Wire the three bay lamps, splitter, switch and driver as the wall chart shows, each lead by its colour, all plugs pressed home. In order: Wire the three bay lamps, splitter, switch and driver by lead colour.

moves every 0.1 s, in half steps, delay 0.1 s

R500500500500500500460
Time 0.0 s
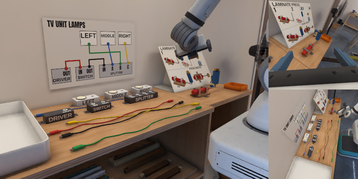C515 R568517471544534583588465468110e596425396

R485498506501504502460
R463498518500508506460
R435500529499514511460
R417504538499518513460
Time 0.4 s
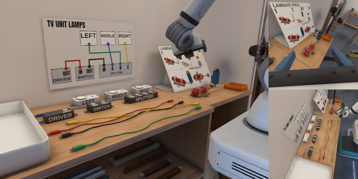C515 R561517474547536581588468464089e590427399

R405508541498520515460
R401514542496522517460
R401518540497524519460
R401520540497526521462
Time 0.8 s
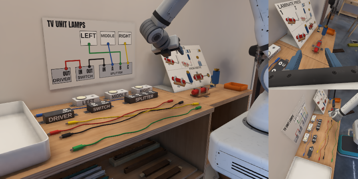C515 R542519482554544572584477451053e573433408

R399522541495526522500
R401524542494524524500
R401526542494524526500
R401528542494524526500
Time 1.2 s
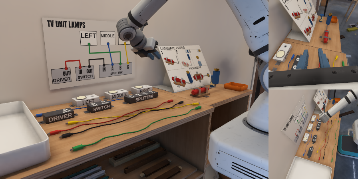C515 R522524490558556559576488436024e558443418

R399530541494522526500
R399532541492520527500
R406536543492518527500
R416542544494518526500
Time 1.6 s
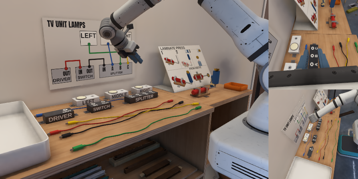C515 R502531498555569547567497426024e545456427

R441548542495516520500
R470550537493514512500
R492538525493508506500
R501518512497504503500
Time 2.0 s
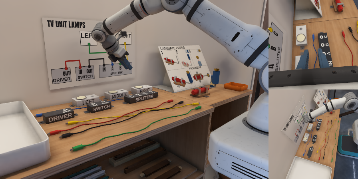C515 R494540505553576538559500419024e538468435

hold
hold
hold
R512516507
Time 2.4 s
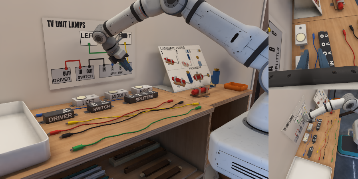C515 R494541505552576538559500419024e538469435

R525532516
R538550527
R543558530500502500500
R547560529
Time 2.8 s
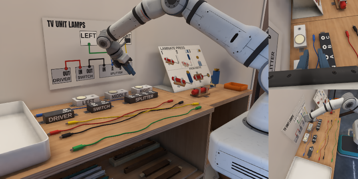C515 R500549510553576538558500419024e540469439

R545558530
R538550525
R530540521
R517522510
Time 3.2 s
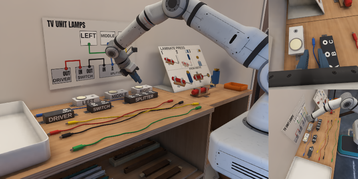C515 R508560515553576537558500419024e542471443

R507506504
hold
hold
hold
R512520507500500500496
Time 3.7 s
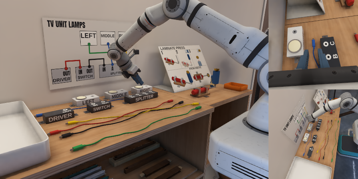C515 R509561516553576538558500419024e542471443

R525542516
R535558524500498500500
R535556524
R532548521502498499500
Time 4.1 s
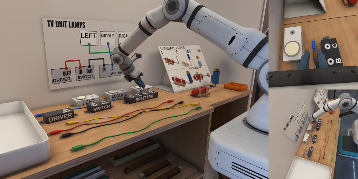C515 R513569519553576538559500419020e543474447

R527538518
R518528512
R513518509
R505508505
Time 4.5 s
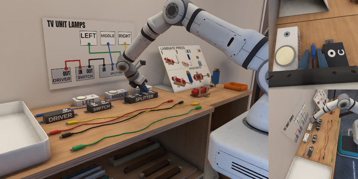C515 R518577523553576539559500419020e543477450

hold
hold
R500498500500500500481
hold
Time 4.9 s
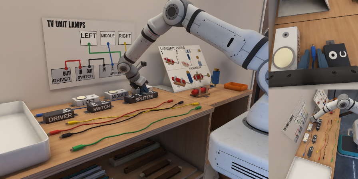C515 R519577523552576539559500419020e543477450

hold
hold
hold
hold
R497480497503500505500
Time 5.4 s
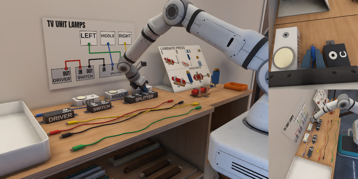C515 R519577523553576539559500419011e543477450

R492460494509502512500
R489450490514504523500
R489458490518508530500
R490462494517510535500
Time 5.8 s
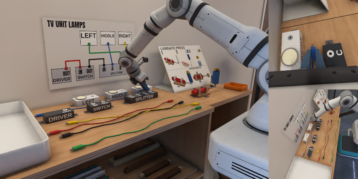C515 R517569522543579544556516418011e547467446

R490462494518510537500
R488464493516510537500
R486468493514512538500
R484470494512512538500
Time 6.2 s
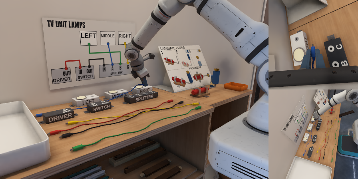C515 R515563521528582550545535418011e552459442

R482470494510512539500
R482470492510512539500
R480474493508512539500
R480476495506512540500
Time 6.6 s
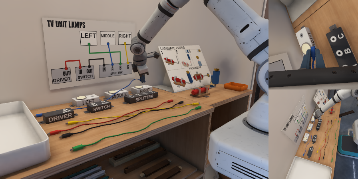C515 R511557519507583555523552418011e560450436

R478476493502512541500
R476478494502510541500
R475480492500510539500
R473482492498512540500
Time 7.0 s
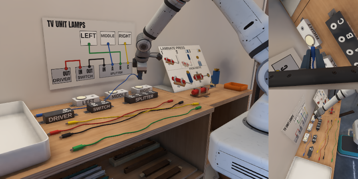C515 R506552518489582556501557418011e564446434

R471482493496512540500
R469486492494510541500
R469488492492510541500
R467488492492510539500
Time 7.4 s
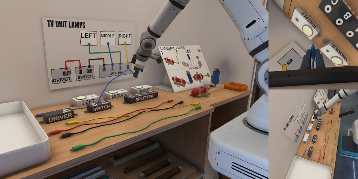C515 R501550516473579555482552416011e567444433

R465490493489510538500
R463494493487508538500
R462500495485508539500
R462506497483508537500
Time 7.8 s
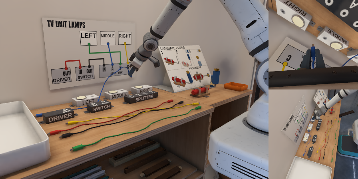C515 R493548515454573550462535414011e568444434

R463512501480508536500
R468520502477508533500
R470524506477508531500
R474524505480506526500
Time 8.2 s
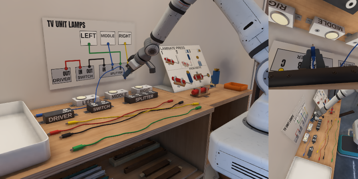C515 R486552515440568543451512414011e566448439

R481518507483504521500
R491510504491502513500
hold
hold
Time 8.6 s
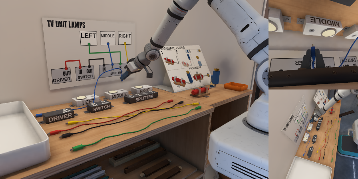C515 R483554516434565539449500414011e565451442

hold
hold
hold
hold
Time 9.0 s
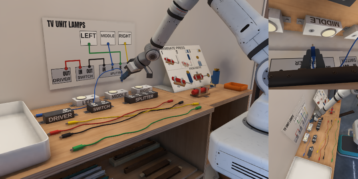C515 R483554516435565539449500414011e565451442

hold
hold
hold
R500504500
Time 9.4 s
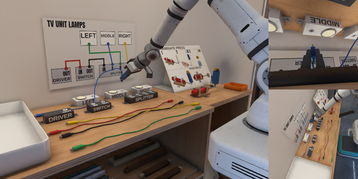C515 R483554516435565539449500414011e565451442

R500520500
R501538502
R501544502
R500540500
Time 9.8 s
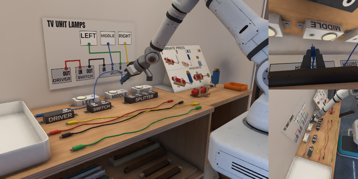C515 R483560516435565539449500414011e563454445

R500532500
R500528500
R500522500
R500520500
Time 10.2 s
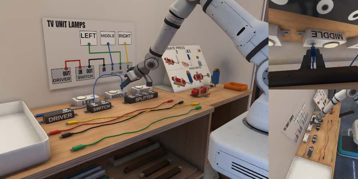C515 R483566516434564539449500414011e561457447

R500524500
R500526500
hold
hold
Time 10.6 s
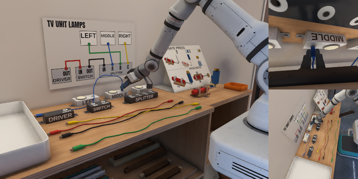C515 R483568516433563540449500414011e560459448

R500504500
R502496499
hold
R502494499
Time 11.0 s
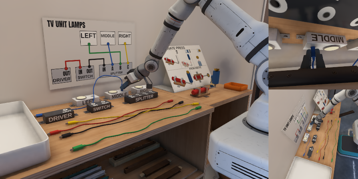C515 R483568516434564539449500414011e560458448

hold
hold
R501494498500502500512
hold
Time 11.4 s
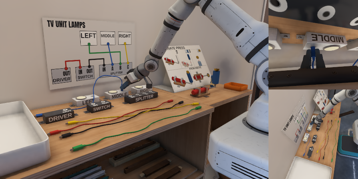C515 R483568516435565539449500414011e560458448

R501494498500500500500
hold
hold
hold
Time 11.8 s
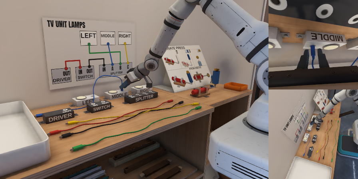C515 R483567516435565539448500414023e560458447

R500502500
hold
hold
hold
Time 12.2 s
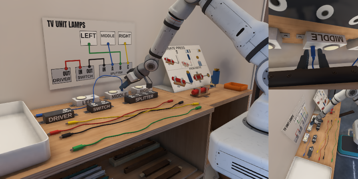C515 R483567516435565539449500414023e560458447

R520480489498504501500
R537460476496508499500
R549444467490518501500
R544442464485528504500
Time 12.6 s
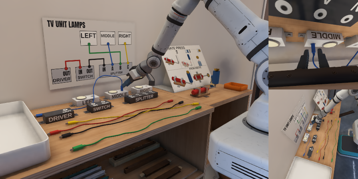C515 R489561512437566541443497418023e565451442

R527438460481534507500
R507430457480534509500
R479434452478532512500
R454446450476532512500
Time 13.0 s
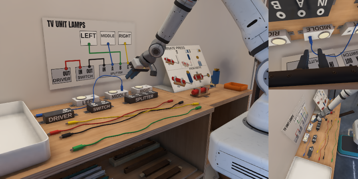C515 R491548504443568546427483434023e570441430

R436466446474530513500
R430478446472528511500
R433488449470526512500
R433490449470526512500
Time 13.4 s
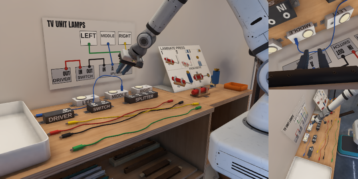C515 R478542493447572543417466455023e566440423

R436494451470526512500
R437494450470526510500
R440496453470524510500
R440496453468524510500
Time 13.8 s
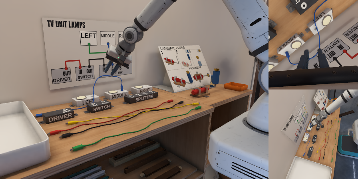C515 R466541484449577537414453480023e560442421

R441498457467524509500
R443498457467524509500
R444498459467524509500
R446498458467524509500
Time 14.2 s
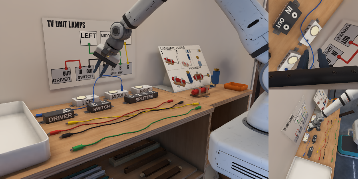C515 R455541475450582528416446506023e555445420

R444500459467522507500
R444500459467520507500
R444500459465520507500
R446500458465520507500
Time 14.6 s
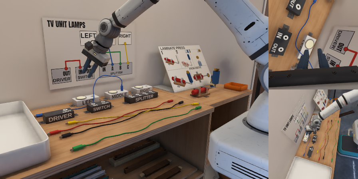C515 R443541467450585515421447532023e548450420

R446502458464520505500
R446504460464520505500
R444506461462518506500
R442508459462518504500
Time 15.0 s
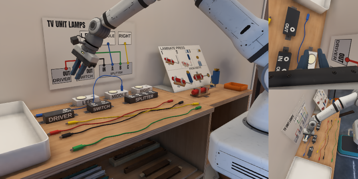C515 R432541458448585501429456555023e541456421

R444516459461516502500
R446526460463516501500
R454538466463516499500
R459546471462516497500
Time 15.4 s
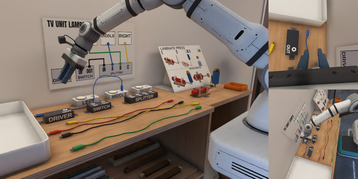C515 R422546450447584485436473572023e533467424

R465552478462514495500
R473554482466514494500
R480552487470512495500
R485542489476510496500
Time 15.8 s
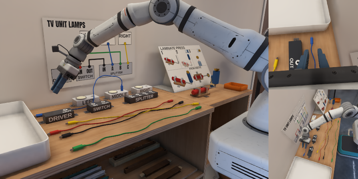C515 R416557446449580470443494582023e527479428

R490526494
R497510497494502500500
R499498498
hold
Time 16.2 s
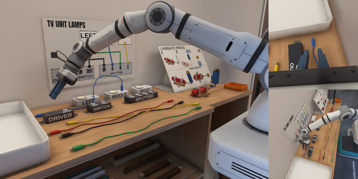C515 R415560445449579466445501584023e525484429

hold
R487520491
R475540484500498500500
R463558477
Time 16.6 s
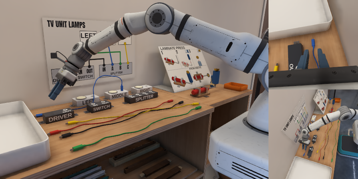C515 R412564444449579466445501583023e523487429

R463556478
R468550479
R472542480
R480530487
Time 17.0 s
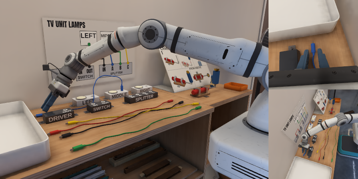C515 R406575440449579465444501583023e518500427

R485520491
hold
R497504497
hold
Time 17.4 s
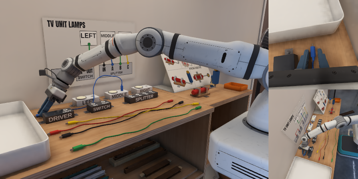C515 R404577438449579465445501583023e517503427

R500500500502500499477
hold
R500498500
hold
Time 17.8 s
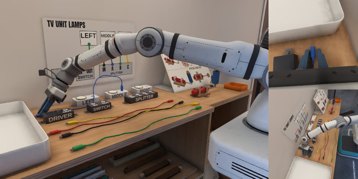C515 R404577438449579466445500583013e517503426

hold
hold
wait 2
R507472504503498503500
R515442509508496508500
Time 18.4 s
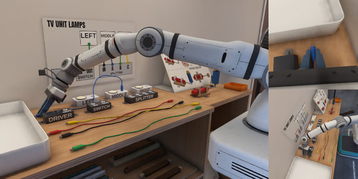C515 R404576439449579466444499583012e517502426

R526412514520490511500
R535408516528486513500
R540408519533484516500
R547414521535486516500
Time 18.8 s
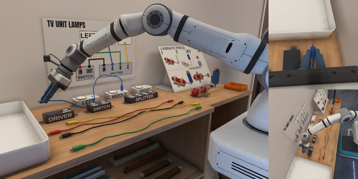C515 R410558442443578475439480576012e525480424

R549422522535486514500
R552428524536486513500
R555436527536486511500
R561444530537486509500
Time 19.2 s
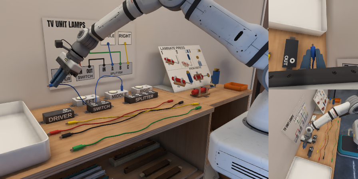C515 R420544447437577489435456562012e536461421

R569458534538486505500
R575470536540488502500
R578482538539488500500
R580490539539488500500
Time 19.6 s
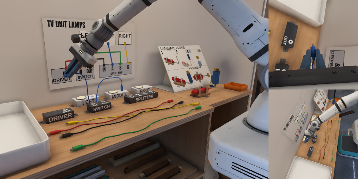C515 R435537454435576504432439541012e548449418

R580496539539488498500
R578496540540488496500
R576496538539490492500
R576498538539490492500
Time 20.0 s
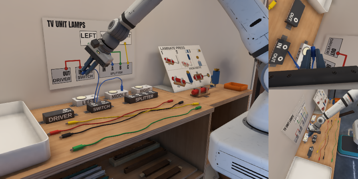C515 R450536462435574519428433518012e558442416

R578502538539490490500
R578504540539490490500
R576504538538490488500
R576504538538490486500
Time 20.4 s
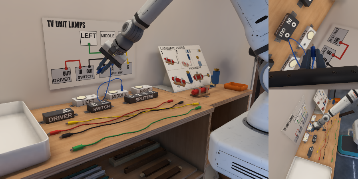C515 R465536470438571534424436494012e566437414

R579506542537490484500
R581508541537492482500
R581510541536494480500
R581512541536494478500
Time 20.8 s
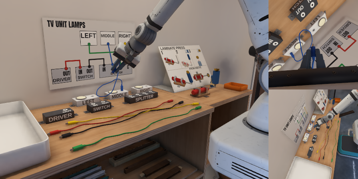C515 R481537478443567547418449474012e572434413

R579512542533494477500
R579514543533494477500
R579522542530494474500
R573532543530496472500
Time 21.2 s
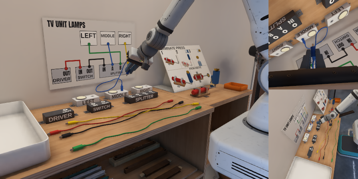C515 R497540486451563560413470460012e575433414

R555546544525494471500
R534560543522494472500
R512560538518492475500
R500550531515492479500
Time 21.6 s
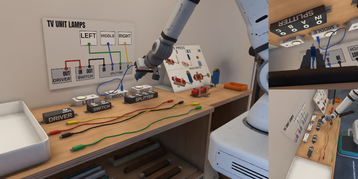C515 R504551495460561568412494453012e569438422

R496528517509496487500
hold
hold
hold
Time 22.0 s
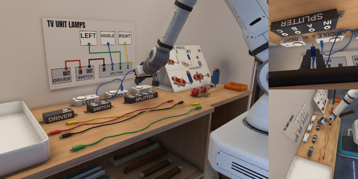C515 R504554497462561570413501451012e566440424

hold
R502518499
R502538499
R502548499
R500542500
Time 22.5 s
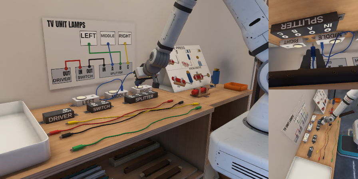C515 R504559497462561570413501451012e563444427

R502532499
R500524500
R500518500
R500514500
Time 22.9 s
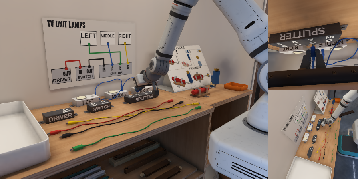C515 R504565497462561570413501451012e559447430

R502512499
hold
hold
R502508499
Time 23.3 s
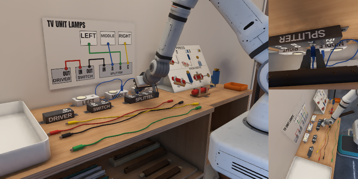C515 R504566497461560570413501451012e559447431

R500512500
R500518500
R500522500
R500522500
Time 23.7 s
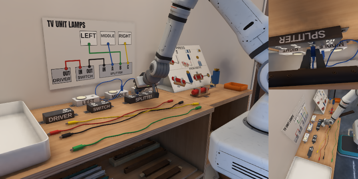C515 R504567497461559571413501451012e558448431

R502514499
R501504498
R501496498
R501494498
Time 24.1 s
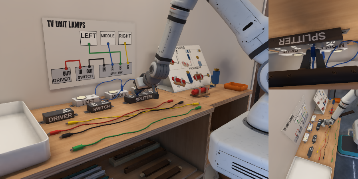C515 R504568498461560570413501451012e558448431

hold
hold
R501494498500500500511
hold
hold
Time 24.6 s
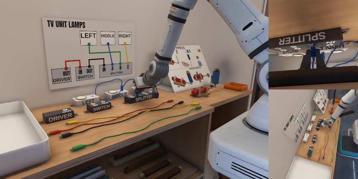C515 R504568498462561569413501451012e558448431

hold
hold
hold
hold
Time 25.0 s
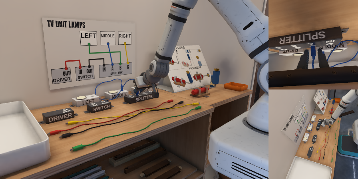C515 R504567497462561570413501451023e559448431

hold
R511482479498498501500
R522464457497500503500
R531444438488506511500
R528436433482514519500
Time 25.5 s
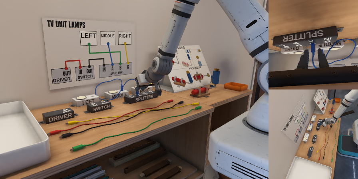C515 R508561490461562568412497452023e564441425

R517430431477518524500
R504430429476518527500
R488438429472516528500
R477450425472512528500
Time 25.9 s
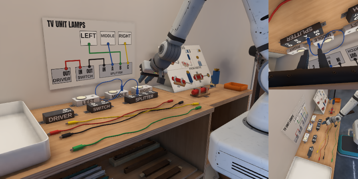C515 R509547476457566562410474465023e578431411

R469464421469510525500
R467476420467510523500
R464484418466510521500
R466490418466508519500
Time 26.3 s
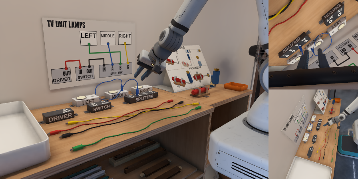C515 R503542460450570551414453480023e584428402

R467492420463508518500
R468492424463508516500
R468492424462510514500
R468494424462510512500
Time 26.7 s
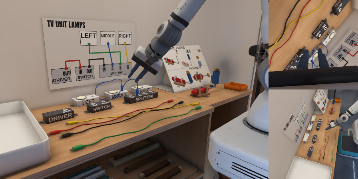C515 R497540444445576536419441499023e587427399

R468494424462508512500
R468496426462508512500
R468498426461510510500
R469498428461510508500
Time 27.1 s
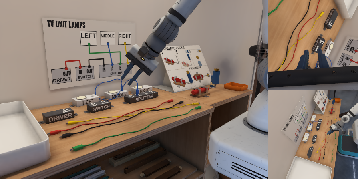C515 R491540429441579519424438521023e587427397

R469498428460510506500
R471500427460508504500
R470502425459508502500
R468502426459508500500
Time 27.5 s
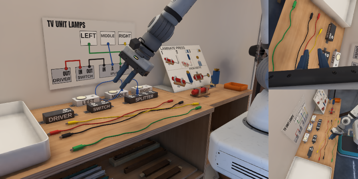C515 R485540414440580501428445542023e584428396

R468504426461510500500
R470508425460510498500
R471516427460508496500
R470526433461508492500
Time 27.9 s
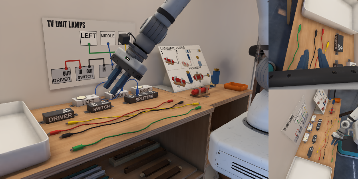C515 R479542399441579483431460560023e578429396

R473540443462510489500
R477550450464512487500
R480558462467514486500
R480558472469514485500
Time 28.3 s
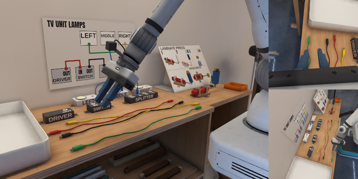C515 R474551388446578468434484573023e565434397

R482554480474512486500
R486544487480510489500
R494526493490506492500
hold
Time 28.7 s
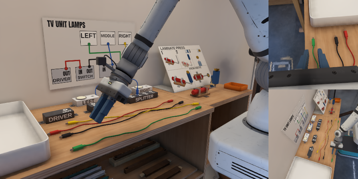C515 R471561385450577461439500579023e555440399

hold
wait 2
R487520491
R473540482
R462556475
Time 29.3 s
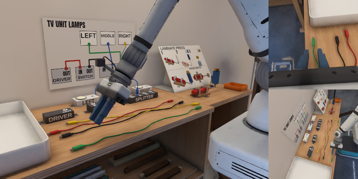C515 R470563384450577461439500579023e551442399

R462554475
R469548477
R474540480
R481528484
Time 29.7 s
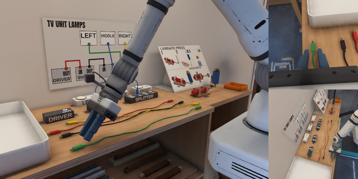C515 R463573379450577461438500579023e541450397

R487518489
R492510494
hold
R500500500498502501500
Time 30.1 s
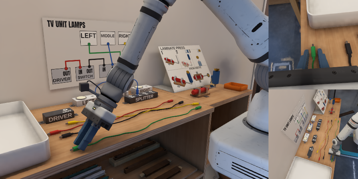C515 R460577377450577461438500579023e539452396

R501498502498502501477
hold
hold
hold
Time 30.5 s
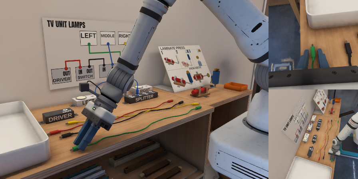C515 R460577377449577461439500579017e539452397

hold
hold
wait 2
R505474503505498505500
R510448508511494510500
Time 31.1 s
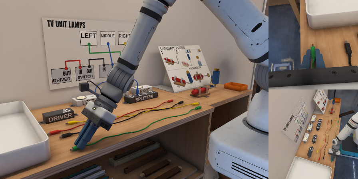C515 R461576378449577461439499579011e540451396

R514426515519488516500
R512424522523484519500
R508424529530482519500
R503426534532484519500
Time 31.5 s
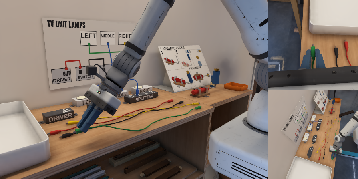C515 R463561382443576468433479571011e552442396

R500430539534484518500
R497434544534484518500
R496436547536486518500
R495440551535488516500
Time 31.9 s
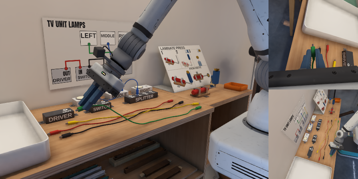C515 R462547390436574479430455556011e563435395

R492446558536488513500
R490456565538488511500
R490468573539490508500
R491480579540490504500
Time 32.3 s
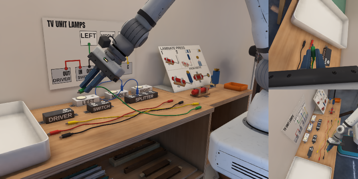C515 R461538403431572493431437536011e569433396

R491486583540490502500
R489492584541492500500
R489496584540492496500
R491496583540492494500
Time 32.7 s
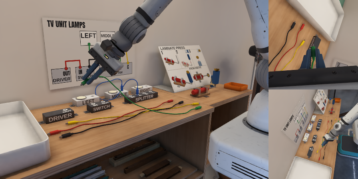C515 R458536420431572508429431512011e568433399

R489496585540490494500
R491498585541490491500
R489500584541490489500
R491500585538492488500
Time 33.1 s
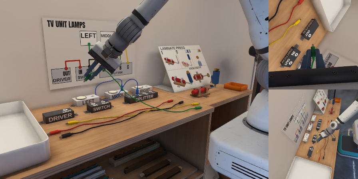C515 R456536437433571523426434487011e565435403

R489502585538492486500
R490502587537492484500
R490506587537492482500
R490506589537492482500
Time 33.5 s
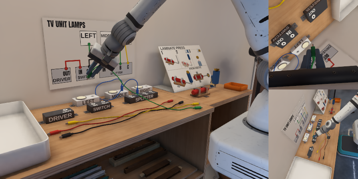C515 R454537454439569538421448468011e559439408

R491508591539492482500
R491510591536494480500
R488520590536494478500
R487532586533492477500
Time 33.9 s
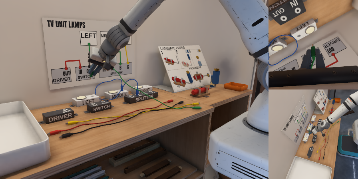C515 R452540472446566552417469453011e552445414

R485548576531492475500
R484556564526492475500
R483556548521492476500
R486548535516492481500
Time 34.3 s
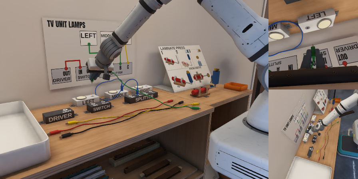C515 R449549485453564561417491445011e545452419

R490528519510496489500
hold
hold
hold
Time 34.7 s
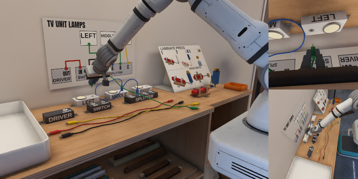C515 R447554488456564563418500443011e540458422

hold
hold
hold
hold
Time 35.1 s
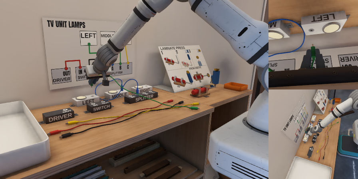C515 R447554488456564563418500443011e540458422

hold
hold
R502520499
R502540499
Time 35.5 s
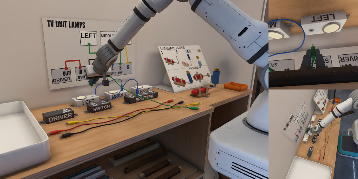C515 R447555488456564563418500443011e539459422

R502550499
R500542500
R500532500
R500528500
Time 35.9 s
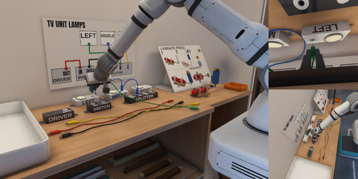C515 R447564488456564563418500443011e536463423

R500524500
R502520499
R500524500
R500526500
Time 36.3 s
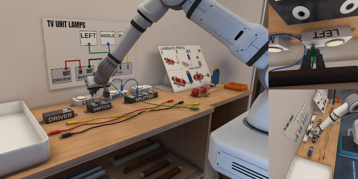C515 R447567488455563564418500443011e535465424

R500524500
R500520500
R500506500
R502498499
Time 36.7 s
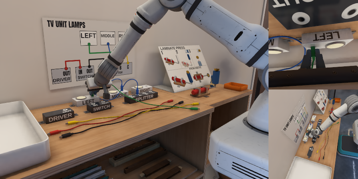C515 R447568488455563564418500443011e534466424

R502496499
hold
hold
R502496499500500500512
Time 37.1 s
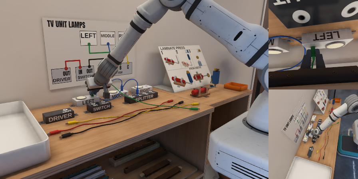C515 R447568488455564563418500442011e535465424

hold
hold
hold
hold
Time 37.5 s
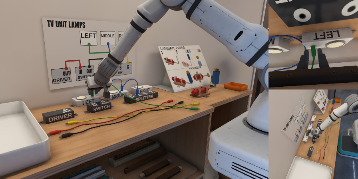C515 R448567488455564563418500443023e535465424

R499500498
hold
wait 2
R512482482500496500500
R526462464498492499500
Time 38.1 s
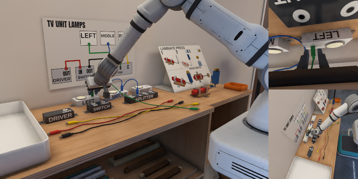C515 R448567488455564563418500442023e536464423

R542438448495482497500
R551430443493474498500
R559424450491468496500
R570424459489468497500
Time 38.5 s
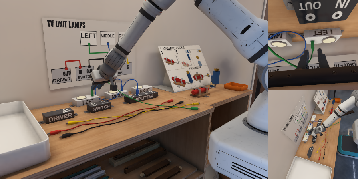C515 R455557479450566556425499434023e545453419

R584434472488472493500
R598450479487474489500
R601468482486476485500
R604484486487478483500
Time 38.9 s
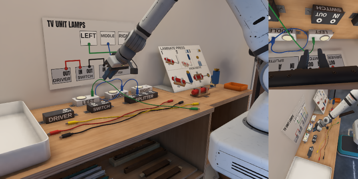C515 R473543472443573538442496419023e568436415

R610494486486480477500
R616496484487480472500
R620496485486480469500
R618498484487480466500
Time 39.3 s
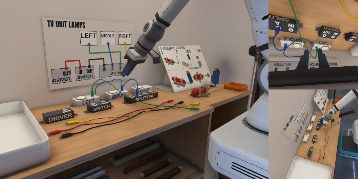C515 R495541469451584523453497412023e581431411

R614500485489482464500
R610502486490484463500
R604504487490486463500
R598504487492488461500
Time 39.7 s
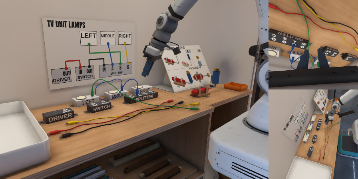C515 R517541466470595512464500407023e589428408

R594504488492488461500
R590504487494490460500
R586510488494490460500
R580514490493490458500
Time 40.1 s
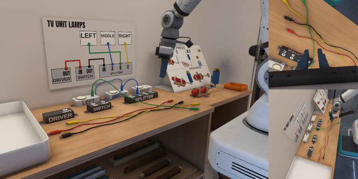C515 R536541464494600506472504404023e591427407

R570522492491490459500
R561530495489490459500
R548538494490490461500
R540542496488490462500
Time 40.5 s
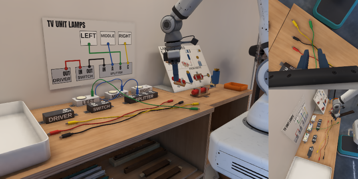C515 R549546462521598500480505402023e586430412

R530544496489490464500
R524544498489488466500
R518542497492488471500
R514534498493490475500
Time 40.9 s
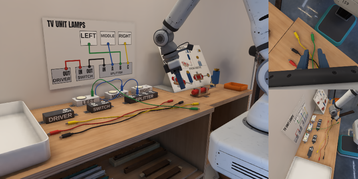C515 R555555461545589496489501401023e575435421

R508522500496494485500
hold
R502502499499500498500
hold
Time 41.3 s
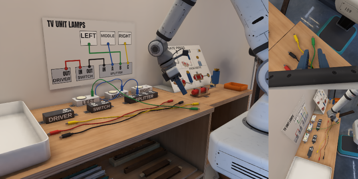C515 R557559461553585496493500400023e571438424

R500500500
R504506499
R518524497
R528546497
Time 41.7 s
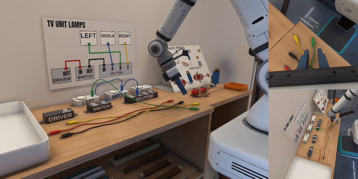C515 R557560461553585496492500400023e570439425

R537558499
R536560497500498500500
R532552498
R526542497
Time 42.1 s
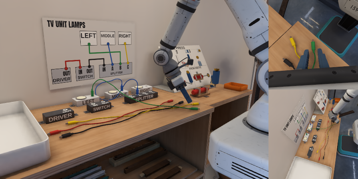C515 R564571461554584496493499400023e567443430

R520530497
R514520498
hold
R502502499
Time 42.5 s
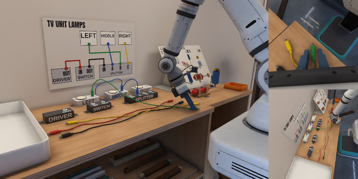C515 R568577461553584496493499400023e566444433

R500500500500500500477
hold
hold
hold
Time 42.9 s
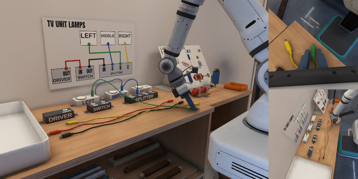C515 R568577461553584496493499400013e566444433

hold
hold
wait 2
R494478500506500507500
R490458501512502515500
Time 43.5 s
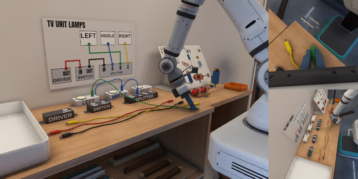C515 R568576461552585497493500400011e567443432

R486446502517504525500
R486450504520506528500
R483452506520508530500
R484452508521510532500
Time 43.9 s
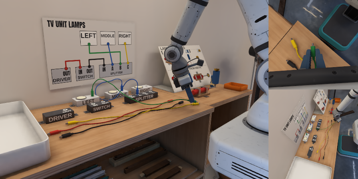C515 R565566461536593507488512401011e579434420

R480452511519510532500
R479454516521510532500
R477456516521510532500
R478456518521510532500
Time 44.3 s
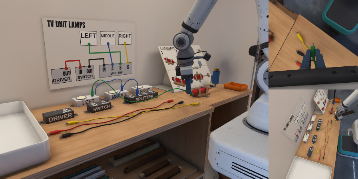C515 R561557464515597518477521405011e591428409

R476458519519510532500
R474458521519510532500
R473456524519510534500
R474456525521510534500
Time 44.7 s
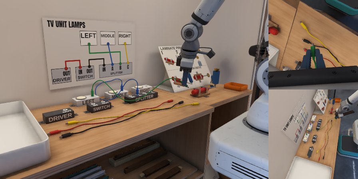C515 R556549468497596529467526409011e598426402

R468458529519510534500
R463462532517510533500
R454468539517510533500
R448476545515510535500
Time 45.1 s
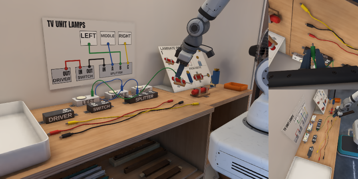C515 R548540475476587543452528417011e603425396

R439484551513510536500
R436490558513510536500
R431498561512510538500
R427504562510508539500
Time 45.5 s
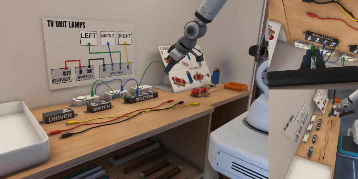C515 R535538486459575552440521423011e597426404

R422516566510508539500
R422528568508510537500
R431546561504510532500
R443560552503508528500
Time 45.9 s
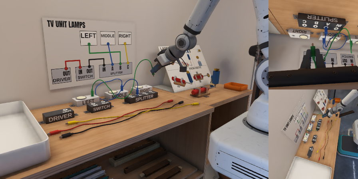C515 R522542497447562558432510427011e588430416

R457562540502506522500
R469554531500506516500
R484532517
R493512504
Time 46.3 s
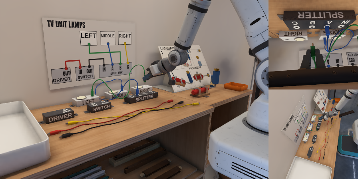C515 R513554505441553561428500430011e575441434

hold
hold
hold
R502522499
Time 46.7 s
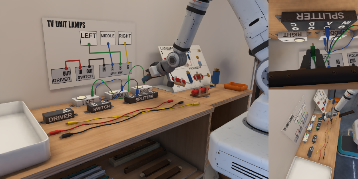C515 R513554505441553561428501430011e575441434

R502540499
R502550499
R500542500501500502500
R501534498
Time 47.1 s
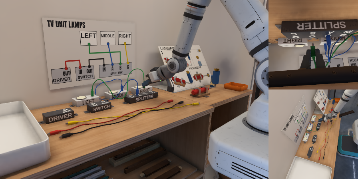C515 R513562505441553561428500430011e571446439

R500528500
R500522500
R500520500
R500524500
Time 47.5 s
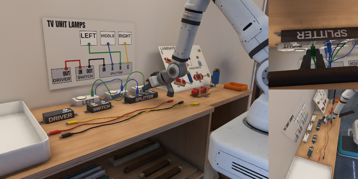C515 R513566505440552561428500430011e569449442

R500526500
hold
hold
R500506500
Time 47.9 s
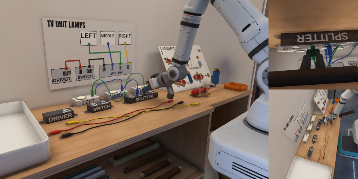C515 R513568505440551562428500430011e568450444

R502498499
R502496499
hold
hold
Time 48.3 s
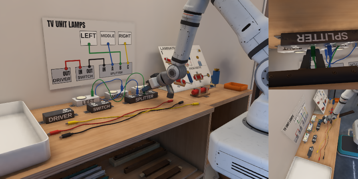C515 R513568505441553561428500430011e568449443

R502496499500500500512
hold
hold
hold
hold
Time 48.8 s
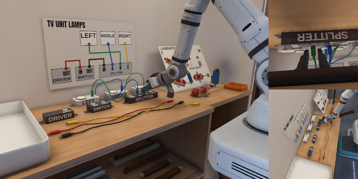C515 R513567505441553561428500430023e569449443

hold
R516484481498502499500
R532468463496506499500
R546448445488514503500
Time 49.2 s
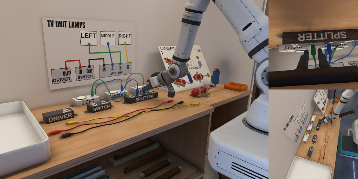C515 R516564501442554561427499431023e571445439

R544440437480520509500
R522426432477524514500
R494420429476522519500
R461428428474518521500
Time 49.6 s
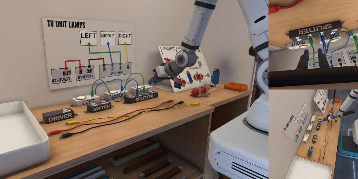C515 R521550488446558561419483444023e581433421

R440446429471516522500
R430466429468514519500
R430478429465512517500
R432486431465512515500
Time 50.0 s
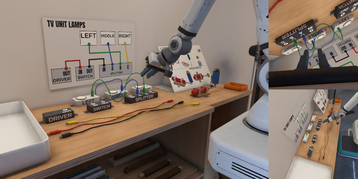C515 R509542474444563554417462459023e584429409

R435490432464512513500
R436494436464512513500
R439494439464512513500
R441496441464512511500
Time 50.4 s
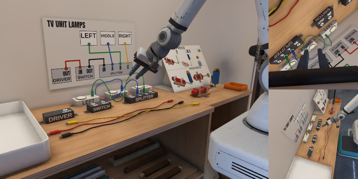C515 R498541462443569544418448476023e583429405

R441494441463512510500
R441496441463514508500
R442496443463514508500
R444496442462514506500
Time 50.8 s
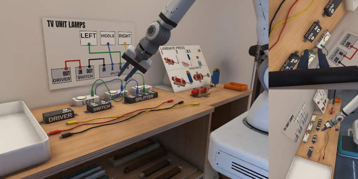C515 R485540449442576529421439501023e579430404

R444496444462514506500
R444496444462514506500
R444498444462514504500
R446498444462514504500
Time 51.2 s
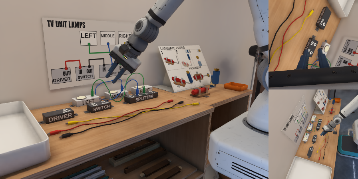C515 R474540438442580515424440525023e573432404

R445500446463514501500
R445502446463514501500
R445504448463512499500
R447506446461512500500
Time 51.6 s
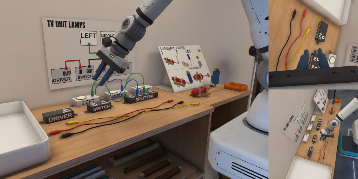C515 R463541427442582499428450547023e566435404

R447508448460512498500
R448516450462512495500
R450526451463512493500
R456540458463514491500
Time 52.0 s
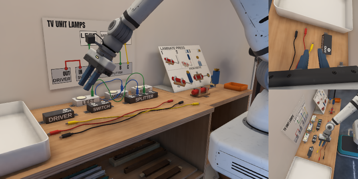C515 R453544416445581482431467565023e557440406

R462548464465514491500
R470554473466514488500
R476554477468512488500
R482550486473512491500
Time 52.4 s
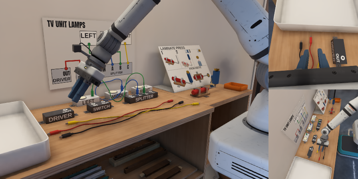C515 R446555410449580468436490576023e546448409

R485542491479510491500
R492524494488506495500
hold
hold
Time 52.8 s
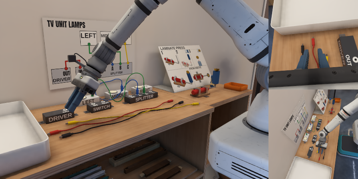C515 R444560409451579463440500580023e541453411

hold
hold
R487520491
R472540480
R462556473
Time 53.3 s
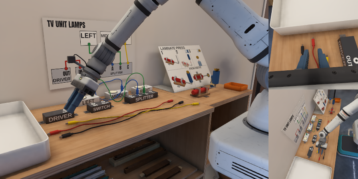C515 R442564407451579463440500580023e538456410

R462556473
R469550477
R474542480
R479530485
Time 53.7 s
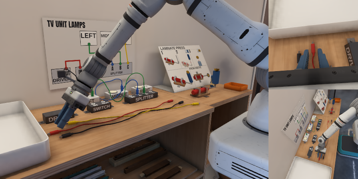C515 R435574402451579463440500580023e530464409

R487520489
R492510494
R498502499
hold
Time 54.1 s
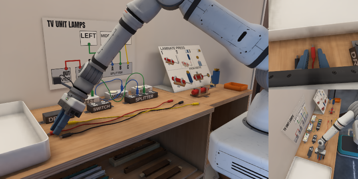C515 R433577401451579463440500580023e528466408

R500500500500498500477
hold
R500500500500500500500
hold
hold
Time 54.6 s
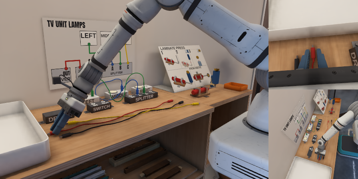C515 R433577401451579463439500579012e528467408

hold
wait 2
R505478503505498505500
R510458506511494510500
R510446508520490513500
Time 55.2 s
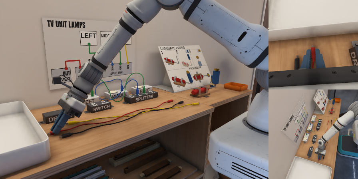C515 R434575401450579464439497579011e530463408

R510452508527486516500
R506456509532484519500
R506456509534482518500
R505458511533484516500
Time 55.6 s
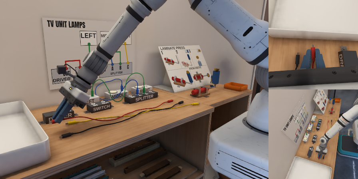C515 R436565403443578473433475570011e537455405

R503460512535484516500
R503462512535484516500
R503464512536484513500
R500464515538484511500
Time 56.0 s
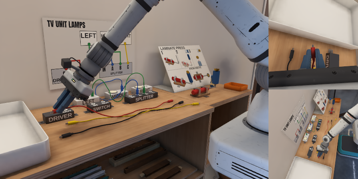C515 R436557405437576485430452553011e542450402

R500464515538484511500
R500464515537484509500
R500466516537484507500
R498468517539486506500
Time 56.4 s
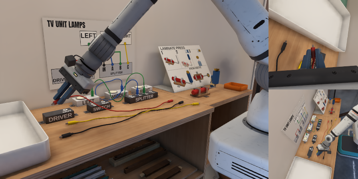C515 R436550408433574497429436530011e546446399

R499468519539486506500
R497468521540486504500
R498470525540488502500
R497476528539490500500
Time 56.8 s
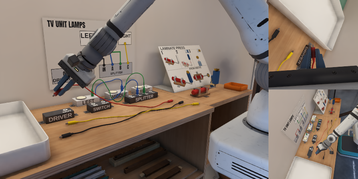C515 R436544411430571509430429508011e549444398

R498478532540490496500
R497484536542490493500
R496490540541492491500
R494498541541492489500
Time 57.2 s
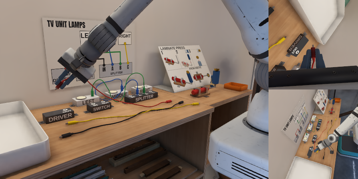C515 R435540419430567525429433480011e549444397

R495504543538492486500
R496512540537492484500
R496516540537494482500
R495522536536494480500
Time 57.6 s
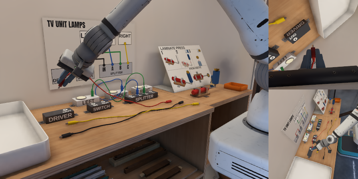C515 R434541427434565538425448459011e545447397

R493526535536494478500
R492532531535492476500
R491534529533492475500
R492536525531492475500
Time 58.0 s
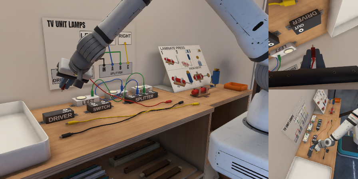C515 R432547434442563551421472445011e538453397

R490534523529494476500
R490530519524494479500
R492524517518496483500
R496514509512498489500
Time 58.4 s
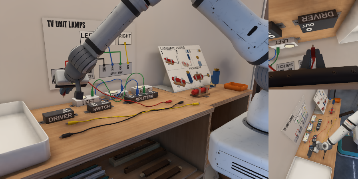C515 R430554438449562560421495439011e532459397

hold
hold
hold
hold
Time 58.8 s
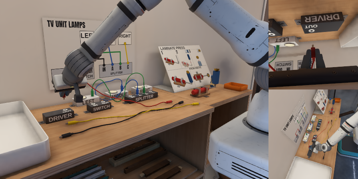C515 R430555439451561562421500438011e531461397

hold
hold
hold
hold
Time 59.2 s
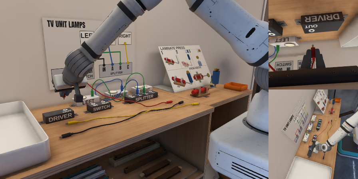C515 R430555439451561562421500438011e531461397

hold
R500520500
R500538500
R500548500
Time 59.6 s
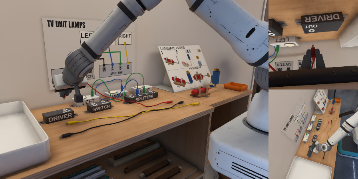C515 R430556439451561562421500438011e531461397

R502542499
R502534499
R500528500
R500522500
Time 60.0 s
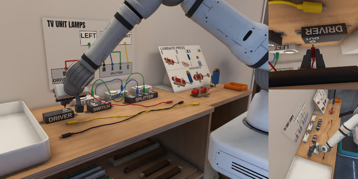C515 R430565439451561562421500438011e526466397

R500518500
R500524500
R500526500
hold
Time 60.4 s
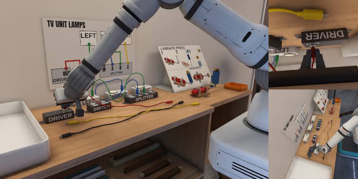C515 R430567439450560563421500438011e525468397

hold
R500506500
R500498500
R500496500
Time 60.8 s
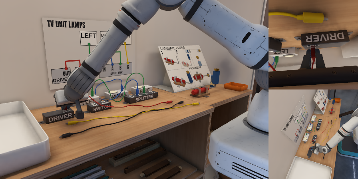C515 R430568439451560563421500438011e525468397

hold
hold
R500496500500500500512
hold
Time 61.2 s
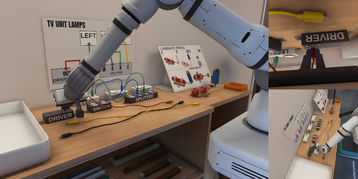C515 R430568439451561562421500438011e526468398

hold
R502498499
hold
hold
hold
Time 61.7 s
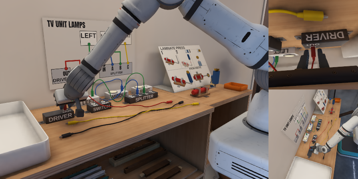C515 R430568439451561562421500438023e526467398

hold
R514484484500496500500
R528466466499490498500
R537448453499478496500
R542446456498468494500
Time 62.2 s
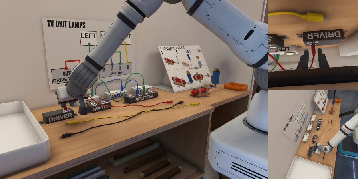C515 R434562434447562558426501433023e531460396

R547440467498464494500
R555432480498462494500
R565428502498462494500
R576436524498462492500
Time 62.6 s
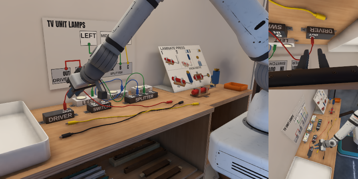C515 R445549429436564543446503416023e548445397

R589452541498466486500
R595470550499468482500
R597484554500468477500
R599492555500470475500
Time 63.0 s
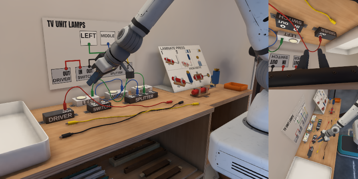C515 R464542439436572527468507406023e565435403

R597494554501472473500
R594498552503474470500
R592500551504476468500
R589502549506478467500
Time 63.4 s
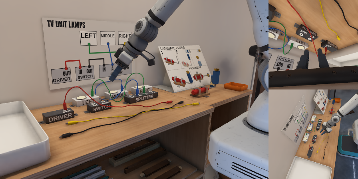C515 R482541449447583517489513402023e576431406

R584500546506480467500
R580502545507480465500
R576502544507482463500
R573502541509482463500
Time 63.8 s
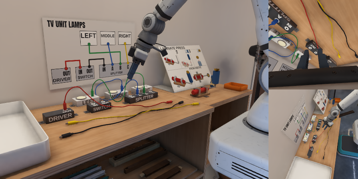C515 R497541457463592515505518402023e581430407

R568502540509484463500
R566504539509486463500
R563506537509488463500
R563506535507488463500
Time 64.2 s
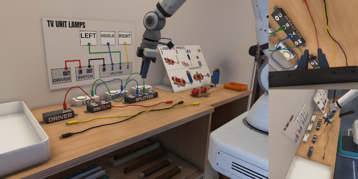C515 R513541466488598519522521405023e581430410

R560510534507488463500
R556516533506488461500
R549524529506488461500
R542532526504488460500
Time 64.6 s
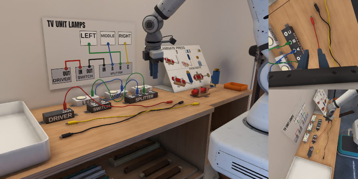C515 R525544472512597523535518408023e578432413

R537540522502488460500
R529544517501488463500
R524546512501488465500
R520544511501488465500
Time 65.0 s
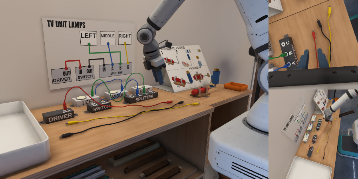C515 R531553476534590526546508412023e568438420

R513540511500488469500
R510534508500490475500
R507520502500494485500
hold
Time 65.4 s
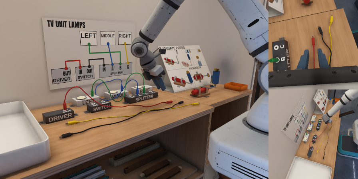C515 R534560478548583529553499415023e559444424

R500500500
hold
hold
R512520507
R526542514500498500500
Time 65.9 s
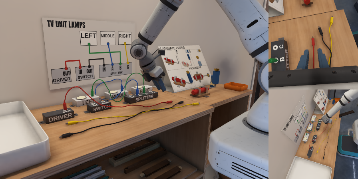C515 R534560478548583529553499415023e559445425

R535558522
R534558520500498500500
R532552519
R527542516
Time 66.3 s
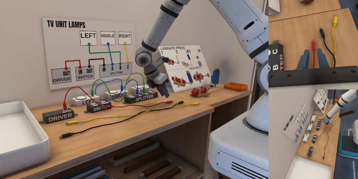C515 R540571482548583530554499416023e557449431

R520532511
R512522507
hold
R502504501
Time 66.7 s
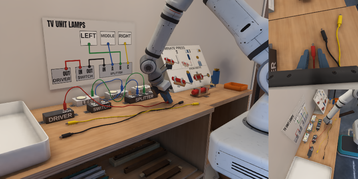C515 R544577484548583530554499416023e556451434

R500500500
R500500500500500500477
hold
hold
hold
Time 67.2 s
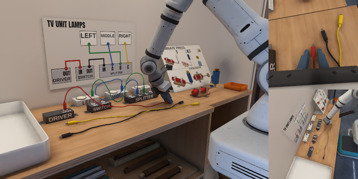C515 R544577484548583530554499416013e556451434

hold
hold
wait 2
R495478497504500507500
R490454492506502515500
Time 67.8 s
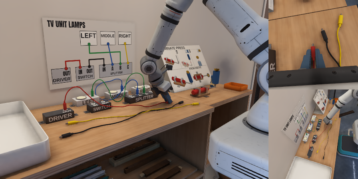C515 R543576484547583530554501416011e557450433

R487440489507508525500
R483440490506514531500
R479442491505516536500
R477442490505516536500
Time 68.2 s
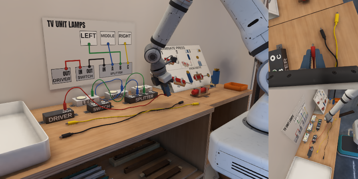C515 R540564482531590531545515412011e567440425

R474444488506516538500
R468446490506514538500
R466448488506514538500
R464448489506514538500
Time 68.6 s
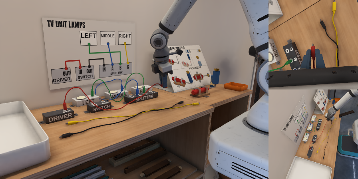C515 R534553480511594533530528409011e578433417

R462450489504514538500
R462452487504514538500
R455454485502512539500
R448458482502512539500
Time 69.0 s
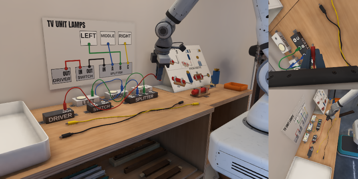C515 R526544477489593535513536408011e586429409

R439466481500512539500
R430476477498512540500
R421484475495512538500
R417490474494512539500
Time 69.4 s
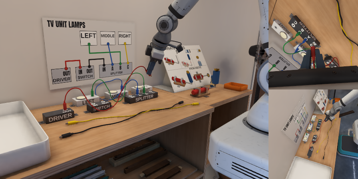C515 R513538473468588536495536407011e588428406

R414494473494512539500
R412496471494512539500
R405500469493512537500
R401502468491514537500
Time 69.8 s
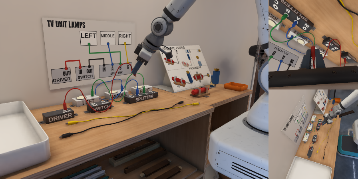C515 R495537467449578535478528407011e583429407

R396506465491516537500
R393508464491516537500
R391516462493518535500
R390528466492518533500
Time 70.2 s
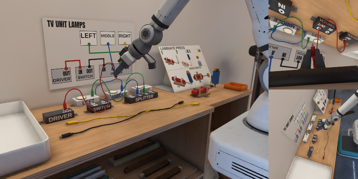C515 R474539460435566538462514409011e571434409

R403548478492518527500
R419562490493520522500
R439564503494520516500
R457558509495516512500
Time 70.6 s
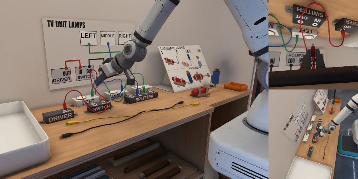C515 R457550458431557544448503415011e553443411

R477536508498508507500
hold
hold
hold
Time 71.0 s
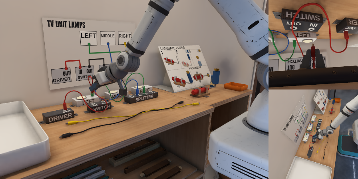C515 R454554459431556546445500417011e548447412

hold
hold
R500520500
R501540502
R501550502
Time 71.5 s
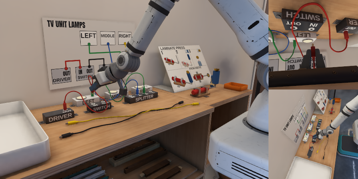C515 R455557459431556546445500417011e546449413

R500542500
R501532498500502500500
R499526498
R500522500
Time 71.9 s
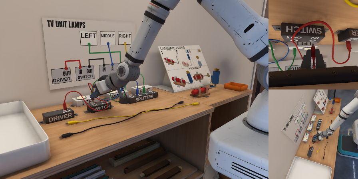C515 R454565459431556546444500417011e542453415

R500522500
R500524500
R500526500
hold
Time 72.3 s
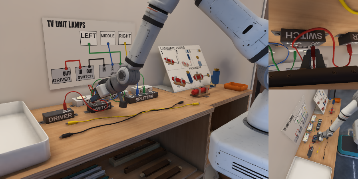C515 R455567459431554547444500417011e540455415

hold
R500506500
R500498500
R502496499
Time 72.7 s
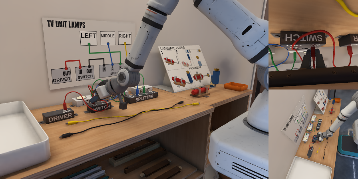C515 R454568459431555547444500417011e540455415

hold
R502496499
hold
hold
R502496499500500500512
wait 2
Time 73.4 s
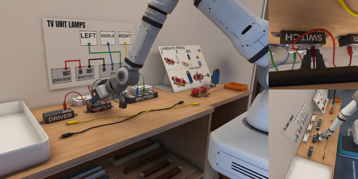C515 R454568459431556546444500417011e540455415

hold
hold
hold
hold
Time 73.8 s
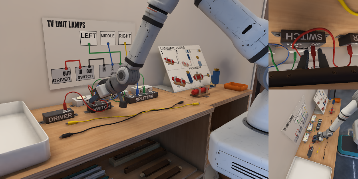C515 R455567459431556546444500417023e541455415

hold
R500506500500500500540
R500512500500500500540
R500510500500500500540
R502504501500500500540
R509500502500500500540
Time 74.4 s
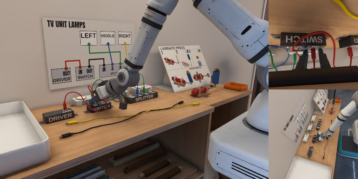C515 R455569459431556546444500417036e540456416

R514500505500500500540
R516500506500500500540
R520500507
R522500507
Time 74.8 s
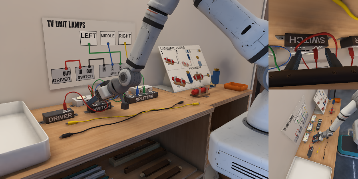C515 R457569460431556546444500417072e541455417

R524498506
R522498507
R520500507
R512500505
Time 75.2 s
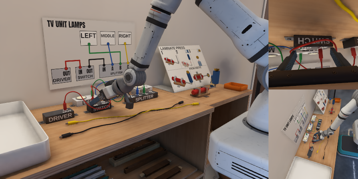C515 R462569461431556546444500417090e543454418

hold
R502500499
hold
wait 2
R513500495
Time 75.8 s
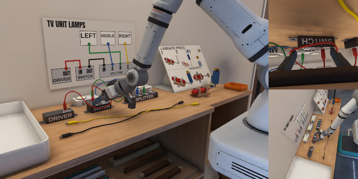C515 R463569462431556546444500417090e543453418

R522500490
R523508492
R514518496
R506518498
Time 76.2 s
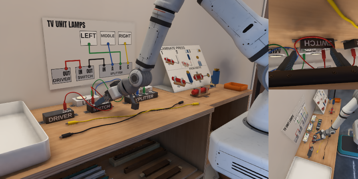C515 R467571460431556546444500417090e543453418

R505504497
R514484490
R525470483500500500470
R535460476
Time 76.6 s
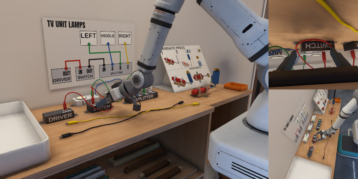C515 R469569459431556546444500417090e545451417

R537460474
R527472483
hold
R500500500
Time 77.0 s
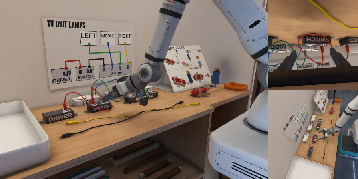C515 R475563455431556546444500417080e551446414

hold
hold
hold
hold
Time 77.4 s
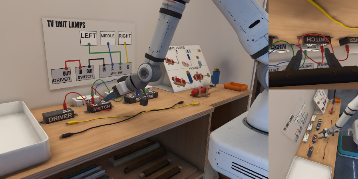C515 R475564455431556546444500417060e551446414

R497490488493504504463
R492480477483510506500
R488468468475514508500
R487466466471516509500
R488464468470518510500
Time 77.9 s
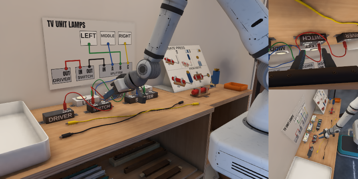C515 R473559450432559544439488422035e555442409

R490464468468520510500
R490464470468520510500
R491464471466520511500
R491466471465520509500
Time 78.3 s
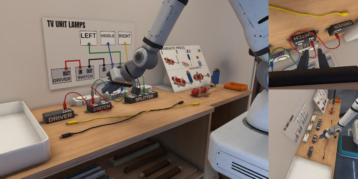C515 R471552444434563540430467436023e561437405

R490470470467520509500
R492472469467518509500
R491476467465518509500
R490478468465518507500
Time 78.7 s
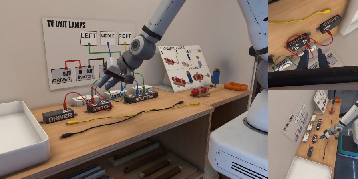C515 R469546438435568533425450456023e566435402

R489482464466518505500
R489486464466518505500
R489488464464516503500
R489494464464516503500
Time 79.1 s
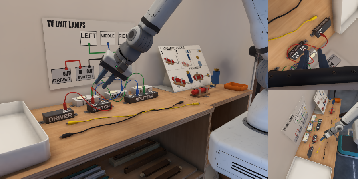C515 R467543431436573524423439480023e568433400

R489496464463516501500
R490498463463516501500
R489500464465516499500
R489504464465518499500
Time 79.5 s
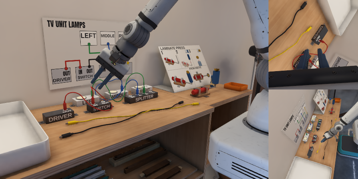C515 R465542424438577512423437505023e568433400

R489506466464518497500
R491510467464518495500
R490512470466516494500
R491516471465516493500
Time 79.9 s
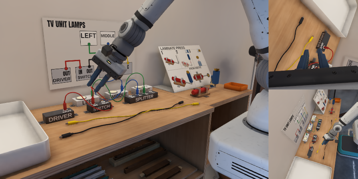C515 R463544417441581501423443530023e565435400

R491518473465518493500
R492522475465518493500
R490524478465518493500
R491526480466518490500
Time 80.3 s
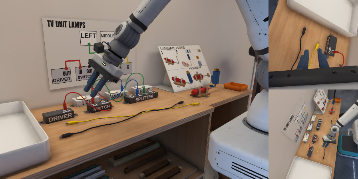C515 R461548411445582488426457551023e560437402

R489526480466518490500
R489528480466518488500
R487530483466518488500
R488530485468516490500
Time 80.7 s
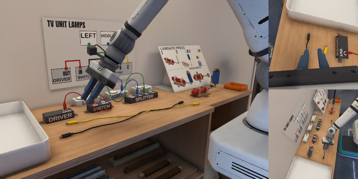C515 R459554407449582475431477569023e554442405

R488528485471516491500
R488524487475514490500
R489520488479512491500
hold
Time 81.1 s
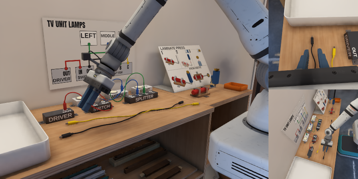C515 R457559404452580465438497578023e548446408

R498504499496502499500
hold
R500500500
hold
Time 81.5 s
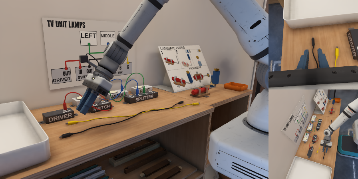C515 R456560404452579463439500579023e547447408

R494510493
R482530486
R471548476
R466556474
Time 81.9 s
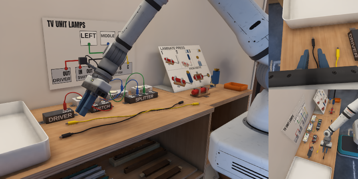C515 R454564402452579463439500579023e543451408

R469554475
R472546478
R478536485
R482524488
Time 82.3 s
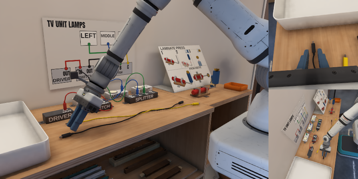C515 R448574397452580463439500579023e535458406

R490516492
hold
hold
hold
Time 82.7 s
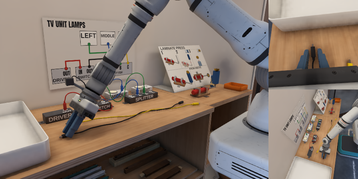C515 R446577396452579463439500579023e533460406

R502500499500498500477
hold
R500500500
hold
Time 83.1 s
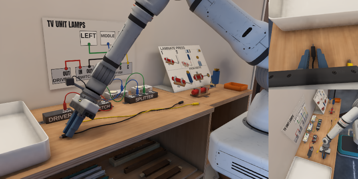C515 R446577396452579463438500579012e533460406

hold
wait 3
R505476503503498505500
R510452508511496510500
R514436513520490513500
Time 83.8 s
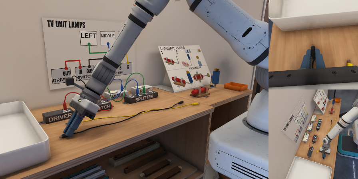C515 R446575396451579463438498578011e536456406

R514440513526486514500
R513444517531484515500
R514444521533482516500
R512444524535482516500
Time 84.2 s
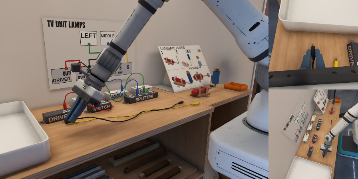C515 R449563400446579473432477570011e545447403

R511448526535484514500
R509452529536484513500
R510454532536484513500
R510454532536486511500
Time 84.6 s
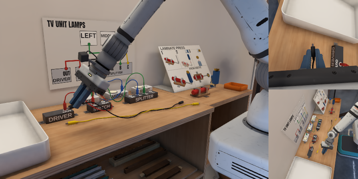C515 R451552405440578486428454552011e554441401

R510454532535486509500
R511458534537486509500
R512462538539486506500
R515468544538488505500
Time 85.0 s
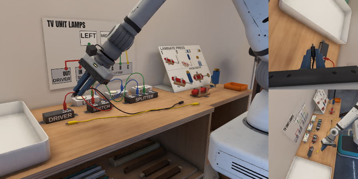C515 R453543412435576499428438531011e561437399

R514472548540488504500
R516480554540490502500
R516486556539490498500
R519494557540490494500
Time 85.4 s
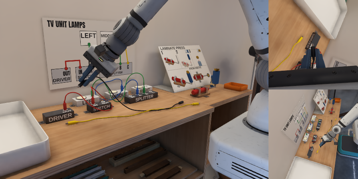C515 R456538422433573514428431507011e565435399

R519498557539490492500
R519500559539492490500
R519500559538492488500
R519502559538492488500
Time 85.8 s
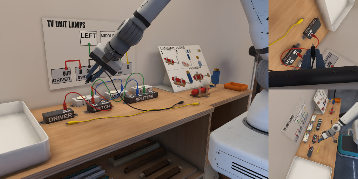C515 R459537434435570529425436484011e566434401

R517504560538492486500
R518506561537494484500
R518508561537494482500
R518514561536494480500
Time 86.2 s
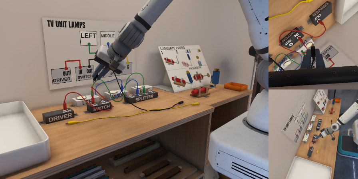C515 R463538446440567543420451465011e564436403

R517520560536492478500
R513530557533492477500
R507538552531492475500
R501544545528492474500
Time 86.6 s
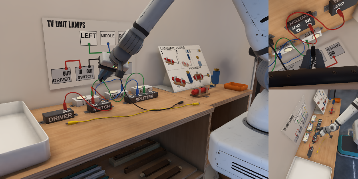C515 R466543458447564556417473451011e558439406

R495546538527492476500
R491542529524492479500
R491536523518494483500
R495520512510496489500
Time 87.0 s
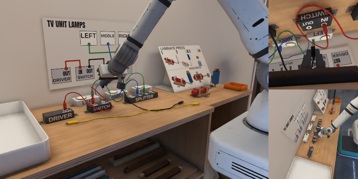C515 R465552465453561564418496443011e549446409

R499508504
hold
hold
hold
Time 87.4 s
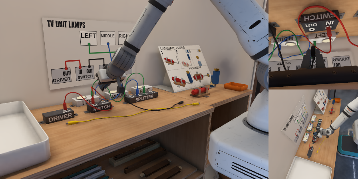C515 R464554466454560565418500442011e548447410

R500498500
R500510500
R500530500
R500544500
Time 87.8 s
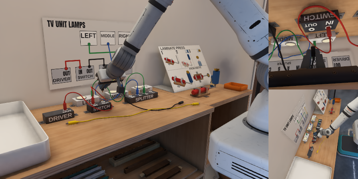C515 R464554466454561565418500442011e548447410

R500544500
R502536499
R502530499
R500524500
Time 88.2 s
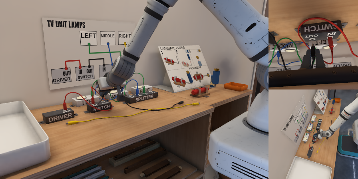C515 R464564466454561565418500442011e542452412

R500522500
R500520500
R500524500
R500524500
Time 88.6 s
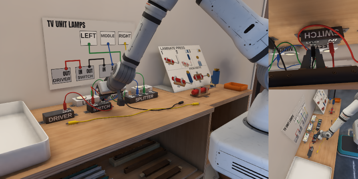C515 R464567466454559566418500442011e540454412

hold
R500508500
R500500500
R502494499
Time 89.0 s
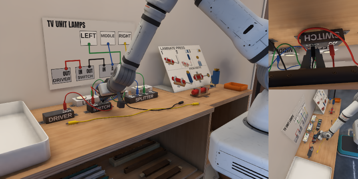C515 R464568466454559566418500442011e540454412

hold
hold
R502494499502500499512
hold
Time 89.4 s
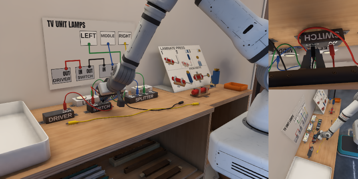C515 R464568466454561565418500442011e540454413

hold
hold
hold
hold
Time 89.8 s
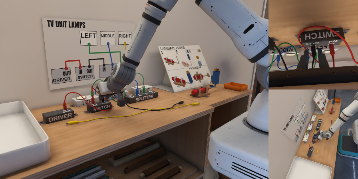C515 R464567466454560565418501442023e541454412

R500500500
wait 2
R512484482498498501500
R523470467495498503500
R525464460486504510500
R519470468477510516500
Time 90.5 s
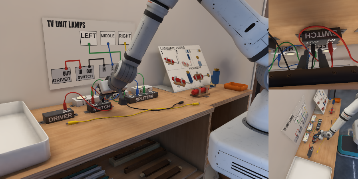C515 R467563462453561564419498442023e545449410

R514476474470514518500
R514476476468516519500
R512474474468518519500
R510476475470518518500
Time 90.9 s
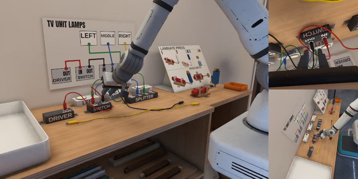C515 R470558457451567555415477453023e553443408

R506474476470516518500
R502474477468516521500
R500474477468516519500
R498476476468516519500
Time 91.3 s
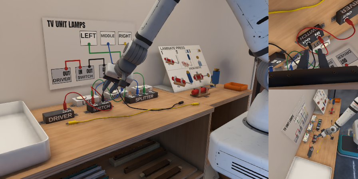C515 R471553452447571546415457470023e559439406

R494476477470516518500
R492478477469516516500
R490478476467516515500
R488480476467516515500
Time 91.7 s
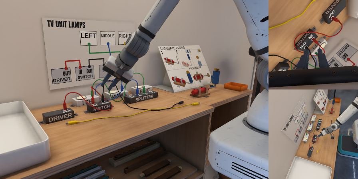C515 R470549447444574538418444488023e563437405

R485484475467516515500
R483486473464516513500
R483490473464516511500
R483492473464516511500
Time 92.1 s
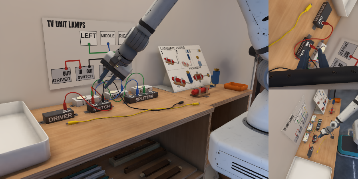C515 R467545442440576524425436515023e565435405

R480498472465516509500
R481500474465516507500
R483506473464514503500
R483508475464514503500
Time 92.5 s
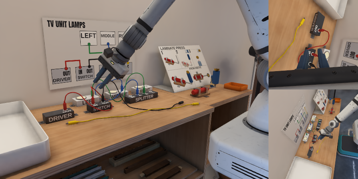C515 R464545436438577512432439539023e564436406

R484512477463516501500
R484516479463516501500
R487520481463516499500
R485522483463516499500
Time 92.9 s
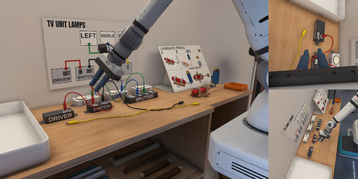C515 R461548432438578499437451561023e560439409

R486524487464518497500
R489526488464518497500
R489526488466516494500
R489528490466516494500
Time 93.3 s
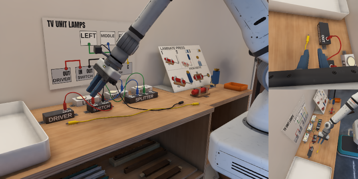C515 R458553429439578487445470578023e555442412

R488528493466516494500
R488528495467516494500
R490526494472514495500
R493520496478510495500
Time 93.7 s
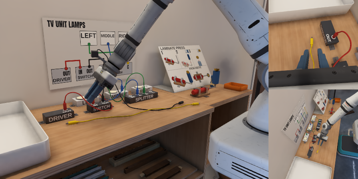C515 R456559427440576475454492588023e550447416

R497512497487506497500
hold
R500500500
hold
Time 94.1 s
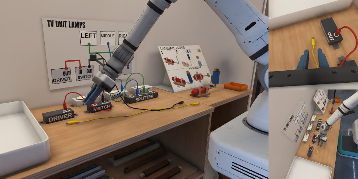C515 R455561427441575471457500590023e548449417

hold
R486520493
R469538485
R458554480
R458552480
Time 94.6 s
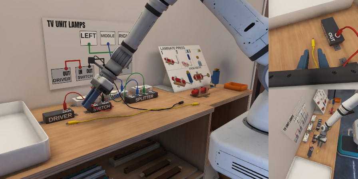C515 R451566425441576471457500590023e543454418

R464548482
R469540485
R477530490
R483520492
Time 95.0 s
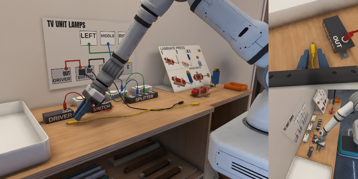C515 R444575422441576471457500590023e535461417

hold
R498502499
hold
R500500500500500500477
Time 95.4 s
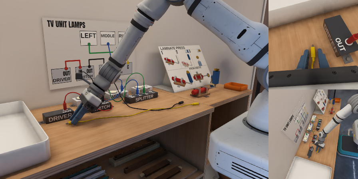C515 R442577421441575471457500590023e534462417

hold
hold
hold
hold
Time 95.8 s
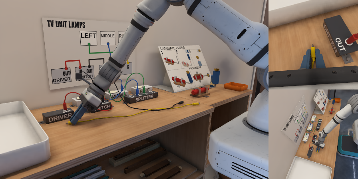C515 R442577421441575471457500590011e534462417

hold
R507472502505498503500
R514442507512496507500
R522416515521492511500
R526410522528488511500
R529410532534486512500
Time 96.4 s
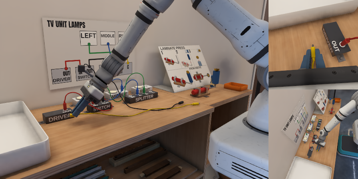C515 R445565423438575477454489588011e543452414

R531412540536486513500
R532416543536486511500
R533422547537488509500
R537430556539490508500
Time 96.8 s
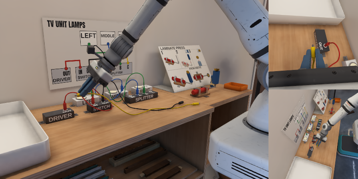C515 R451548431433573489447464577011e557441411

R544440565539490506500
R549458576539492500500
R553474583540494496500
R556486587540494494500
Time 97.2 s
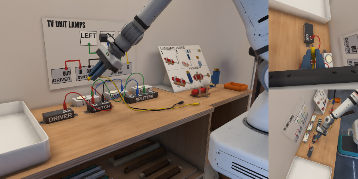C515 R460537445431572504444443560011e567436411

R558490588539494492500
R558494588541494489500
R556496589540494486500
R556498589537494484500
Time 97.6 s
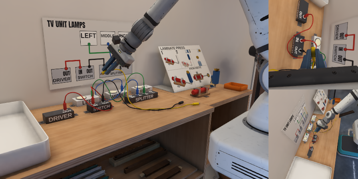C515 R471535463434572521438432540011e572434413

R558498588537494484500
R557500586537494482500
R557500586536494480500
R556502587534494479500
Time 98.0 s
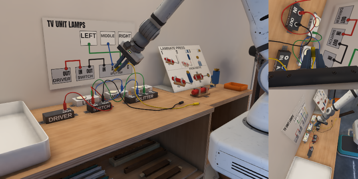C515 R483535480441572537429432519011e575434416

R555504585531494477500
R554506581529496478500
R551506578527496476500
R554506579526496475500
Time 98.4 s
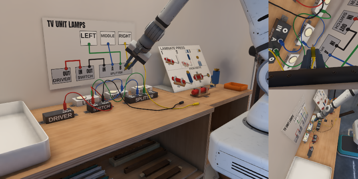C515 R493535498450570550419441502011e576435420

R557506584528496472500
R560508590527496470500
R561510594527496468500
R562516596525496469500
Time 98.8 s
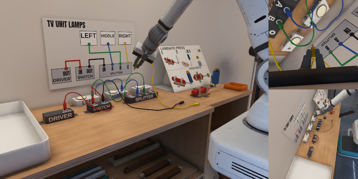C515 R505537515461568562410458489011e576437427

R562522597524496467500
R555536593520496466500
R540556583516494465500
R522566569512492468500
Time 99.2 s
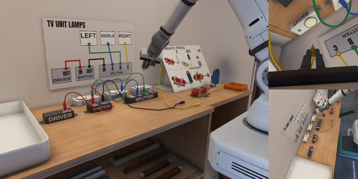C515 R516543534474566571403482481011e573444438

R510564553509492473500
R500546533506494482500
R498522515
R499504502
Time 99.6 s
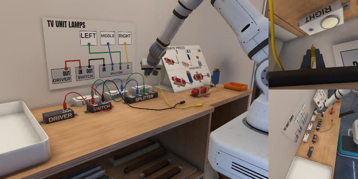C515 R518554544481565573403500476011e568452446

hold
hold
hold
hold
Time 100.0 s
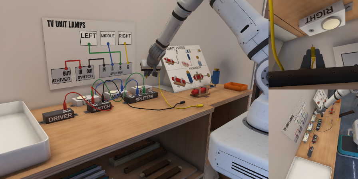C515 R518554544481565574403500476011e568452446

hold
hold
hold
hold
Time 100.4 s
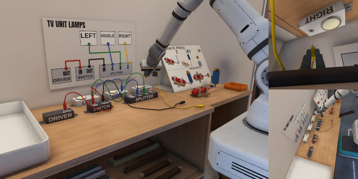C515 R518554544481565574403500476011e568452446

R502520499
R502540499
R502550499
R500542500
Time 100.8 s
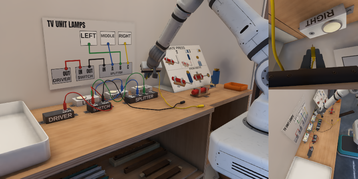C515 R518559544481565574403500476011e567455449

R501532498
R500526500
R500522500
R500520500
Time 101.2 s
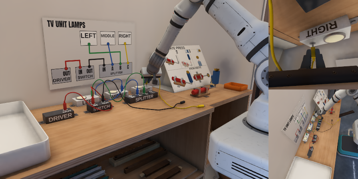C515 R518566544481565574403500476011e565458451

R500524500
R499524498
R500522500
hold
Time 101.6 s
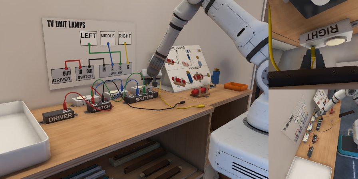C515 R518567544481564575403500476011e564459452

R500504500
R499496498
R499494498
hold
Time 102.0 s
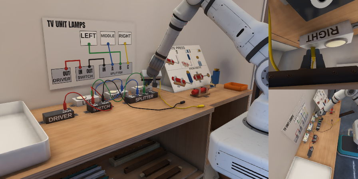C515 R518568544482565574403500476011e564459452

hold
R499494498500498500512
hold
hold
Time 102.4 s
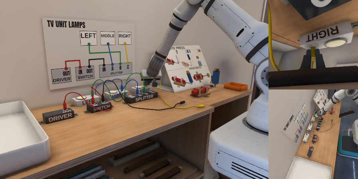C515 R518568544481565573403500475018e565458451

hold
hold
hold
R507482480500498500500
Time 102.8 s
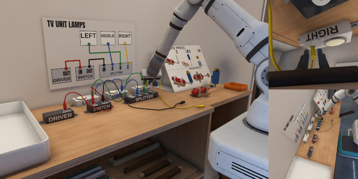C515 R518567544481565573403500475023e565458451

R512462458499492498500
R516446442496480493500
R516448442493470489500
R517448446494464485500
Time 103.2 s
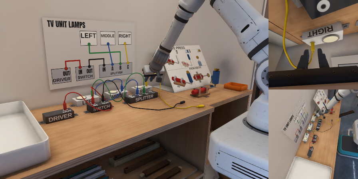C515 R521559534475568569407503464023e571449443

R518448448495462483500
R518448450495462483500
R519452452495464483500
R520458451497466480500
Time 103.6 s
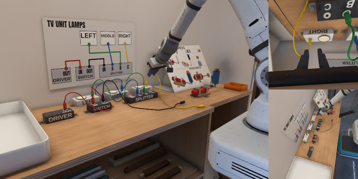C515 R524548524467573560420512441023e580439434

R519466447496466478500
R521476447496466476500
R524484448493468475500
R524490448495468472500
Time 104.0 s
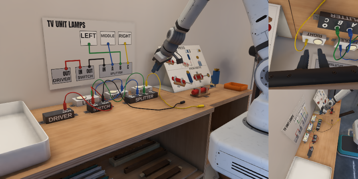C515 R529543513466580550439522424023e586434425

R522492449495470472500
R522496449495470472500
R520496451495470472500
R519498454497470472500
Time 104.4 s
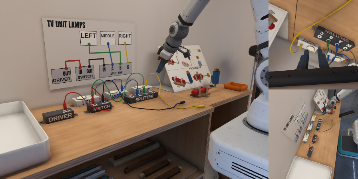C515 R533542503472587541462529412023e589431419

R519500454497470472500
R519500454497472472500
R520500456498472469500
R518500456498472469500
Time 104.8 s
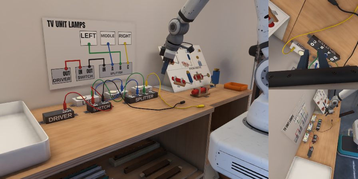C515 R537542494483592535487533407023e590429414

R518502458498472469500
R518504458498472469500
R518506458498472469500
R517508461498472469500
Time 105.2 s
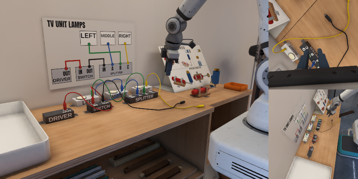C515 R541542486496594533513533406023e590428411

R517510463498474469500
R516516465498474468500
R514520467498474468500
R511526472498474468500
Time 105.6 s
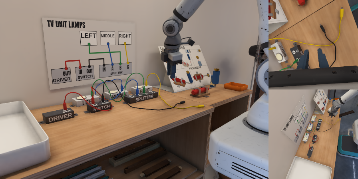C515 R544545479511594532536527411023e588429410

R513530478498476468500
R512536482497476466500
R510538489497478466500
R509538496498478468500
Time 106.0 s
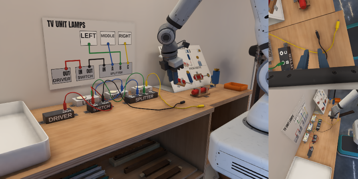C515 R547552475527590534556514418023e580431414

R508538500496480470500
R508534500497484472500
R507528502498488478500
R502516501501492487500
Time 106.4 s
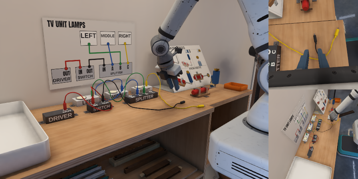C515 R548559475540584537567501425023e571436419

hold
hold
hold
R518518508498498501500
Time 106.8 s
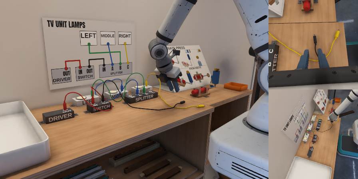C515 R548560475541583538568500427023e570437419

R537536517498494501500
R546554525500492500500
R540558527500492500500
R533556523
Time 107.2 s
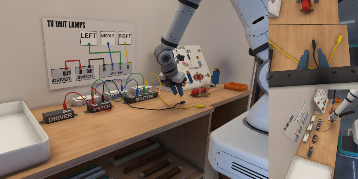C515 R555567479539583539571500429023e569438423

R526546520
R519534516
R511524512
R506514507
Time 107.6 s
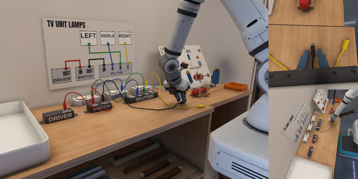C515 R560576483539584539572499430023e567443431

hold
hold
R500498500500500500477
hold
hold
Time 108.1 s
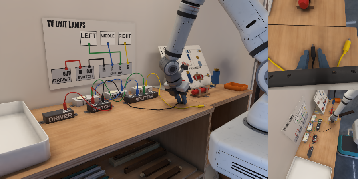C515 R560577483539584539572500430023e566444432

hold
hold
hold
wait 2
R497478495503502505500
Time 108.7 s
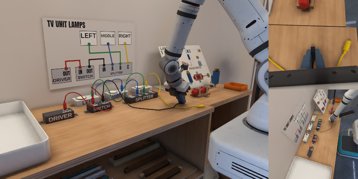C515 R560577483539584539572500430011e566444432

R492458492505504513500
R489446490508510523500
R488450493508516529500
R486454495507520533500
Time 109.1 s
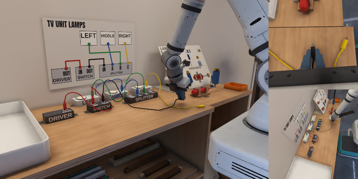C515 R558569482531586541568510427011e574437425

R484456496505520536500
R483456496505520536500
R479458497505520536500
R477458500505518536500
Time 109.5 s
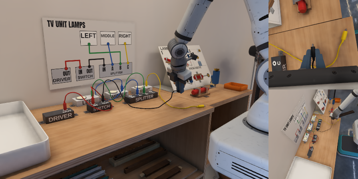C515 R555560481515590541552528419011e584431416

R476460502505518536500
R474460503503518534500
R472462503503518534500
R472462503503518536500
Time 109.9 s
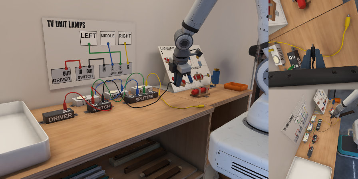C515 R550552481499591542533540415011e591428410

R472462503503518536500
R468462502503518536500
R464464505503518536500
R460468504501516537500
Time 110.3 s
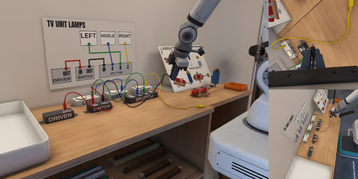C515 R545546482484588545513547413011e595427406

R456470505499516537500
R450476507499514537500
R444482506497514538500
R440490507495514538500
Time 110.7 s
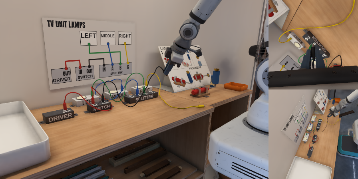C515 R535539483465580548489547413011e596426404

R438494508493516537500
R434498507491514537500
R431500505491514537500
R429506506491514537500
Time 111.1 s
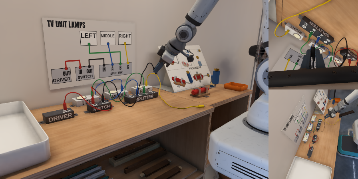C515 R522538484450572548468537413011e591428409

R428510508491516535500
R426520511488516534500
R429532512488518534500
R434546515488518532500
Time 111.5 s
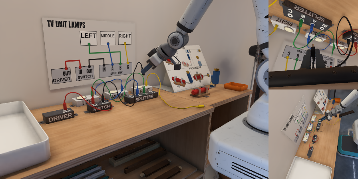C515 R507541486440563550451520415011e581432417

R445556518487520528500
R457556519487518522500
R469548516492516517500
R482528511496508509500
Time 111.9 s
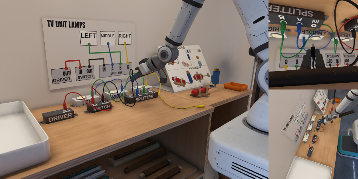C515 R497552490436556553438503421011e569440427

hold
hold
R501498498500500500500
hold
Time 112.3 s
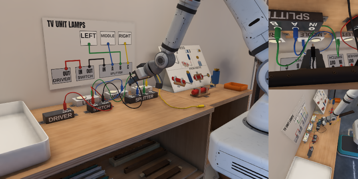C515 R495554491435554554436500423011e567441428

R500500500
hold
hold
hold
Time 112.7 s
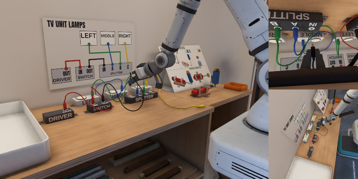C515 R495554491436555554436500423011e567441428

hold
hold
R500520500
R499540498
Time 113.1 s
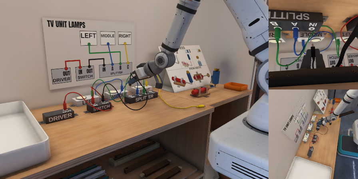C515 R495554491436554554436500423011e567442428

R500550500
R500542500
R502532499
R500526500
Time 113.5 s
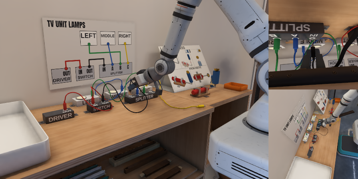C515 R495563491436554554436500423011e562447433

R500524500
R500520500
R500524500
R500524500
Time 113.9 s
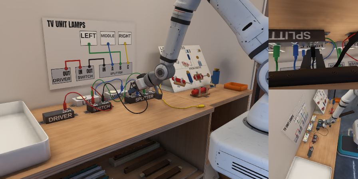C515 R495567490435553554436500423011e559449435

R500522500
hold
R500504500
R502496499
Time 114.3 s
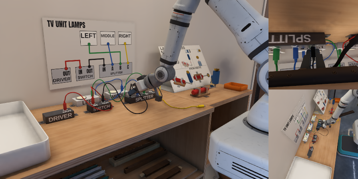C515 R495568490435553554436500423011e559450436

hold
hold
R502494499500502500512
hold
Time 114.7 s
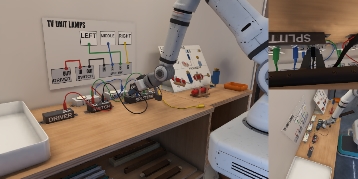C515 R495568491435555554436500423011e559450435

hold
hold
hold
hold
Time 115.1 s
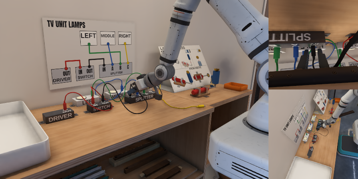C515 R495567490436554554436500423023e560449435

R518484483499498498500
R537468468498496494500
R556450454498492484500
R564442452499486473500
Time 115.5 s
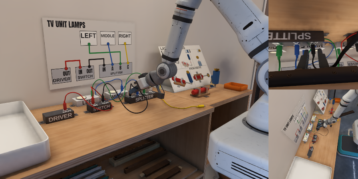C515 R499564488436556553437501423023e563446432

R567436456502480467500
R569432462503480464500
R569436472505482462500
R571442478505482462500
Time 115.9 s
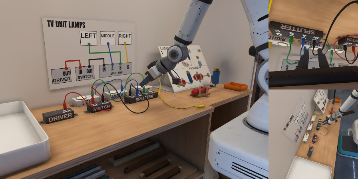C515 R513550478444569546449516415023e584430414

R574458481505484462500
R576472482502486460500
R574486481500486459500
R572490483498486459500
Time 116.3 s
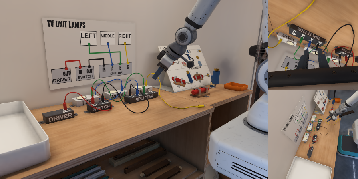C515 R528543474459581543465530411023e596426402

R570496484496488460500
R568498484496488460500
R568500482493488458500
R566500485493488458500
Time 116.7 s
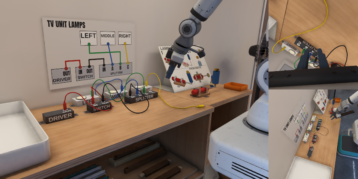C515 R542542471479590539482535408023e601425398

R562506486492490461500
R559510487490490461500
R552516486488490460500
R546522488486490460500
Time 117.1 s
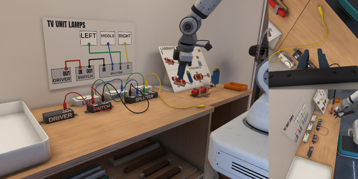C515 R554543468501595532498532405023e600425398

R541528491486490460500
R535532493484490463500
R528534495482490463500
R524538496482490463500
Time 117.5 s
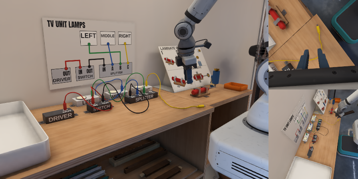C515 R562549466525594523512521403023e592427407

R518538499483490465500
R516538500484490469500
R513532501487492472500
R511526501490494478500
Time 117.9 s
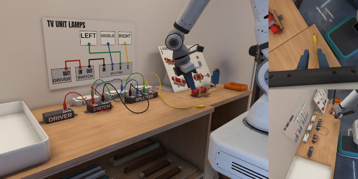C515 R566557466545588515522505403023e580432417

R506516500495496487500
hold
hold
R500498500
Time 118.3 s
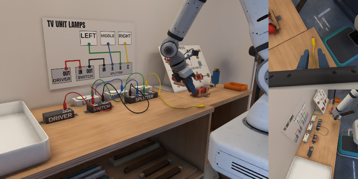C515 R567559466552585513525500403023e577434420

hold
hold
R513522503
R526544506500498500500
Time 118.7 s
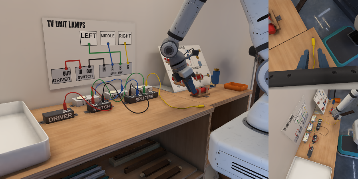C515 R567559466551585513525500403023e577434420

R535560507
R534558510500498500500
R533554508
R527544508
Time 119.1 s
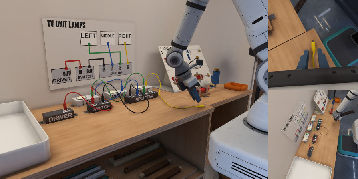C515 R575572468552585514526500403023e573439429

R519532503
R513522503
R509512502
hold
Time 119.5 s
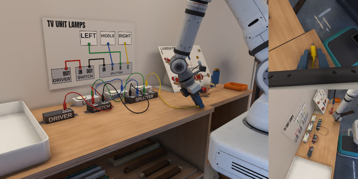C515 R578577469552585514526500403023e572442433

hold
R498498501500498500477
hold
R500500500
hold
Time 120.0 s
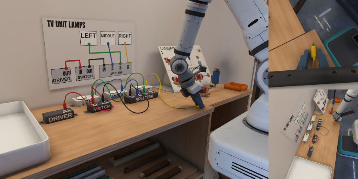C515 R578577469551585514527500404016e572442433

hold
hold
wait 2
R496480499504502507500
R489460499510502514500
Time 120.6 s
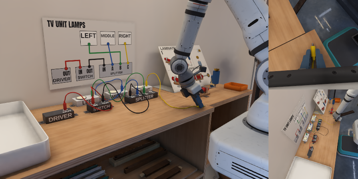C515 R578577469551585514527500404012e573441432

R487448497514506523500
R487450497517510527500
R485452504516514531500
R485452504516514531500
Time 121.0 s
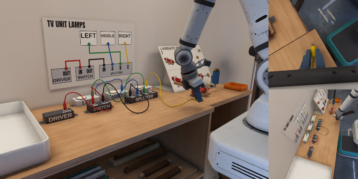C515 R575567468538590521521514403012e584432420

R484454508517514533500
R482456511519514532500
R479458516517514533500
R477458516517514533500
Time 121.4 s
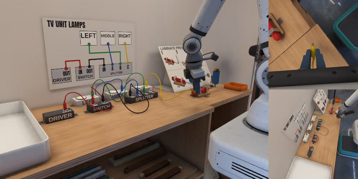C515 R572558470519594529506528404012e594427408

R476458519517514533500
R476458519517514533500
R476458521515514533500
R474458521515514533500
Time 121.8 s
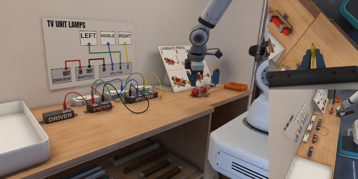C515 R567550474501592538489538408012e601425400

R471460524515514533500
R468462527515512533500
R461466535513512536500
R456472538511512536500
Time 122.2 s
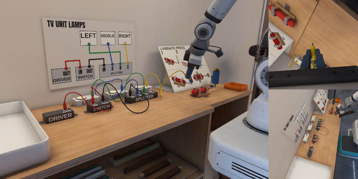C515 R561542479484586548471542414012e604425395

R449480544508512537500
R446486547506512538500
R443492550506512538500
R439496551504510538500
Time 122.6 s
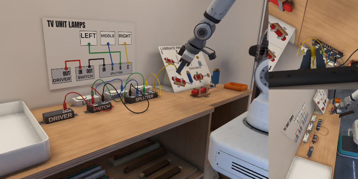C515 R550538488467577554453536419012e601426401

R437502553504510538500
R436506556502510539500
R435516558499510537500
R432528557499510537500
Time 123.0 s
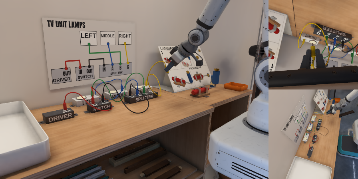C515 R538539499452566558440523424012e594429415

R435546554497510536500
R445558549494512533500
R459560540492510527500
R470552528495508520500
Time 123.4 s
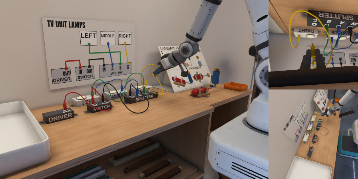C515 R525548509443556560430505429012e583438433

R483532515499504511500
R493514504499502504500
hold
hold
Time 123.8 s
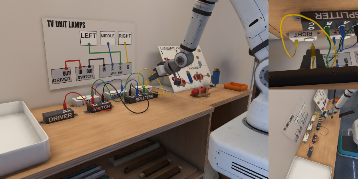C515 R522554512440553561428499430012e580441438

hold
hold
R502518499
R502538501
R502548501
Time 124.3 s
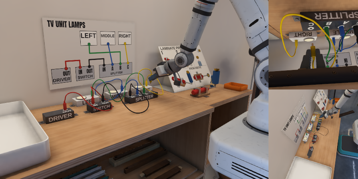C515 R522556512441553560428499430012e579443440

R500542500
R499534498
R500528500
R500524500
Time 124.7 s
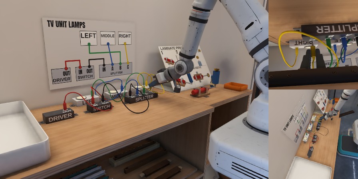C515 R522564512440553561428499430012e576448446

R502518499
R500522500
R501524502
R501522502
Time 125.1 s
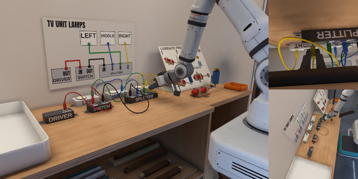C515 R522567512440551561428499430012e574450448

hold
R502504499
R502498499
R502496499
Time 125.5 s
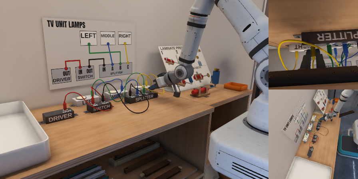C515 R522568512440552561428499430012e575450448

hold
hold
R502496499500500500511
hold
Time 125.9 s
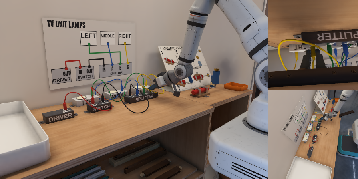C515 R522567512440553560428499430012e575450447

hold
hold
hold
hold
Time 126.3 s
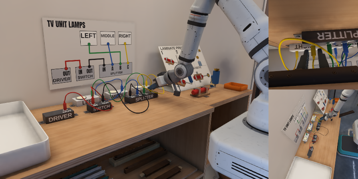C515 R522567512440553560428499430023e575449447

R516484481
R534468464498502501500
R549454448491500504500
R548450444484494510500
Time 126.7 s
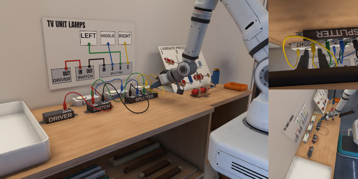C515 R527563507441553560428498431023e577446444

R539444444477486514500
R529438445472478513500
R519432447471474508500
R512428449475470500537
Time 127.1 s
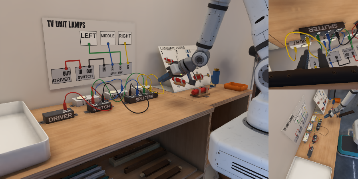C515 R534550495429557542438479424023e592434429

R504426451480468489500
R503426454486468479500
R502428458494472470500
R500432461502476468500
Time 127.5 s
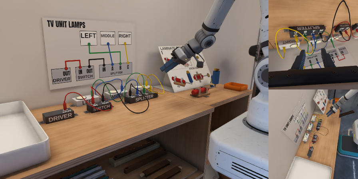C515 R536535486431569521452478415051e599428413

R499434463508480467500
R500438467513484470500
R501446473516490475500
R502456477514492482500
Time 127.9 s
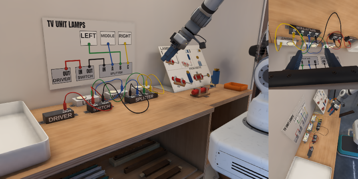C515 R536523479444580521459494409060e604425397

R501474487510496489500
R501490496503498495500
hold
R498500501
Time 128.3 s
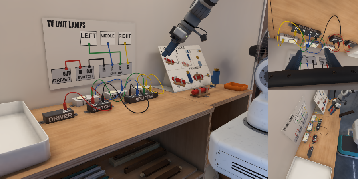C515 R536519477447582523460500408060e606425393

hold
hold
hold
hold
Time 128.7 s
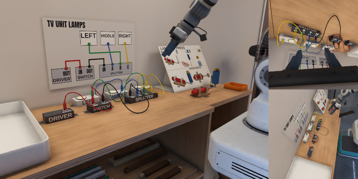C515 R536519477447582523460500408060e606425393

hold
hold
hold
hold
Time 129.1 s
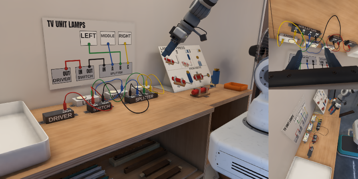C515 R536519477447582523460500408060e606425393

done
